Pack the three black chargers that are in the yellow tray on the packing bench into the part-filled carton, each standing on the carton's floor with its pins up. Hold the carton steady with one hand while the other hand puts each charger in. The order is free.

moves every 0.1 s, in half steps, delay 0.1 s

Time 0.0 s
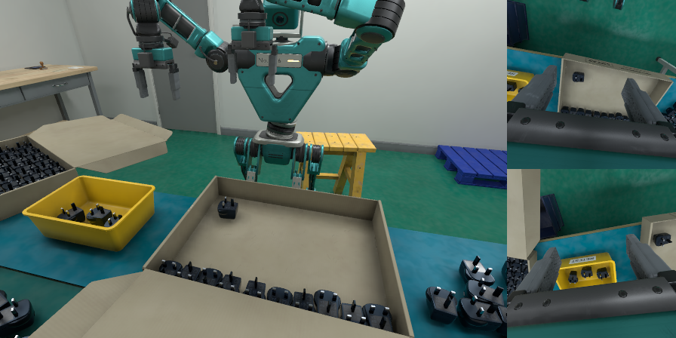C529 R432547442500600500597500475094e411479511 L499535429500600500597500475094e570497415

hold
R498500500
R492498501498504500500
R480494501496510499500
R465490501492516501500
R451488501490524500500e483526532
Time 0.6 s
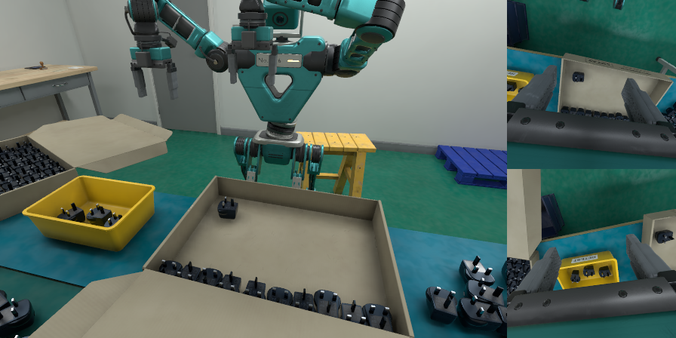C529 R430547442500600499596499472094e410480513 L499535429500600500597500475094e570497415

R441490503488530498500e476538539
R432492506486534498500e475544543
R428496509486538498500e475552545
R423504513487542494500e473564542
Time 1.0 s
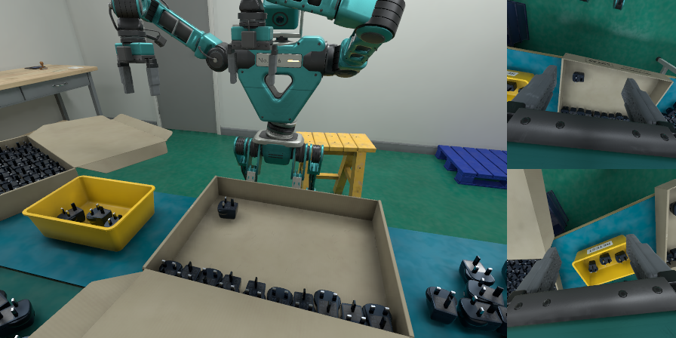C529 R415544443500599488586494449094e404491524 L499535429500600500597500475094e570497415

R424514511485544492500e472578538
R426524507487546490500e473584528
R435534502490546486500e476590514
R446544494492544485500e478596499
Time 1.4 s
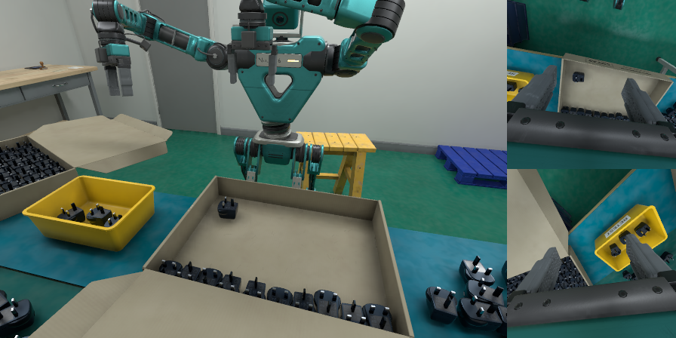C529 R400547445501598478566483427094e400504530 L499535429500600500597500475094e570497415

R460552484494540485500e480600485
R474558470496538485500e486600470
R489556454498534486500e489592450
R505552440500528486500e496580435
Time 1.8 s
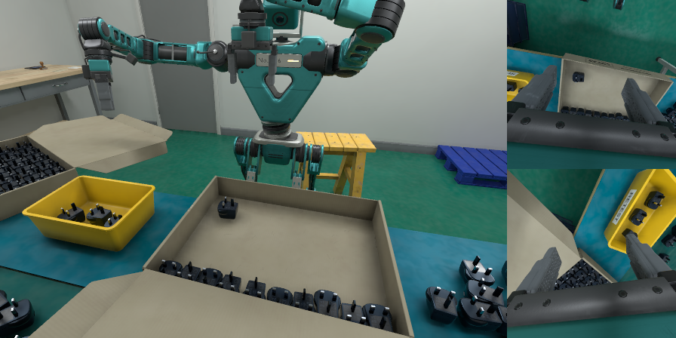C529 R391560440506596472534472410094e395531523 L499535429500600500597500475094e570497415

R521540426502524490500e502570421
R532532420503520494500e507556412
R541520415502518498500e512540407
R547508414502514502500e516524405
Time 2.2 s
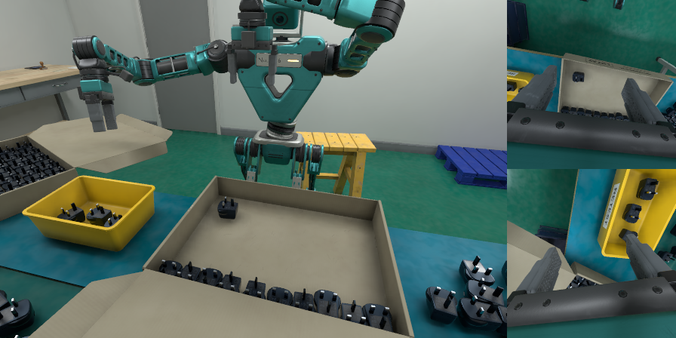C529 R396568423508596473515472405094e397544504 L499535429500600500597500475094e570497415

R549496418501512504500e522514408
R550484423501510508500e525504413
R551478429500510510500e526494419
R548474438498508512500e525488429
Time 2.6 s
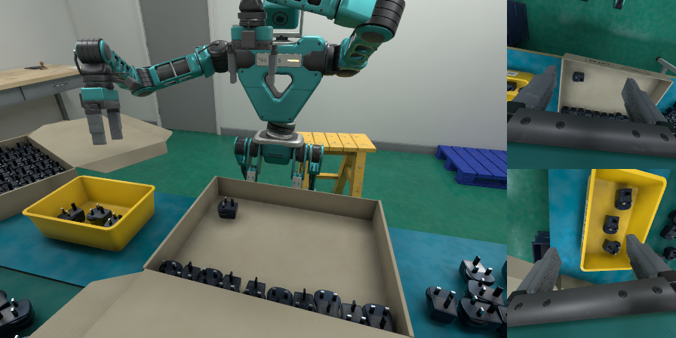C529 R407567405501596474508474404094e402545484 L499535429500600500597500475094e570497415

R540472449498506512500e523484443
R535474459497506510500e521484453
R527478468497506508500e518486464
R519484479497502506500
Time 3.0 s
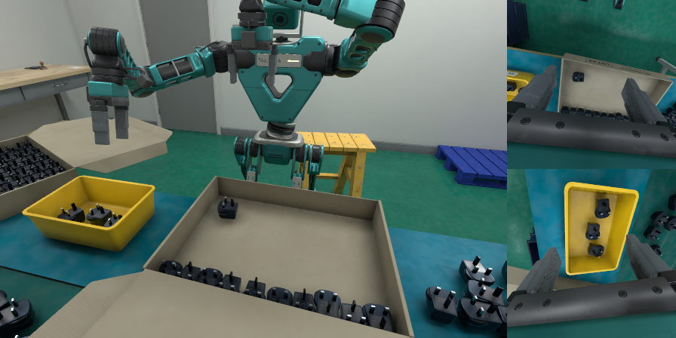C529 R415561396493596473505473404094e406542475 L499535429500600500597500475094e569497415

R512490488499500504500
hold
hold
hold
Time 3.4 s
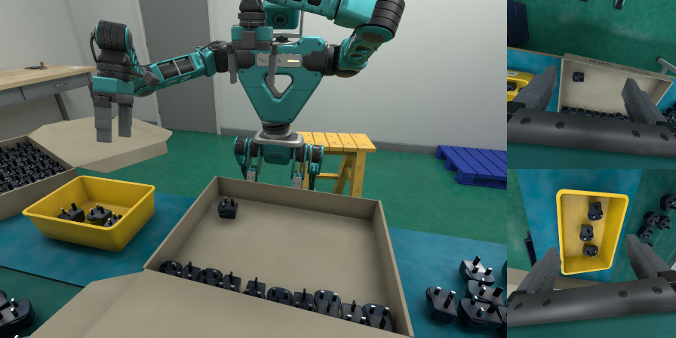C529 R418559392489595472505473404094e408541471 L499535429500600500597500475094e570497415

hold
R499512494500502500468 L510508489500500500460e514494500
R496528487502502498500 L522518477500500500460e532490501
R493548477507504497500 L539530457500500500460e548506493
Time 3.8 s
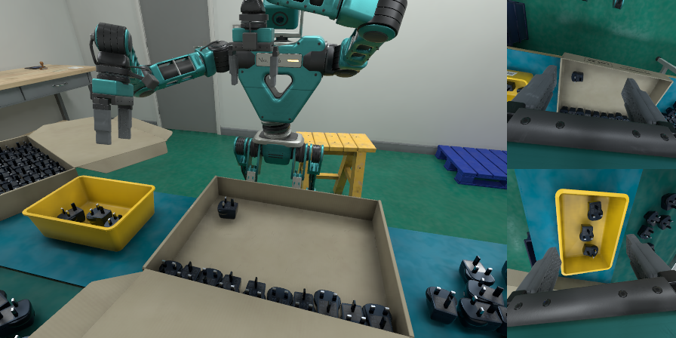C529 R418562391489596473504473404086e409542470 L502537427500600500597500475088e573496415

R491566468509506495500 L551540441500502500460
R490576462509504495500 L559548432500502500460
R490580462509504495500 L563550429500500500466
R491578466507504497500 L563550429
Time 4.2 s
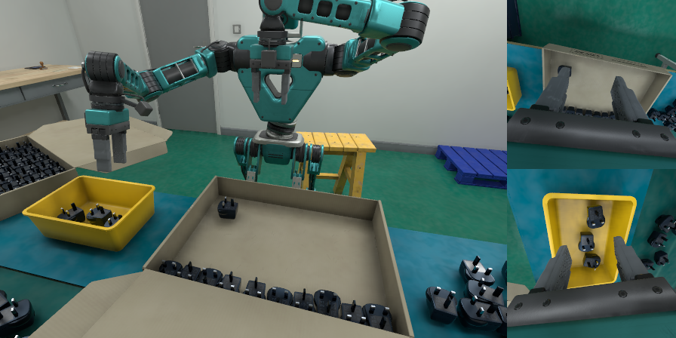C529 R415578383492598480499480402062e414545464 L514547412500600500597500474052e587504412

R491572468505504497500 L563550429
R492554474504502499500 L563550429
R496534483502502500500 L563548429500502500500
R499516492 L563550429e545528507
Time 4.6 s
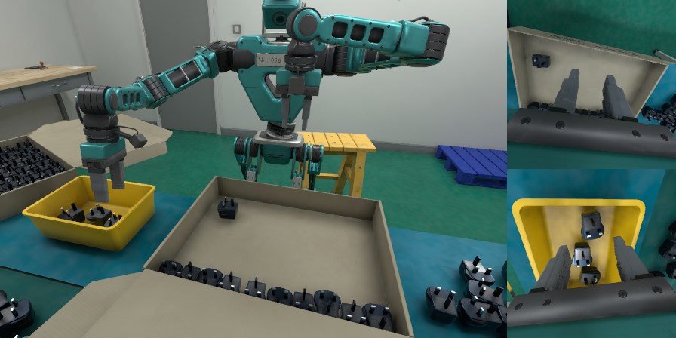C529 R414590378493598484497484401062e420548459 L528558396499600501597501474036e600512413

R498504498500500500500 L563550431e539524508
L563548431e537522510
L563550429498500500500
L563550429
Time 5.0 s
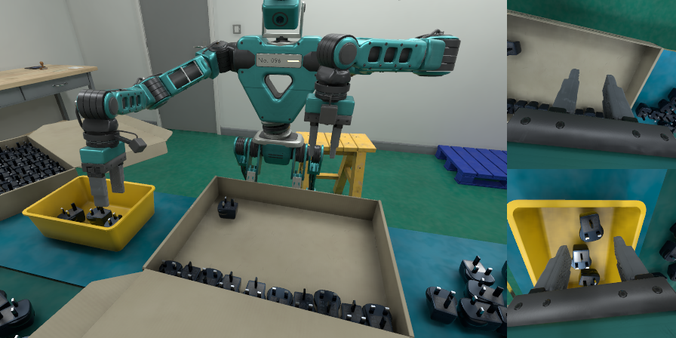C529 R414591377493599484497484401062e420548459 L543569381500600500596501473036e608518415

L561550428498502500500
L563550429
L561550430
L558550436
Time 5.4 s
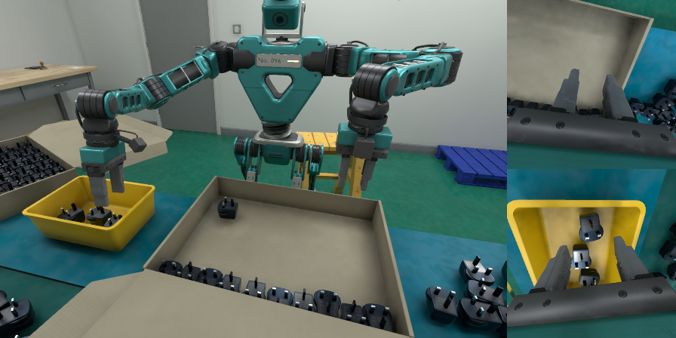C529 R414591377493598484497484401062e420548459 L557580365500600500596500473036e611524415

L553548441
L547546444
L542544452500502500500
L530534464
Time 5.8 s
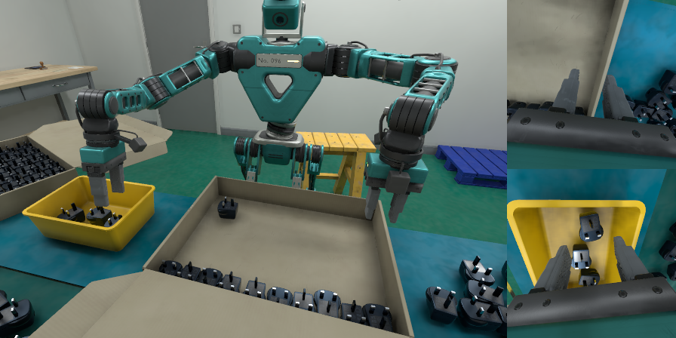C529 R414591377493598484497484401062e420548459 L567590354500600500596500472036e609527415

L520522477
L508510489
hold
hold
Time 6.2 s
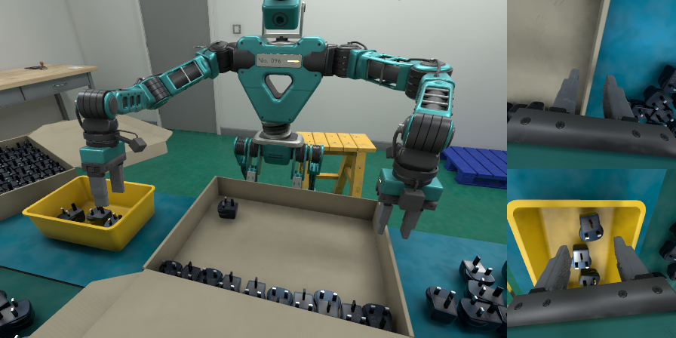C529 R414591377493598484497484401062e420548459 L571594350499600500596501472036e607530413

hold
hold
R502514498500504500504 L500506500
R501532496500506498500 L500514500
R499558492500506498500 L500524500
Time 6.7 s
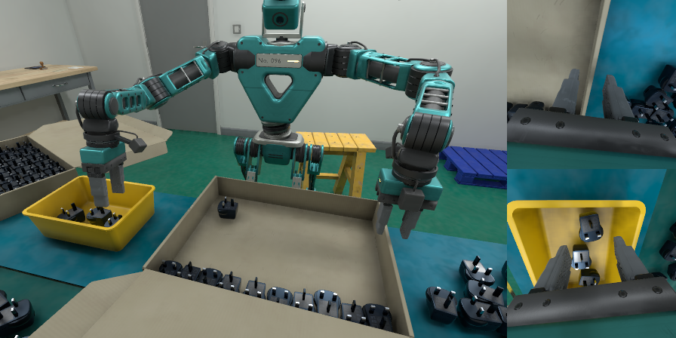C529 R414593377493599484495484401065e421549459 L571595350499600500596500472036e607531413

R498574490498506500500 L500530500
R498572490498504500500 L500532500
R495560491 L502530500
R497538493 L502524500
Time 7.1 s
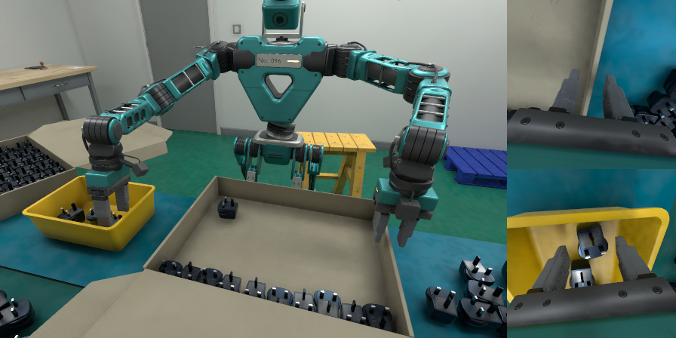C529 R413608375494598484491483402066e426554457 L571601350500600500596500472036e606534413

R499522496 L500516500
hold
R500502500
R500500502500500500460 L500500500500500500471
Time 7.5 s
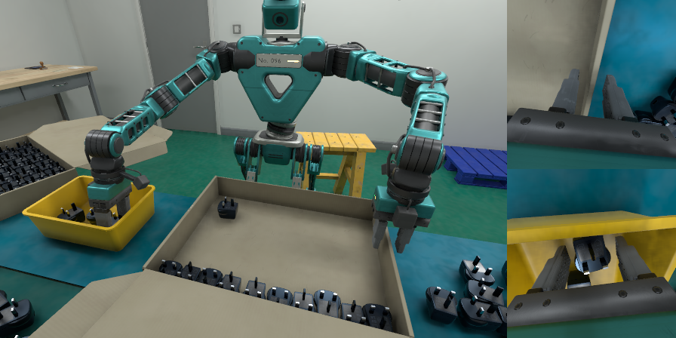C529 R413612374494598484491483402066e427554456 L571604350500600500596500472036e606535413

R500500500500500500460
R500500500500500500460
R500498500500500500460
R498500500500500500460
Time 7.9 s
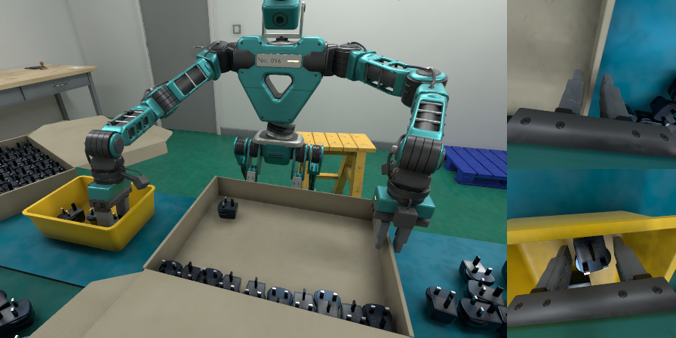C529 R413612374493598484491483402051e427554456 L571604350500600500596501472018e606535413

R500500500500500500460e496492499
R502498500500500500490
R500486502500500500490
R501470504500500500490
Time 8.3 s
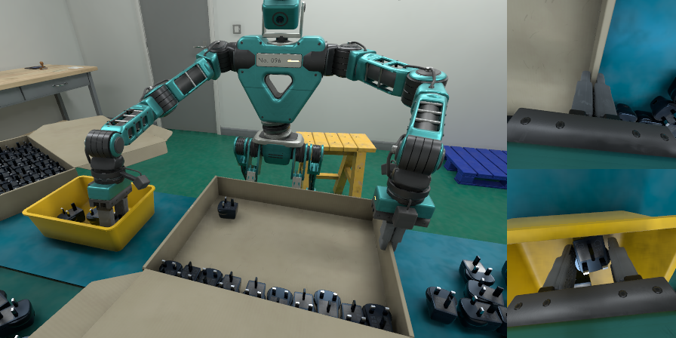C529 R413612374493598484491483402046e426553456 L571604350500600500596500472007e605535413

R505446509
R506428513
R506418515
R506422515
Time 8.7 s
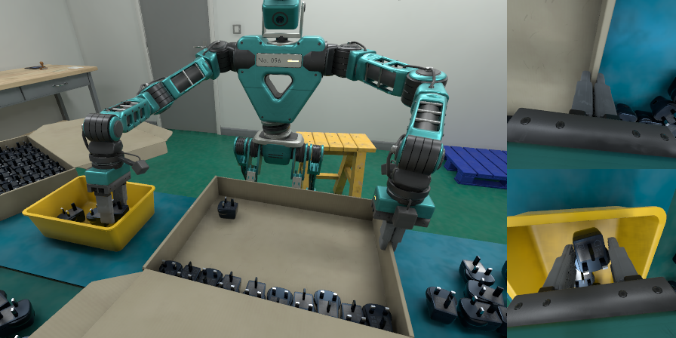C529 R414599377493598483491483402046e421550459 L571604350500600500596500472007e605535413

R504442511
R503462507
R501482504
hold
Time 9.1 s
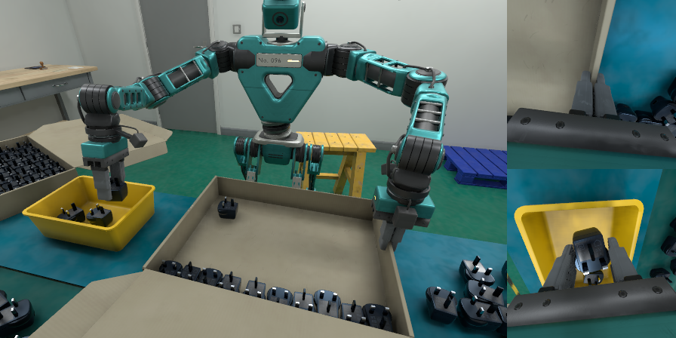C529 R415588379493598484491483402046e419547460 L571604350500600500596500472007e605535413

hold
R515500496500502500500
R533500493500504500500
R559500487500506500500
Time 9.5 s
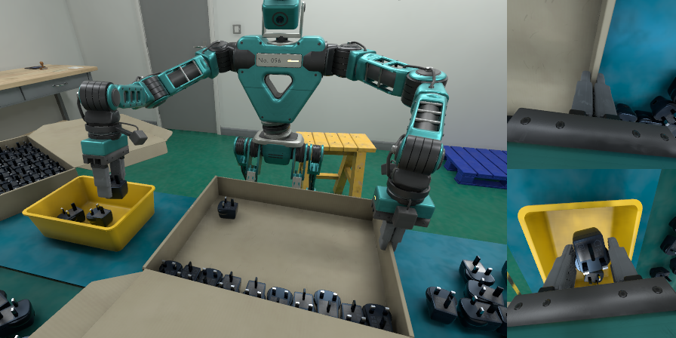C529 R417587378493598484490483402046e420548459 L571604350500600500596500472007e605535413

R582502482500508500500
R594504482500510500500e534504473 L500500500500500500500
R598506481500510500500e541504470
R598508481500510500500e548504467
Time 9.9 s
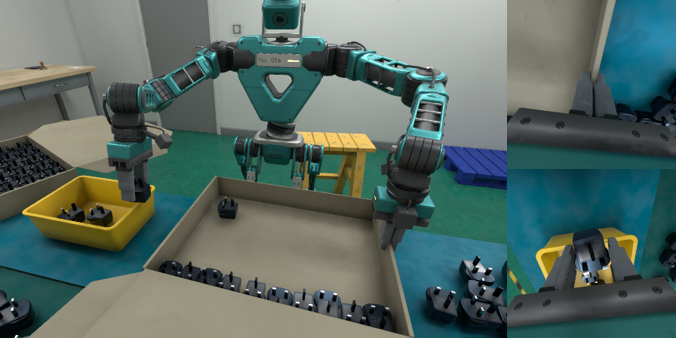C529 R435588375492598484484483403046e428549453 L571604350500600500596500472007e605535413

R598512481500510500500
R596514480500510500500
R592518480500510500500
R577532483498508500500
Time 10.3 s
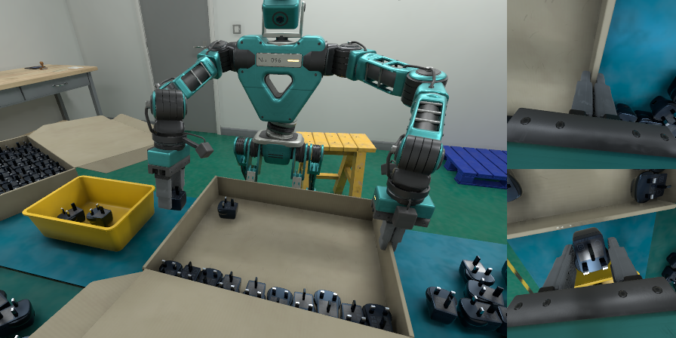C529 R457591371491599485476484404037e441550446 L571604350500600500596500472007e605535413

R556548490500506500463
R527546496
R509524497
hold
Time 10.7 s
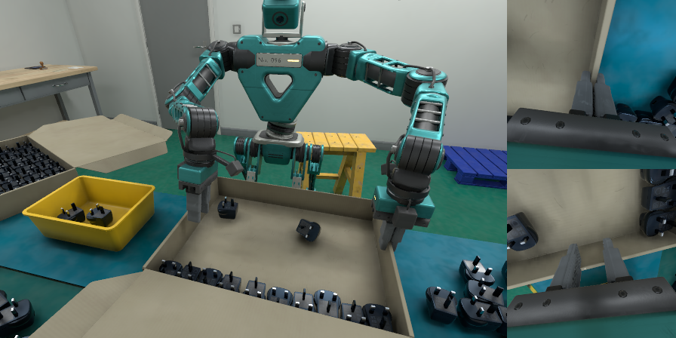C529 R467599369490599486472484405025e447553445 L571604350500600500596500472007e605535413

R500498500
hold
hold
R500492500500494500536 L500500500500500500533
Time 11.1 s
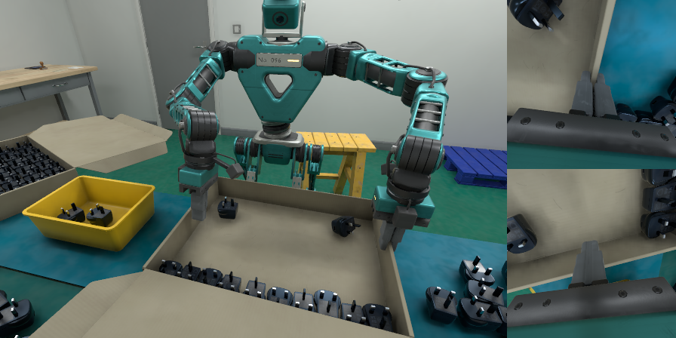C529 R467599369490598486473484405000e447553445 L571604350500600500596500472007e605535413

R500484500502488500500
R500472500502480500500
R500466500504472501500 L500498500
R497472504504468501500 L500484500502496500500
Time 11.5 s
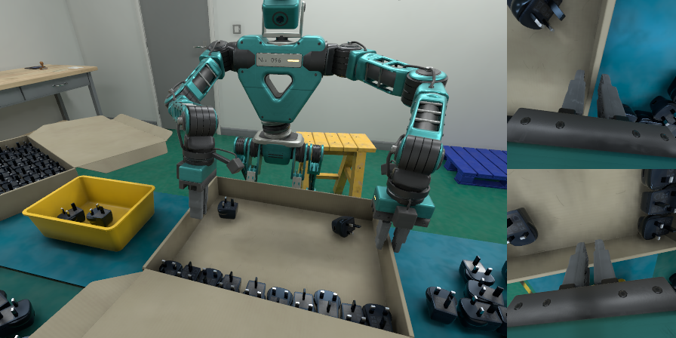C529 R467595369492599486484485402022e446551444 L571604350500600500596500472031e605535413

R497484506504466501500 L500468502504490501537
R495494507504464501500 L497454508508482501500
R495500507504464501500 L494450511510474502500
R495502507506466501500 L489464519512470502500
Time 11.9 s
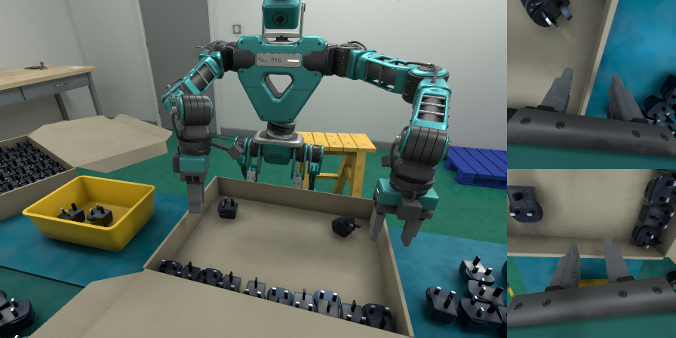C529 R466591370494599487507487401036e444550445 L570598351499600503598501479058e605532413

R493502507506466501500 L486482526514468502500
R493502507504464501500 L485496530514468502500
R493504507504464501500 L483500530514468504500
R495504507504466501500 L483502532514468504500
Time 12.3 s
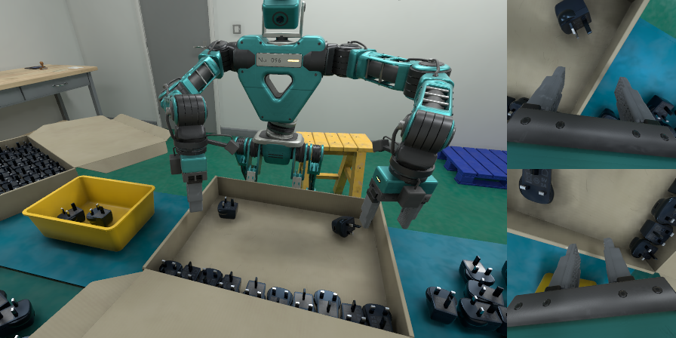C529 R465592371497599489537491408036e442549446 L567593357495599513600504507072e606531413

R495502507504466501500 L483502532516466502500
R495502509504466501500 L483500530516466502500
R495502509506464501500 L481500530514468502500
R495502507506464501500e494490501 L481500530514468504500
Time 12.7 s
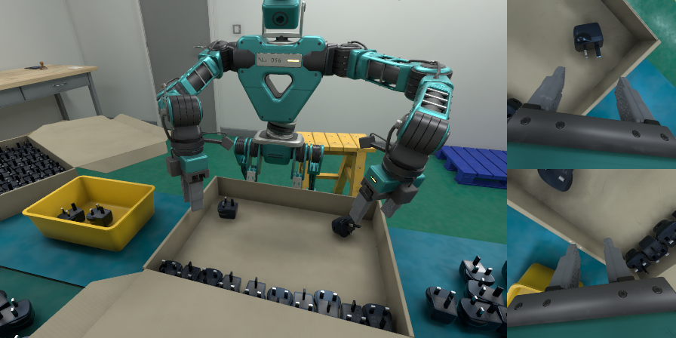C529 R464593373499600492561494421036e440549446 L563593363488597522594504533072e608532414

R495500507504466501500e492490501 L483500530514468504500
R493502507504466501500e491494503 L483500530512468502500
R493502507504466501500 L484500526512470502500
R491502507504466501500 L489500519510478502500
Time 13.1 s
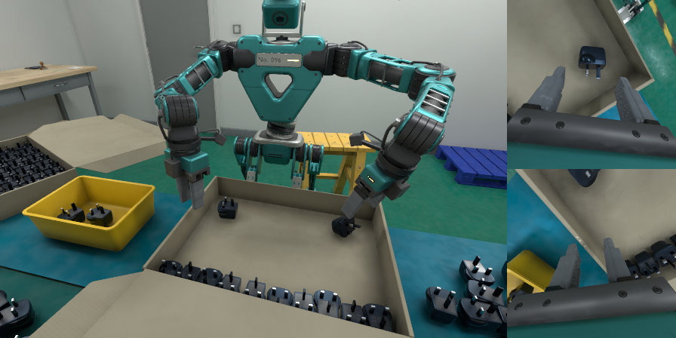C529 R462593375500600496580497440036e439548446 L559593370480594527584502555072e612533416

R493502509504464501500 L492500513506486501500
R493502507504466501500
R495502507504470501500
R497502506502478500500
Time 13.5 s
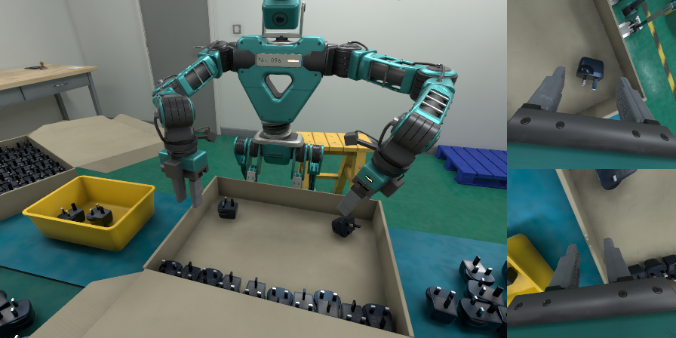C529 R461593376500600498592499460036e438547447 L558593372477593529578500562072e613534416

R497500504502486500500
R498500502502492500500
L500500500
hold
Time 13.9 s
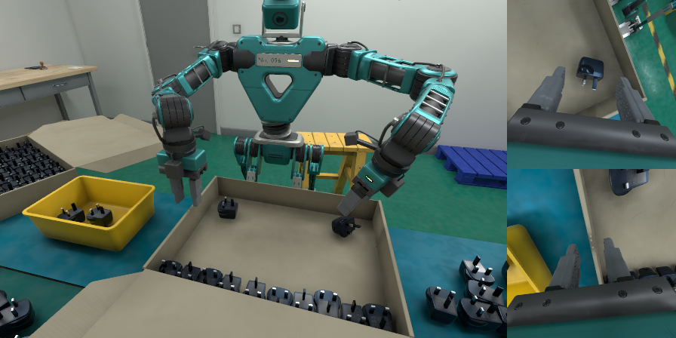C529 R460594377500600500596500472036e438547447 L558593372477593529578500562072e613534416

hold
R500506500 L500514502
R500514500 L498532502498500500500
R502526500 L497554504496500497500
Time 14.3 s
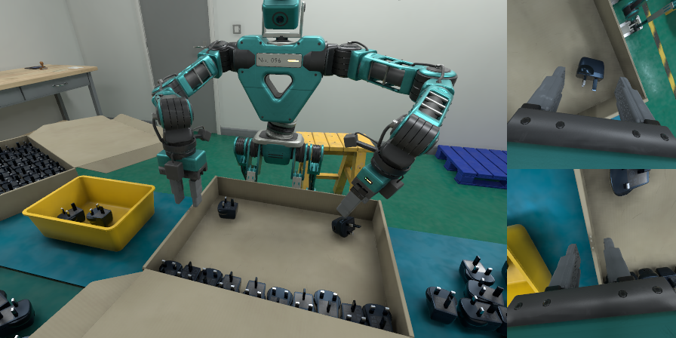C529 R460594377500600500596500472036e438547447 L558595373477593529578500562072e613534416

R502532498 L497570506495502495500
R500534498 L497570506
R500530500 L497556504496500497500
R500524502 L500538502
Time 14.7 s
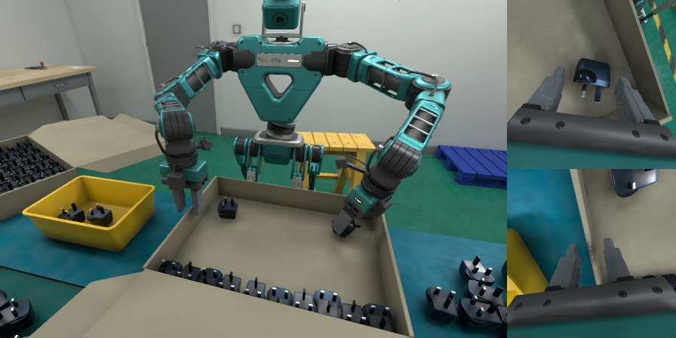C529 R460602377500600500596500472036e439551447 L557610374480594526579500562072e611541417

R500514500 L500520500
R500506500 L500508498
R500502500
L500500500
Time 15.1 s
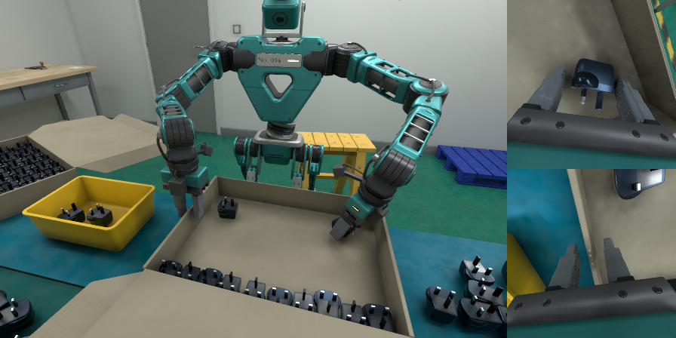C529 R460604377500600500596500472036e439551448 L557613374480595525579500562072e610542417

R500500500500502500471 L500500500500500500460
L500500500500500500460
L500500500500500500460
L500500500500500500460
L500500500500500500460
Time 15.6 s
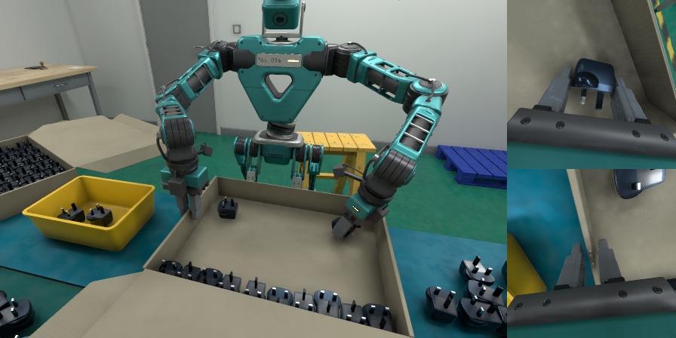C529 R460604377500600500596500471014e439551448 L557613374480595525579500562053e610542417

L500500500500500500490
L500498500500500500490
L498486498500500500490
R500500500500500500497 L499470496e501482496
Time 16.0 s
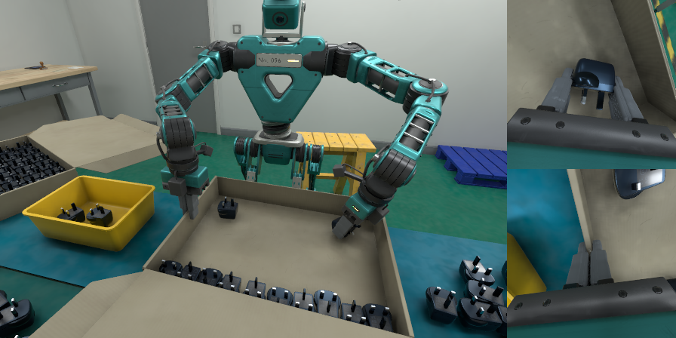C529 R460604377500600500596500471007e439551448 L557613374480595526579500562052e610541416

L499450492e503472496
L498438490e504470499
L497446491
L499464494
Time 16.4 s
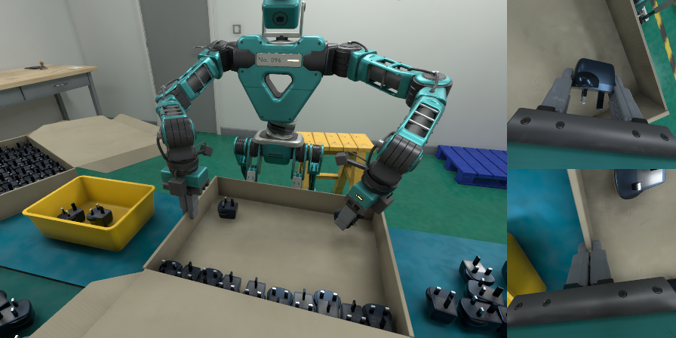C529 R460604377500600500596500472007e439551448 L556602372480595525579500562052e611536416

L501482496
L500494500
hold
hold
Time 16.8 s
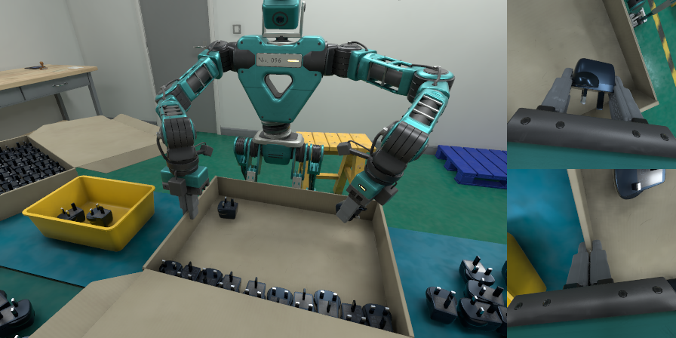C529 R460604377500600500596500472006e439551448 L556598371480595525579500562052e611535416

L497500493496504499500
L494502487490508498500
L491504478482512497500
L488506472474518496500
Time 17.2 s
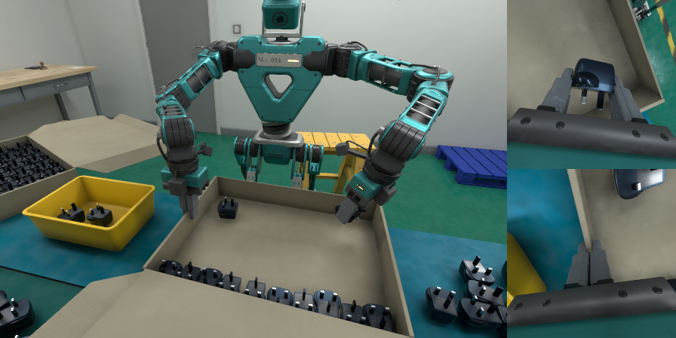C529 R460604377500600500596500472006e439551448 L555599368483597519582503557052e610534415

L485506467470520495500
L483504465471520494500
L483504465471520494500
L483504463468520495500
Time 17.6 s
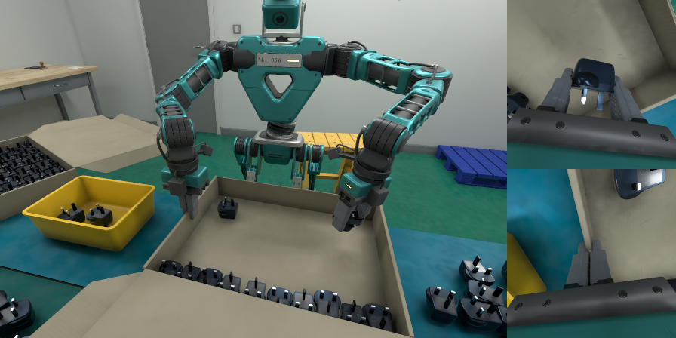C529 R460604377500600500596500472006e439551448 L552600361489599500590510542052e608533414

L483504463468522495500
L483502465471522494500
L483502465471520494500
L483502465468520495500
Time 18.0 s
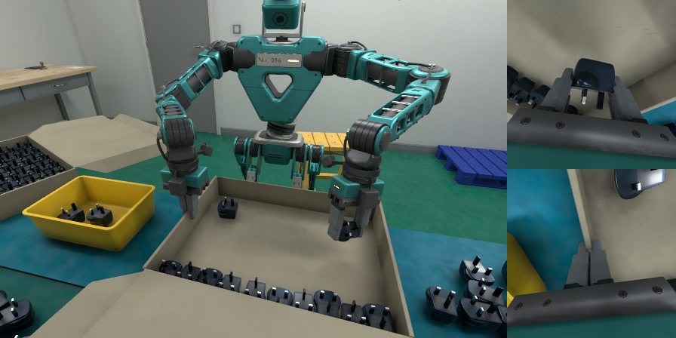C529 R460604377500600500596500472006e439551448 L548601353491597478596514524052e606533414

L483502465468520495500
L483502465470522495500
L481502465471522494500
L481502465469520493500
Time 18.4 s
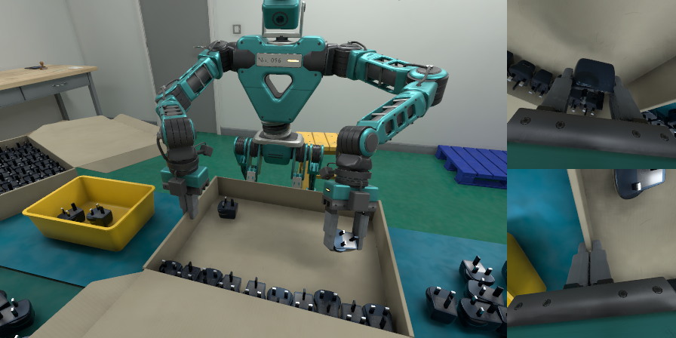C529 R460604377500600500596500472006e439551448 L544601345490590457599513504052e605534413

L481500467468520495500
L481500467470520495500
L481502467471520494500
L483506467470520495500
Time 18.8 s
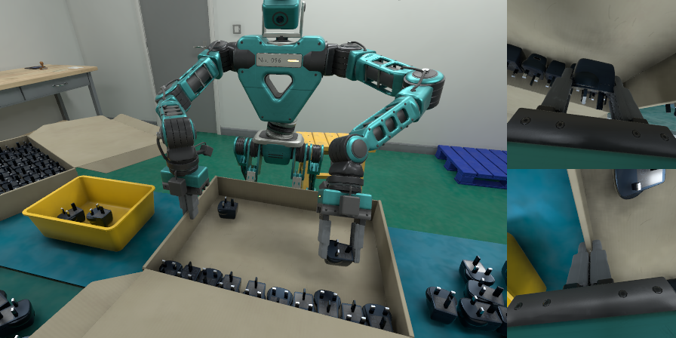C529 R460604377500600500596500472006e439551448 L540601337486578439599507486052e604536413

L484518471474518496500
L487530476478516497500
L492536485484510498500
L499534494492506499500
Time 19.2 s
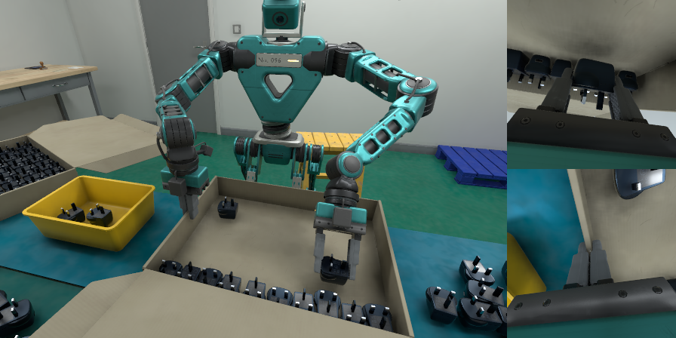C529 R460604377500600500596500472006e439551448 L537607332480568429597501474052e601542413

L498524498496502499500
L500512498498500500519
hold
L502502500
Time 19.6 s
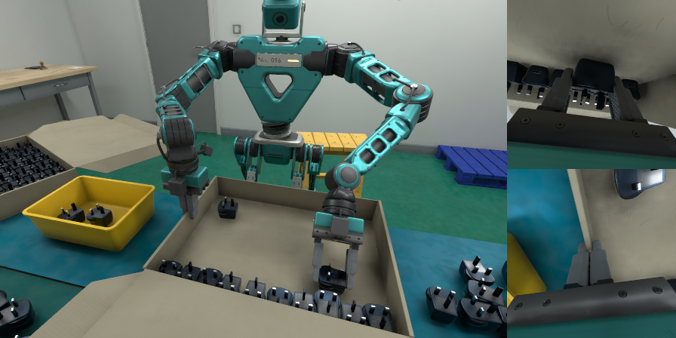C529 R460604377500600500596500472006e439551448 L537611331479566428596500473054e600544413

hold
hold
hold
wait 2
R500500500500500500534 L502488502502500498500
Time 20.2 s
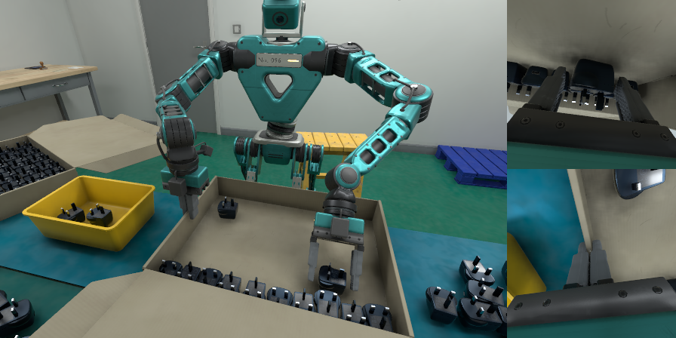C529 R460604377500600500596500472006e439551448 L537611331480567428596500473071e600544413

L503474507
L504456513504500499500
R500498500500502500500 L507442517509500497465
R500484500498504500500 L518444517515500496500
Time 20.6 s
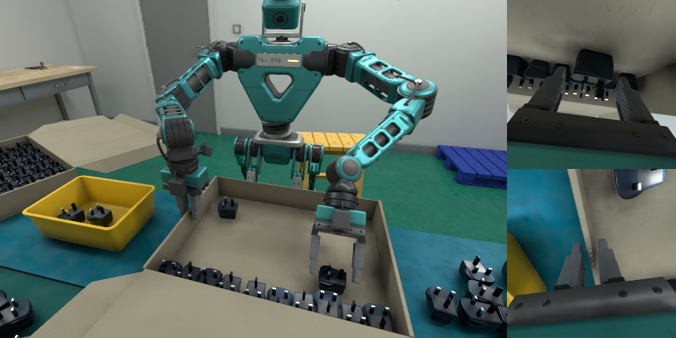C529 R460604377500600500596500472027e439551448 L538605333480568430596500473071e603540413

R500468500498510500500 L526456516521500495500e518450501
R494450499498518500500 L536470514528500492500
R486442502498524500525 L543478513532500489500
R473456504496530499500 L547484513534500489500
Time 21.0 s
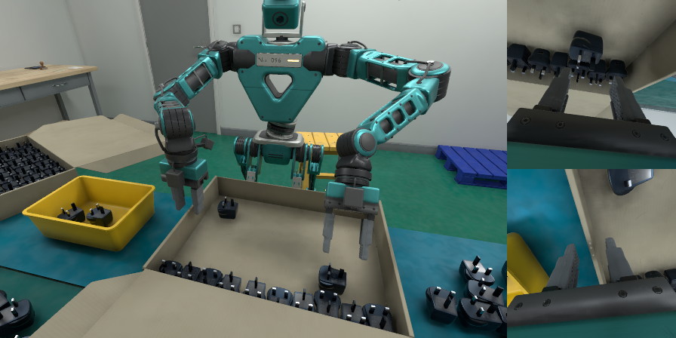C529 R459596377500600499592499462040e437548448 L545595337484581443596500473048e607529414

R461478506496534499500 L546488517534502491500
R452492509496534499500 L547494521534502491500
R448498508496534499500e466498521 L549500524534500491500
R448500508496536497500 L551504526534500491500
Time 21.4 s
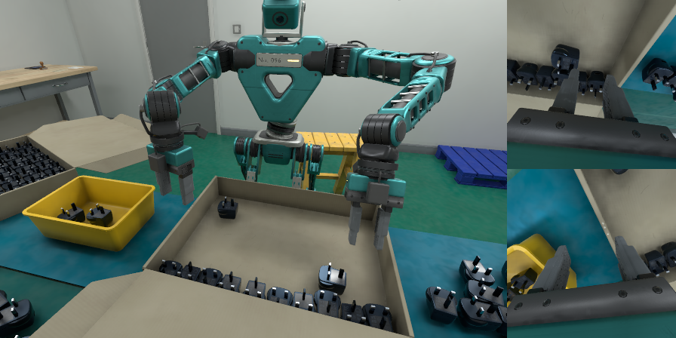C529 R450591379500600495580497440065e430548452 L555592341490594466596500472036e608526414

R448500508496536497500 L552504528534500489500
R448500508496536499500 L550504528532500489500
R448500508496534499500 L545504525530502490500
R448500508496534499500 L533504519523502493500
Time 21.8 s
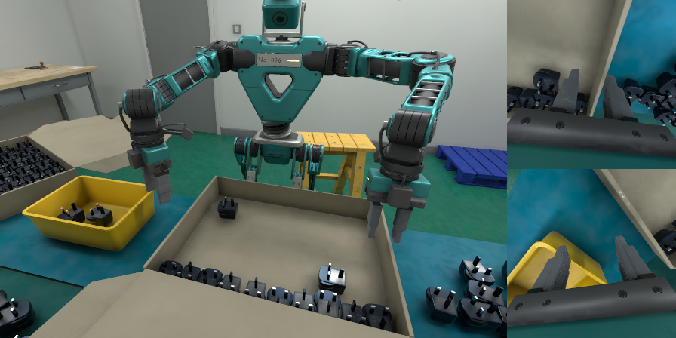C529 R439591380499600492560494420065e424549456 L566593347497600491596500472036e607526413

R446500508496536499500 L523502512515500496500
R446500510496536499500 L511500506
R448500510496534499500
R448500508496534499500
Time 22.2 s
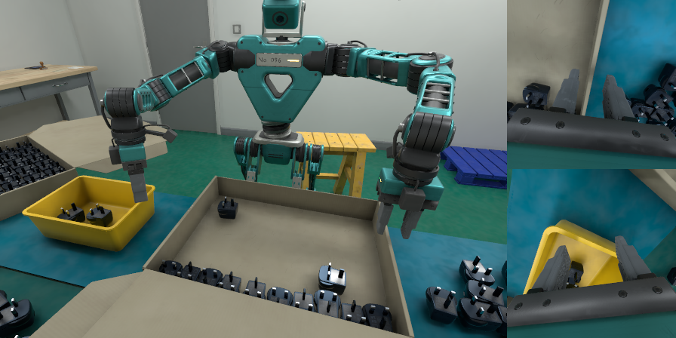C529 R427591382498599490536491407065e420550461 L571593350499600500596501471036e606526413

R448500508496536499500
R448500508496536499500
R448500508494534499500
R448500510494534499500
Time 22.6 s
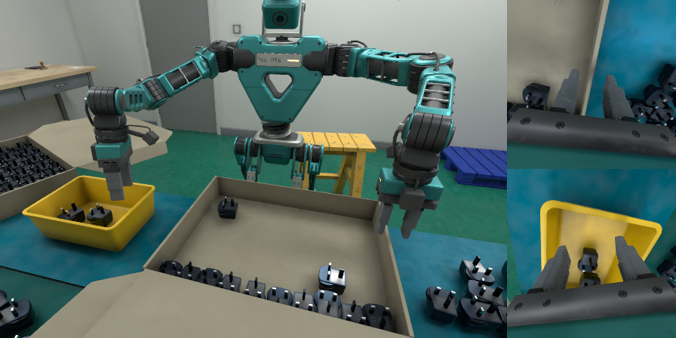C529 R415591384495599487510488401065e416550464 L571593350500600500596500471036e606526413

R448500510496536499500e484492514
R448498508496534499500
R452498507496530499500
R465500507498524500500
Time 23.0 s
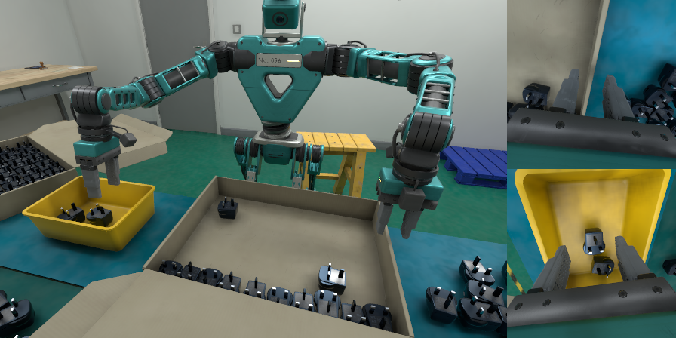C529 R405591386493599485486484402065e414549466 L571594350500600500596500471036e606527413

R477500505498516500500
hold
hold
R500502500500500500500
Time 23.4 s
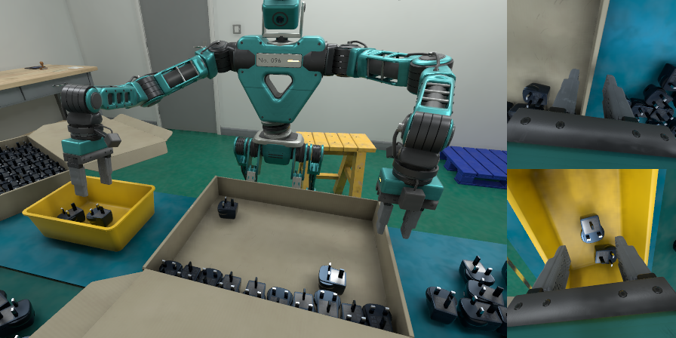C529 R400590387491598485474483405065e413548467 L571593350500600500596500471036e606527413

hold
R500500500
hold
R500508498 L500504500
R499522496 L500510500
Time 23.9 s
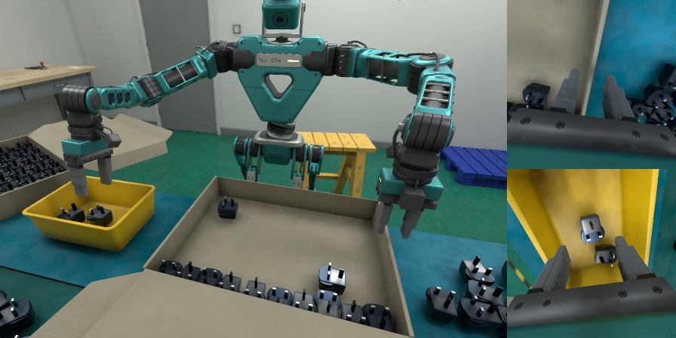C529 R399591387491598485474483405065e413548467 L571593350500600500596500471036e606527413

R495544493 L500520500
R493566491 L502528502
R494576489 L502534502
R493568491 L500534500500498500500
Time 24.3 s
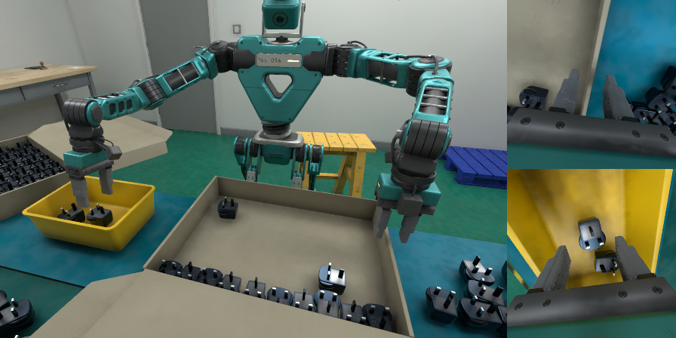C529 R398602385492599485474483405065e416553466 L571598350500600500596500471036e606529413

R495550491 L500528500
R497530495 L500518500
R498512498 L500510500
R500504498
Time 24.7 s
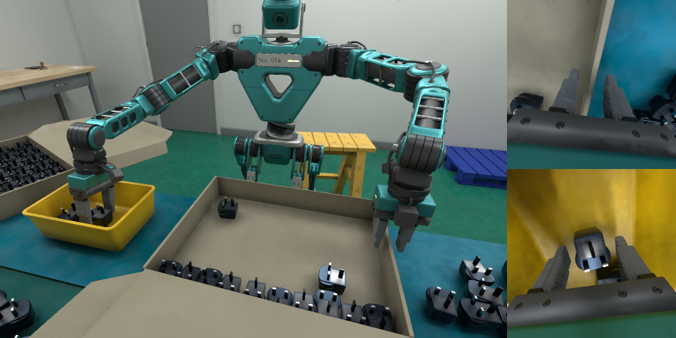C529 R397612384492599485474483405065e419555464 L571604350500600500596500472036e605531413

hold
hold
R500500500500500500460 L500500500500500500471
R500500502500500500460
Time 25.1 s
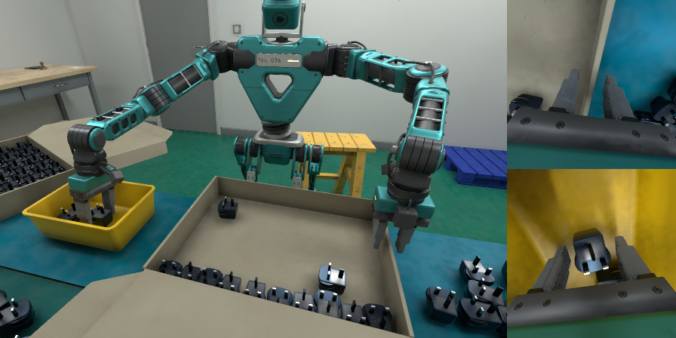C529 R398612384491598485474483405065e419555464 L571604350500600500596500472036e605532413

R500500500500498500460
R500500500500500500460
R500498500500500500460
R500500500500500500490
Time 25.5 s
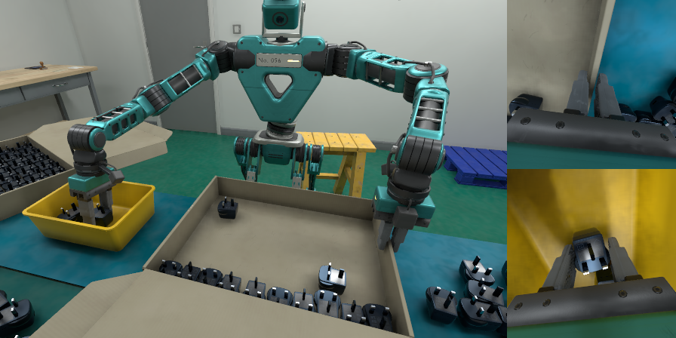C529 R397612384491598485474483405047e419555464 L571604350500600500596500472007e605532413

R500500500500500500490
R500500500500500500490
R500492502 L500500500500500500497
R501480504
R505458507
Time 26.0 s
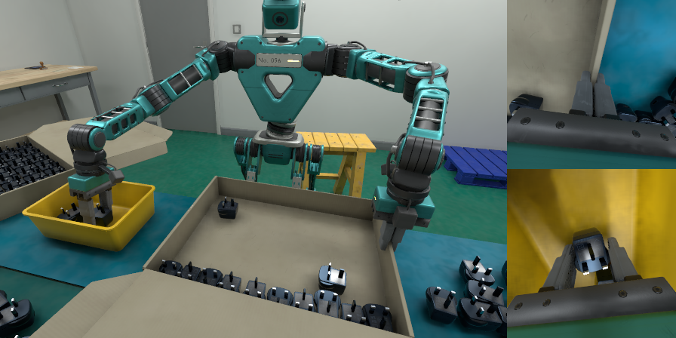C529 R397611384491598485474483405046e418555464 L571604350500600500596500472007e605532413

R506436511
R506422513e476474514
R508418513e478470513
R508430513
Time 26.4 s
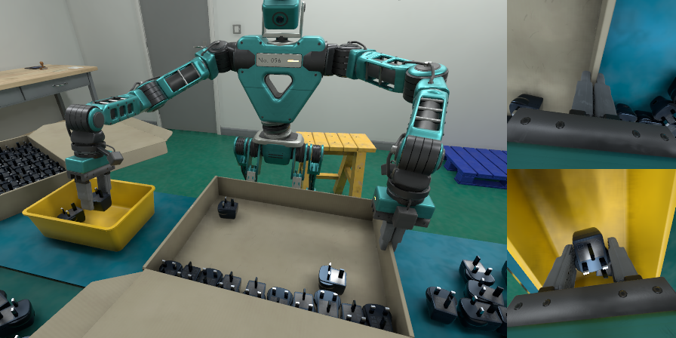C529 R399596386491598485474483405046e413550468 L571604350500600500596500472006e605532413

R505452509
R501474504
R502490500
hold
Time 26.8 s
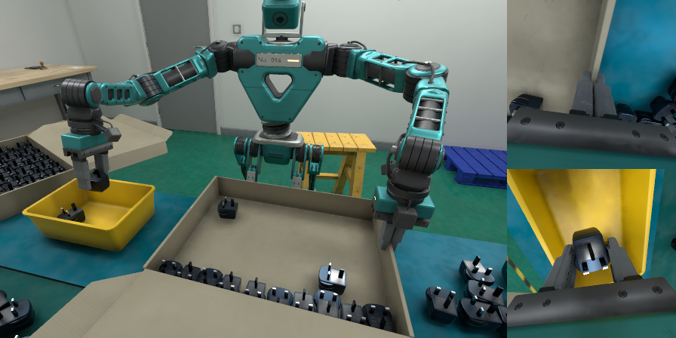C529 R400587388491598485474483405046e412548468 L571604350500600500596500472006e605532413

hold
hold
R515500494
R534500487
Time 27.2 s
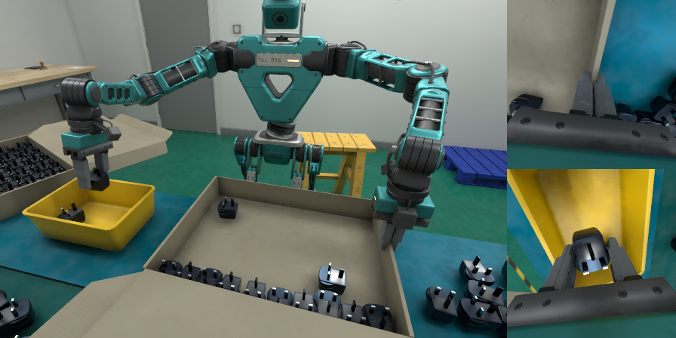C529 R400587388492598485474483405046e412548468 L571604350500600500596500472006e605532413

R558498478
R579498470
R595496464
R599496462
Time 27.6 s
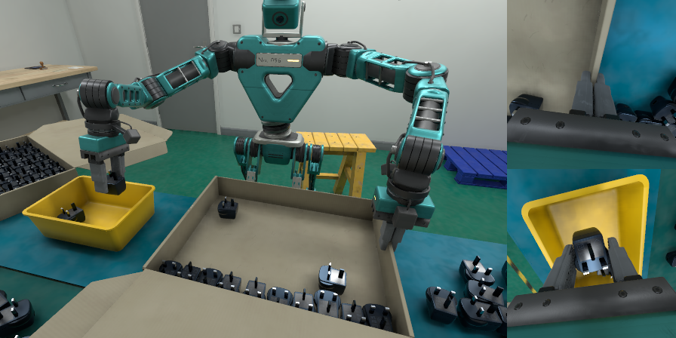C529 R418587381491598485474483405046e419549461 L571604350500600500596500472006e605532413

R599498462500502500500e545496458
R599498462
R599498462
R599500462
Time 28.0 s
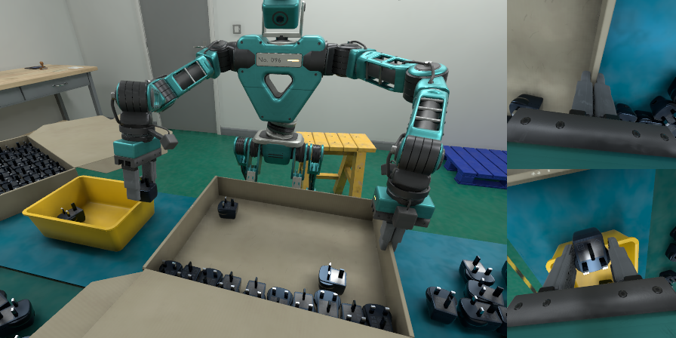C529 R437586374491599485473483405046e427549454 L571604350500600500596500472006e605531413

R599502462
R599504462
R590508465
R577520471
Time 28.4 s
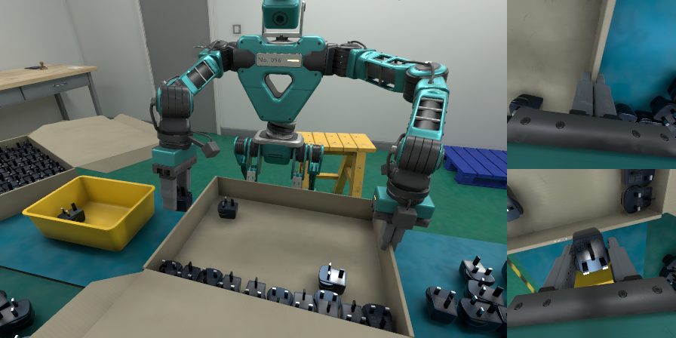C529 R461587365491599485473483405046e447546443 L571604350500600500596500472006e605531413

R552542480
R526562488
R509574495
R504576501e509524505
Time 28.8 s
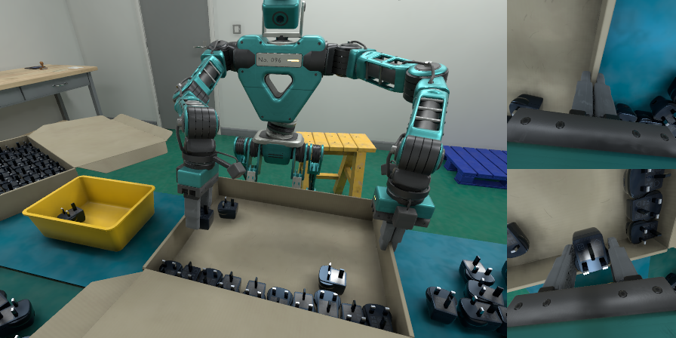C529 R469598362491599485473483405046e454548441 L571604350500600500596500472006e605531413

R500566502500502500500
R500550500
R500532500
R500518500498500500518
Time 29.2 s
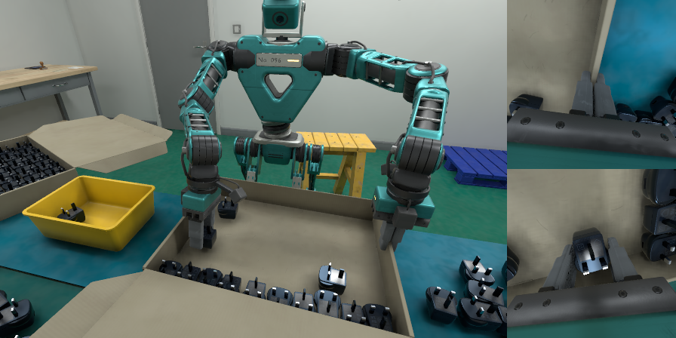C529 R469612362491599485472483405046e458552442 L571604350500600500596500472006e605531413

hold
R500500500500500500500
hold
hold
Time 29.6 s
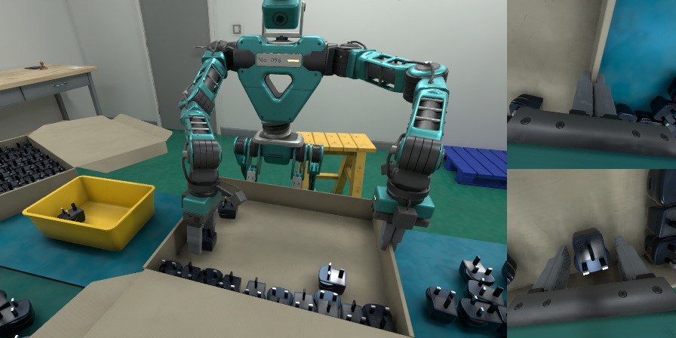C529 R469613362491598485472483405064e458553442 L571604350500600500596500472006e605532413

hold
R500484500
R502464502
R501438506
R501422506500500500505
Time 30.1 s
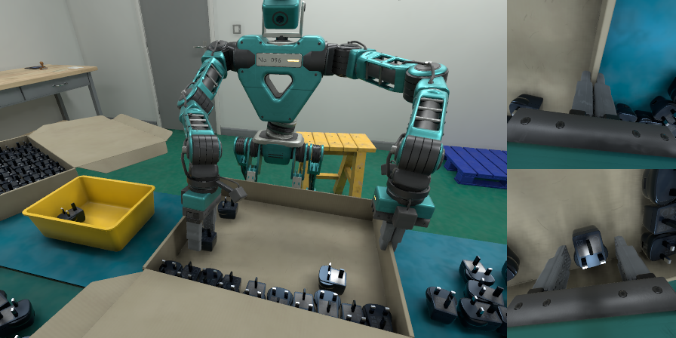C529 R469607363491598485472483405064e455551442 L571604350500600500596500472006e605532413

R482422509
R462436512500502500500
R434464518500506500500e443492516
R416484524498506500500
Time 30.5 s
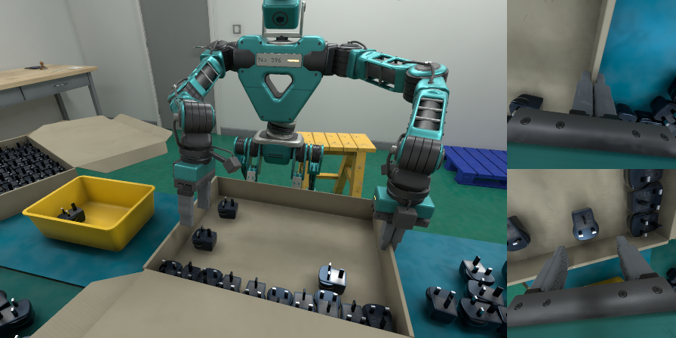C529 R463591365491598484471482406069e445548444 L571604350500600500596500472006e605532413

R403496528498506500500
R400500529498506500500
R398500529498508502500
R399500527498508502500
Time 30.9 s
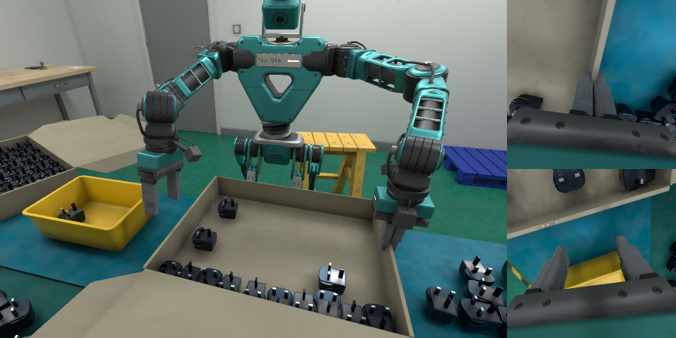C529 R445590370490598483467481408069e434550450 L571604350500600500596500472006e605532413

R399500527498506500500e450498537
R401498527498506500500e452492537
R398498529498508502500e456492536
R400500529498508502500e463494533
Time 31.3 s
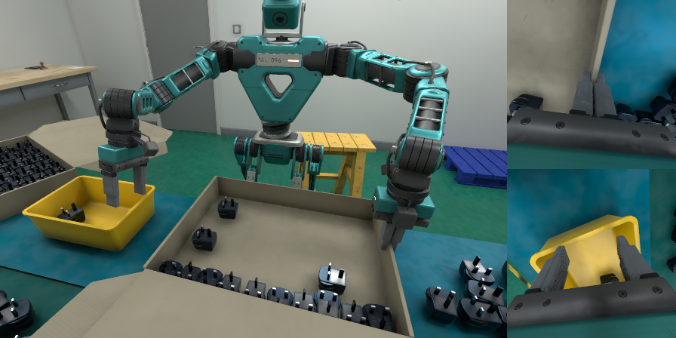C529 R419590377489598482462479410069e420550460 L571604350500600500596500472006e605532413

R400500529498506502500e467492531
R401500527498506500500
R403500528498506500500
R411498525498506502500
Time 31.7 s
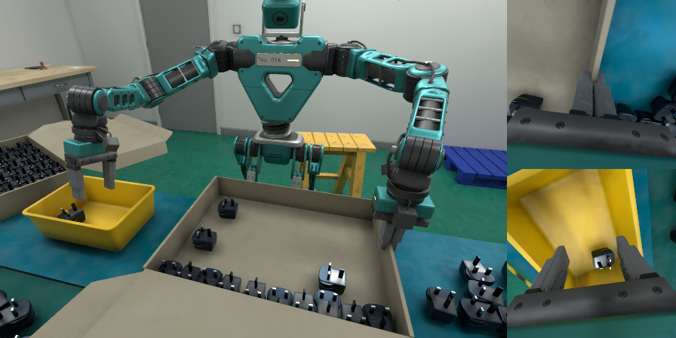C529 R397590383488597481457477413069e414548467 L571604350500600500596500472006e605531413

R432498520
R456500511500504502500
R479500505
hold
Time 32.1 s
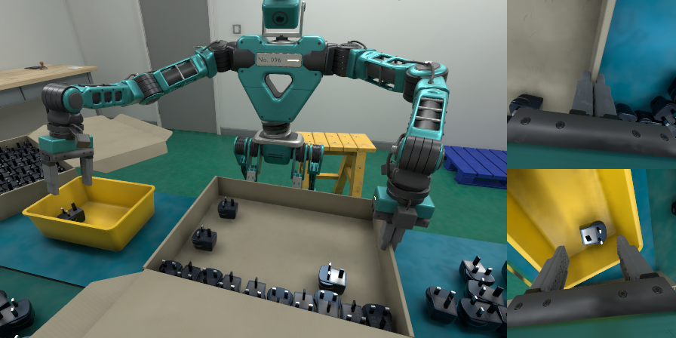C529 R384590387486597480455476414069e412546468 L571604350500600500596500472006e605531413

hold
hold
R498510498500498500504
R496524497
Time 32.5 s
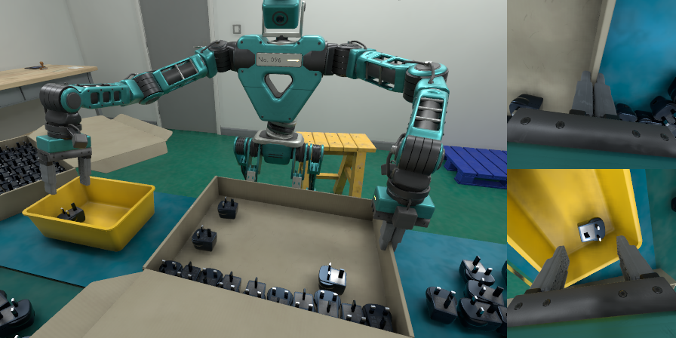C529 R383590387486597480455476414069e412546468 L571604350500600500596500472006e605531413

R495542493500498500500
R493556491500498500500
R494562489500498500500
R492560489
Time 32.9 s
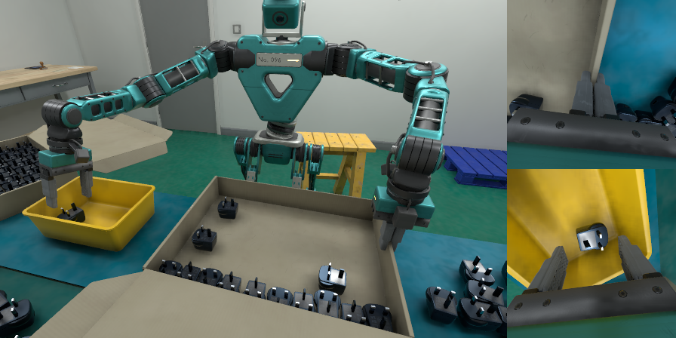C529 R382602385487597480456476413073e416549465 L571604350500600500596500472006e605531413

R493548491
R495536493
R495524493
R497514495
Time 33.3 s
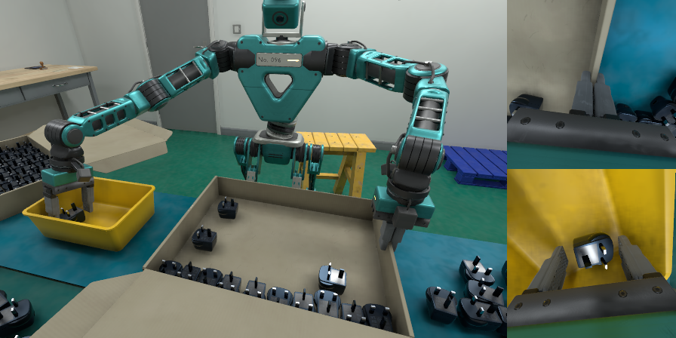C529 R381611383486597480456476413073e420550460 L571604350500600500596500472006e605531413

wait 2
R500500500500500500460
R500500500500500500460
R500500500500500500460
hold
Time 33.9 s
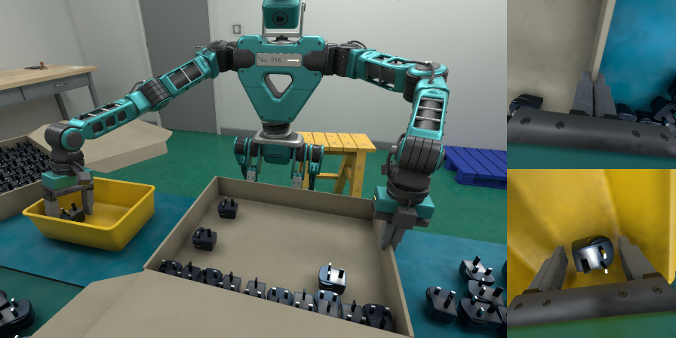C529 R381611383486597480456476413068e421550459 L571604350500600500596500472006e605531413

R500500500500500500460
R500500500500500500460
R500498500500500500490
R502486502500500500490
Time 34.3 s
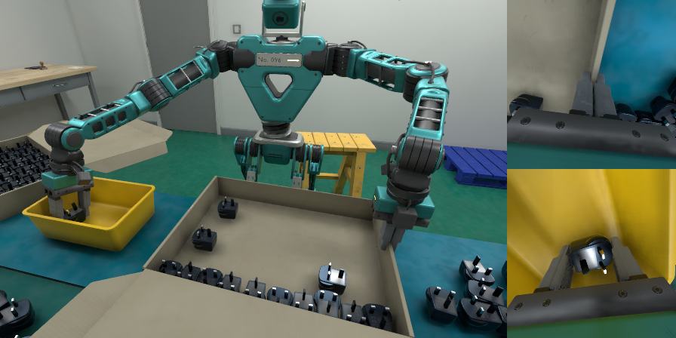C529 R381611383486597480456476413054e421550459 L571604350500600500596500472006e605531413

R503470505500500500490
R505448507
R507428509e468482525
R508418511
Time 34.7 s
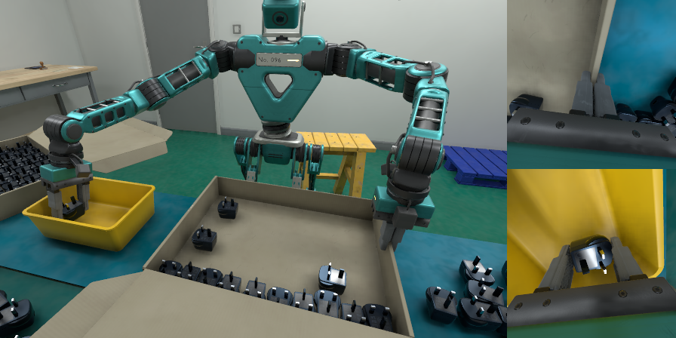C529 R381603384486597480456476413054e415548464 L571604350500600500596500472006e605532413

R508422513
R507440509
R505462505
R502482502
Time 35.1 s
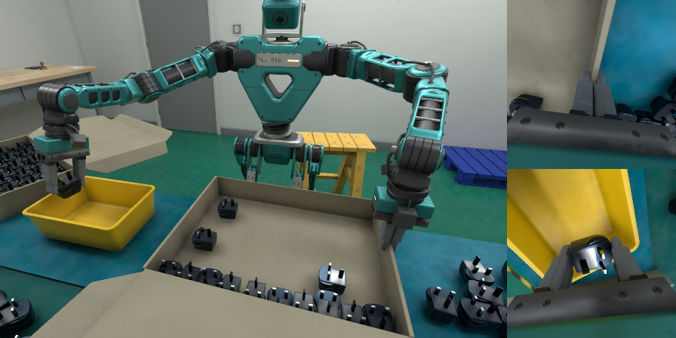C529 R383588387486597480456476413054e412545467 L571604350500600500596500472006e605532413

hold
hold
R515500494
R534500489500498500500
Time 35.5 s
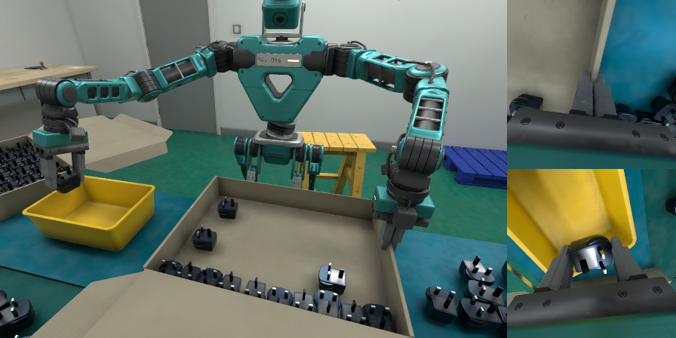C529 R383586387486597480456476413054e412545467 L571604350500600500596500472006e605532413

R559500483500496500500
R581498476500496500500
R593498474500496500500
R597500472500494500500
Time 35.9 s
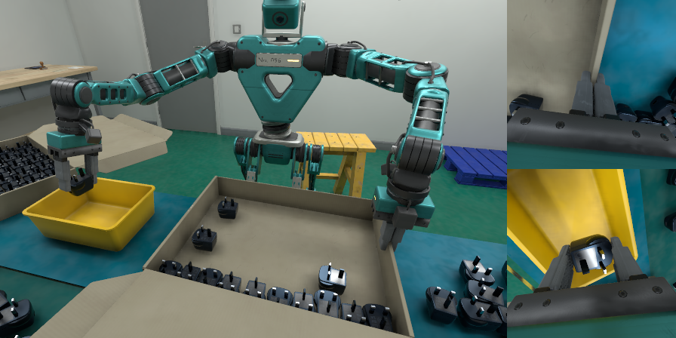C529 R398586382487597480459476412054e415548465 L571604350500600500596500472006e605532413

R599498473500494500500e526508474
R600498471500494500500e531504470
R600498471e535502467
R600498471500496498500
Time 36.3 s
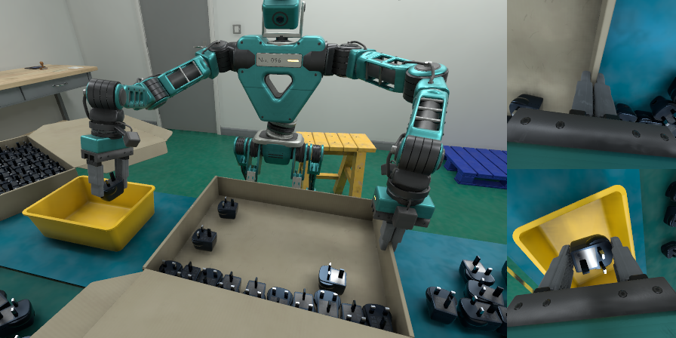C529 R420586376487597479462476410054e422549458 L571604350500600500596500472006e605532413

R600498471500494500500
R599500473500494500500
R597500472500494500500
R598500470500494500500
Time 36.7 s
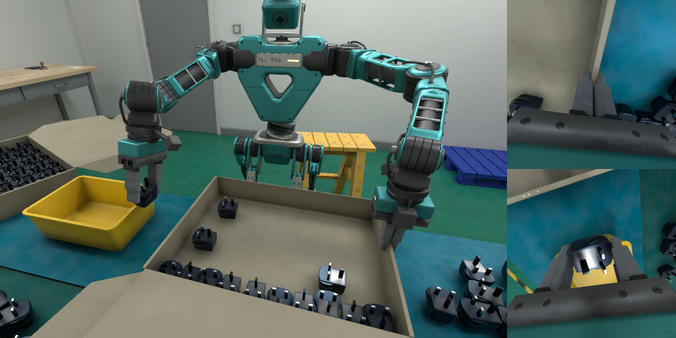C529 R440586371488597479465476409054e430549452 L571604350500600500596500472006e605532413

R600500471500494500500
R599500473e564486467
R599502473498496500500e566482467
R597502472498494500500
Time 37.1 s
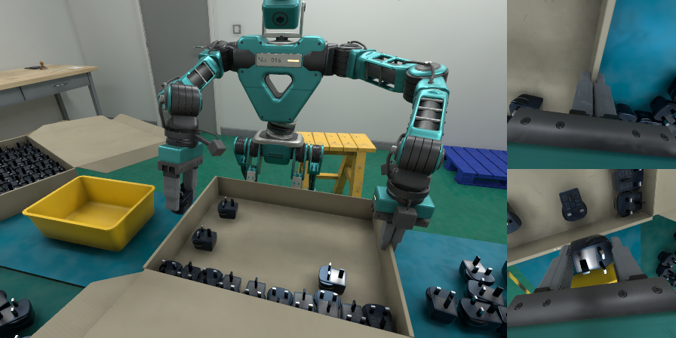C529 R464586364489597479469476408054e448547443 L571604350500600500596500472006e605532413

R587512475500494500500
R570524478500496500500
R547546487
R523564493
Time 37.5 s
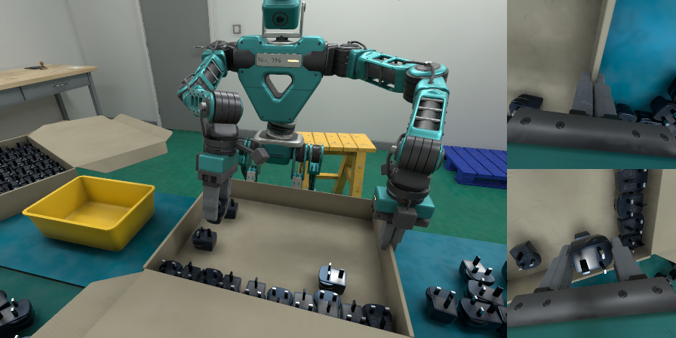C529 R481589359490597478472476407054e460544439 L571604350500600500596500472006e605532413

R507574497
R502572500
R500562502
R500548500
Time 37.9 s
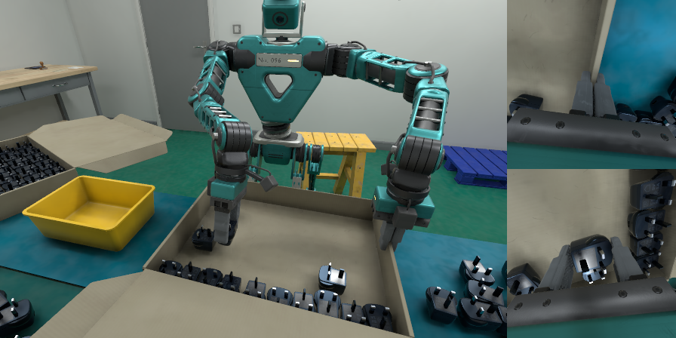C529 R484606358490597478473476407054e467551440 L571604350500600500596500472006e605532413

R500530500
R500516500500500500518
R500506500
hold
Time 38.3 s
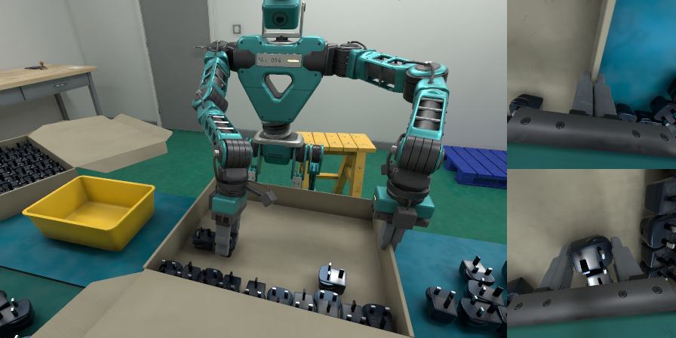C529 R484612358490597478473476407062e468552441 L571604350500600500596500472006e605532413

hold
hold
hold
R502488502 L500500500500500500534
R501470504
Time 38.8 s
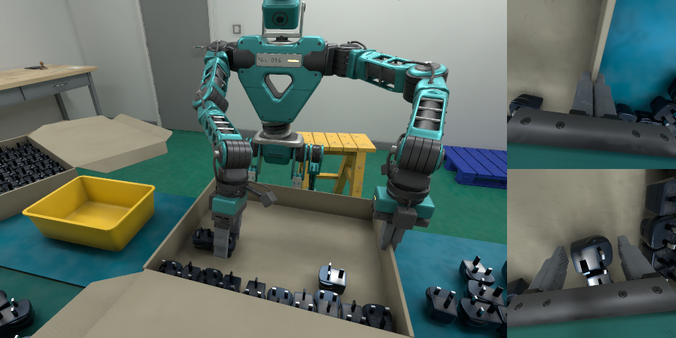C529 R484611358490597478473476407072e468552441 L571604350500600500596500472006e605532413

R503446507
R503426509e468480497 L500496500
R502416512 L500484500
R499416518500500500522 L500468502
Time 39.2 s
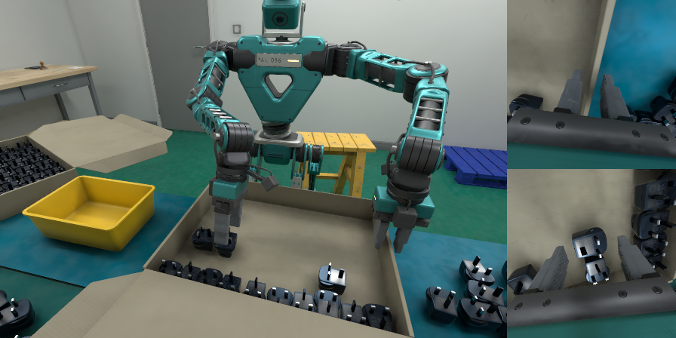C529 R485601360490597478473476407072e463550440 L571604350500600500596500472033e605531413

R497426532 L499446506
R496436542 L500426512500500500540
R494456538 L502420525500500500540
R496472526 L503424533500500500540e534454517
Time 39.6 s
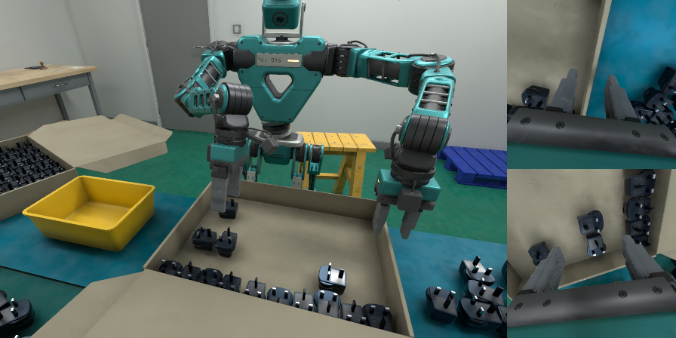C529 R484582367490597477473475407092e453548442 L571590352500600500596500472040e610524415

R500488512 L504444527500500500540e526468514
L501464518502500500540e515486508
L501484508502500500534e507492505
R500502500
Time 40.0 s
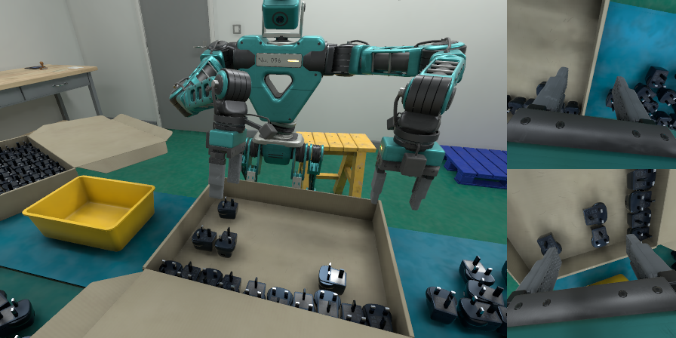C529 R484580370490597478472476407094e452548442 L571579357500600500596500472073e614519417

hold
hold
hold
hold
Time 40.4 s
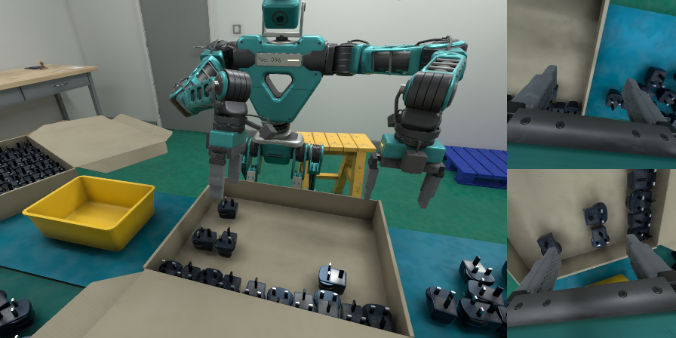C529 R484580370490597478473476407094e452548442 L571579357500600500596500472094e614519417

hold
hold
hold
hold
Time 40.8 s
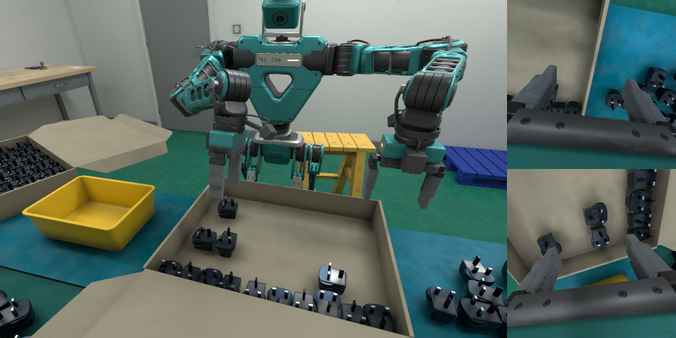C529 R484580370490597478473476407094e452548442 L571579357500600500596500472094e614519417

hold
hold
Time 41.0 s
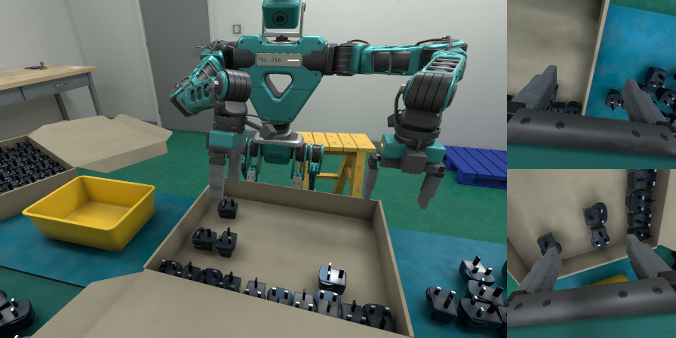C529 R484580370490597478473476407094e452548442 L571579357500600500596500472094e614519417

hold
hold
hold
hold
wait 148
done
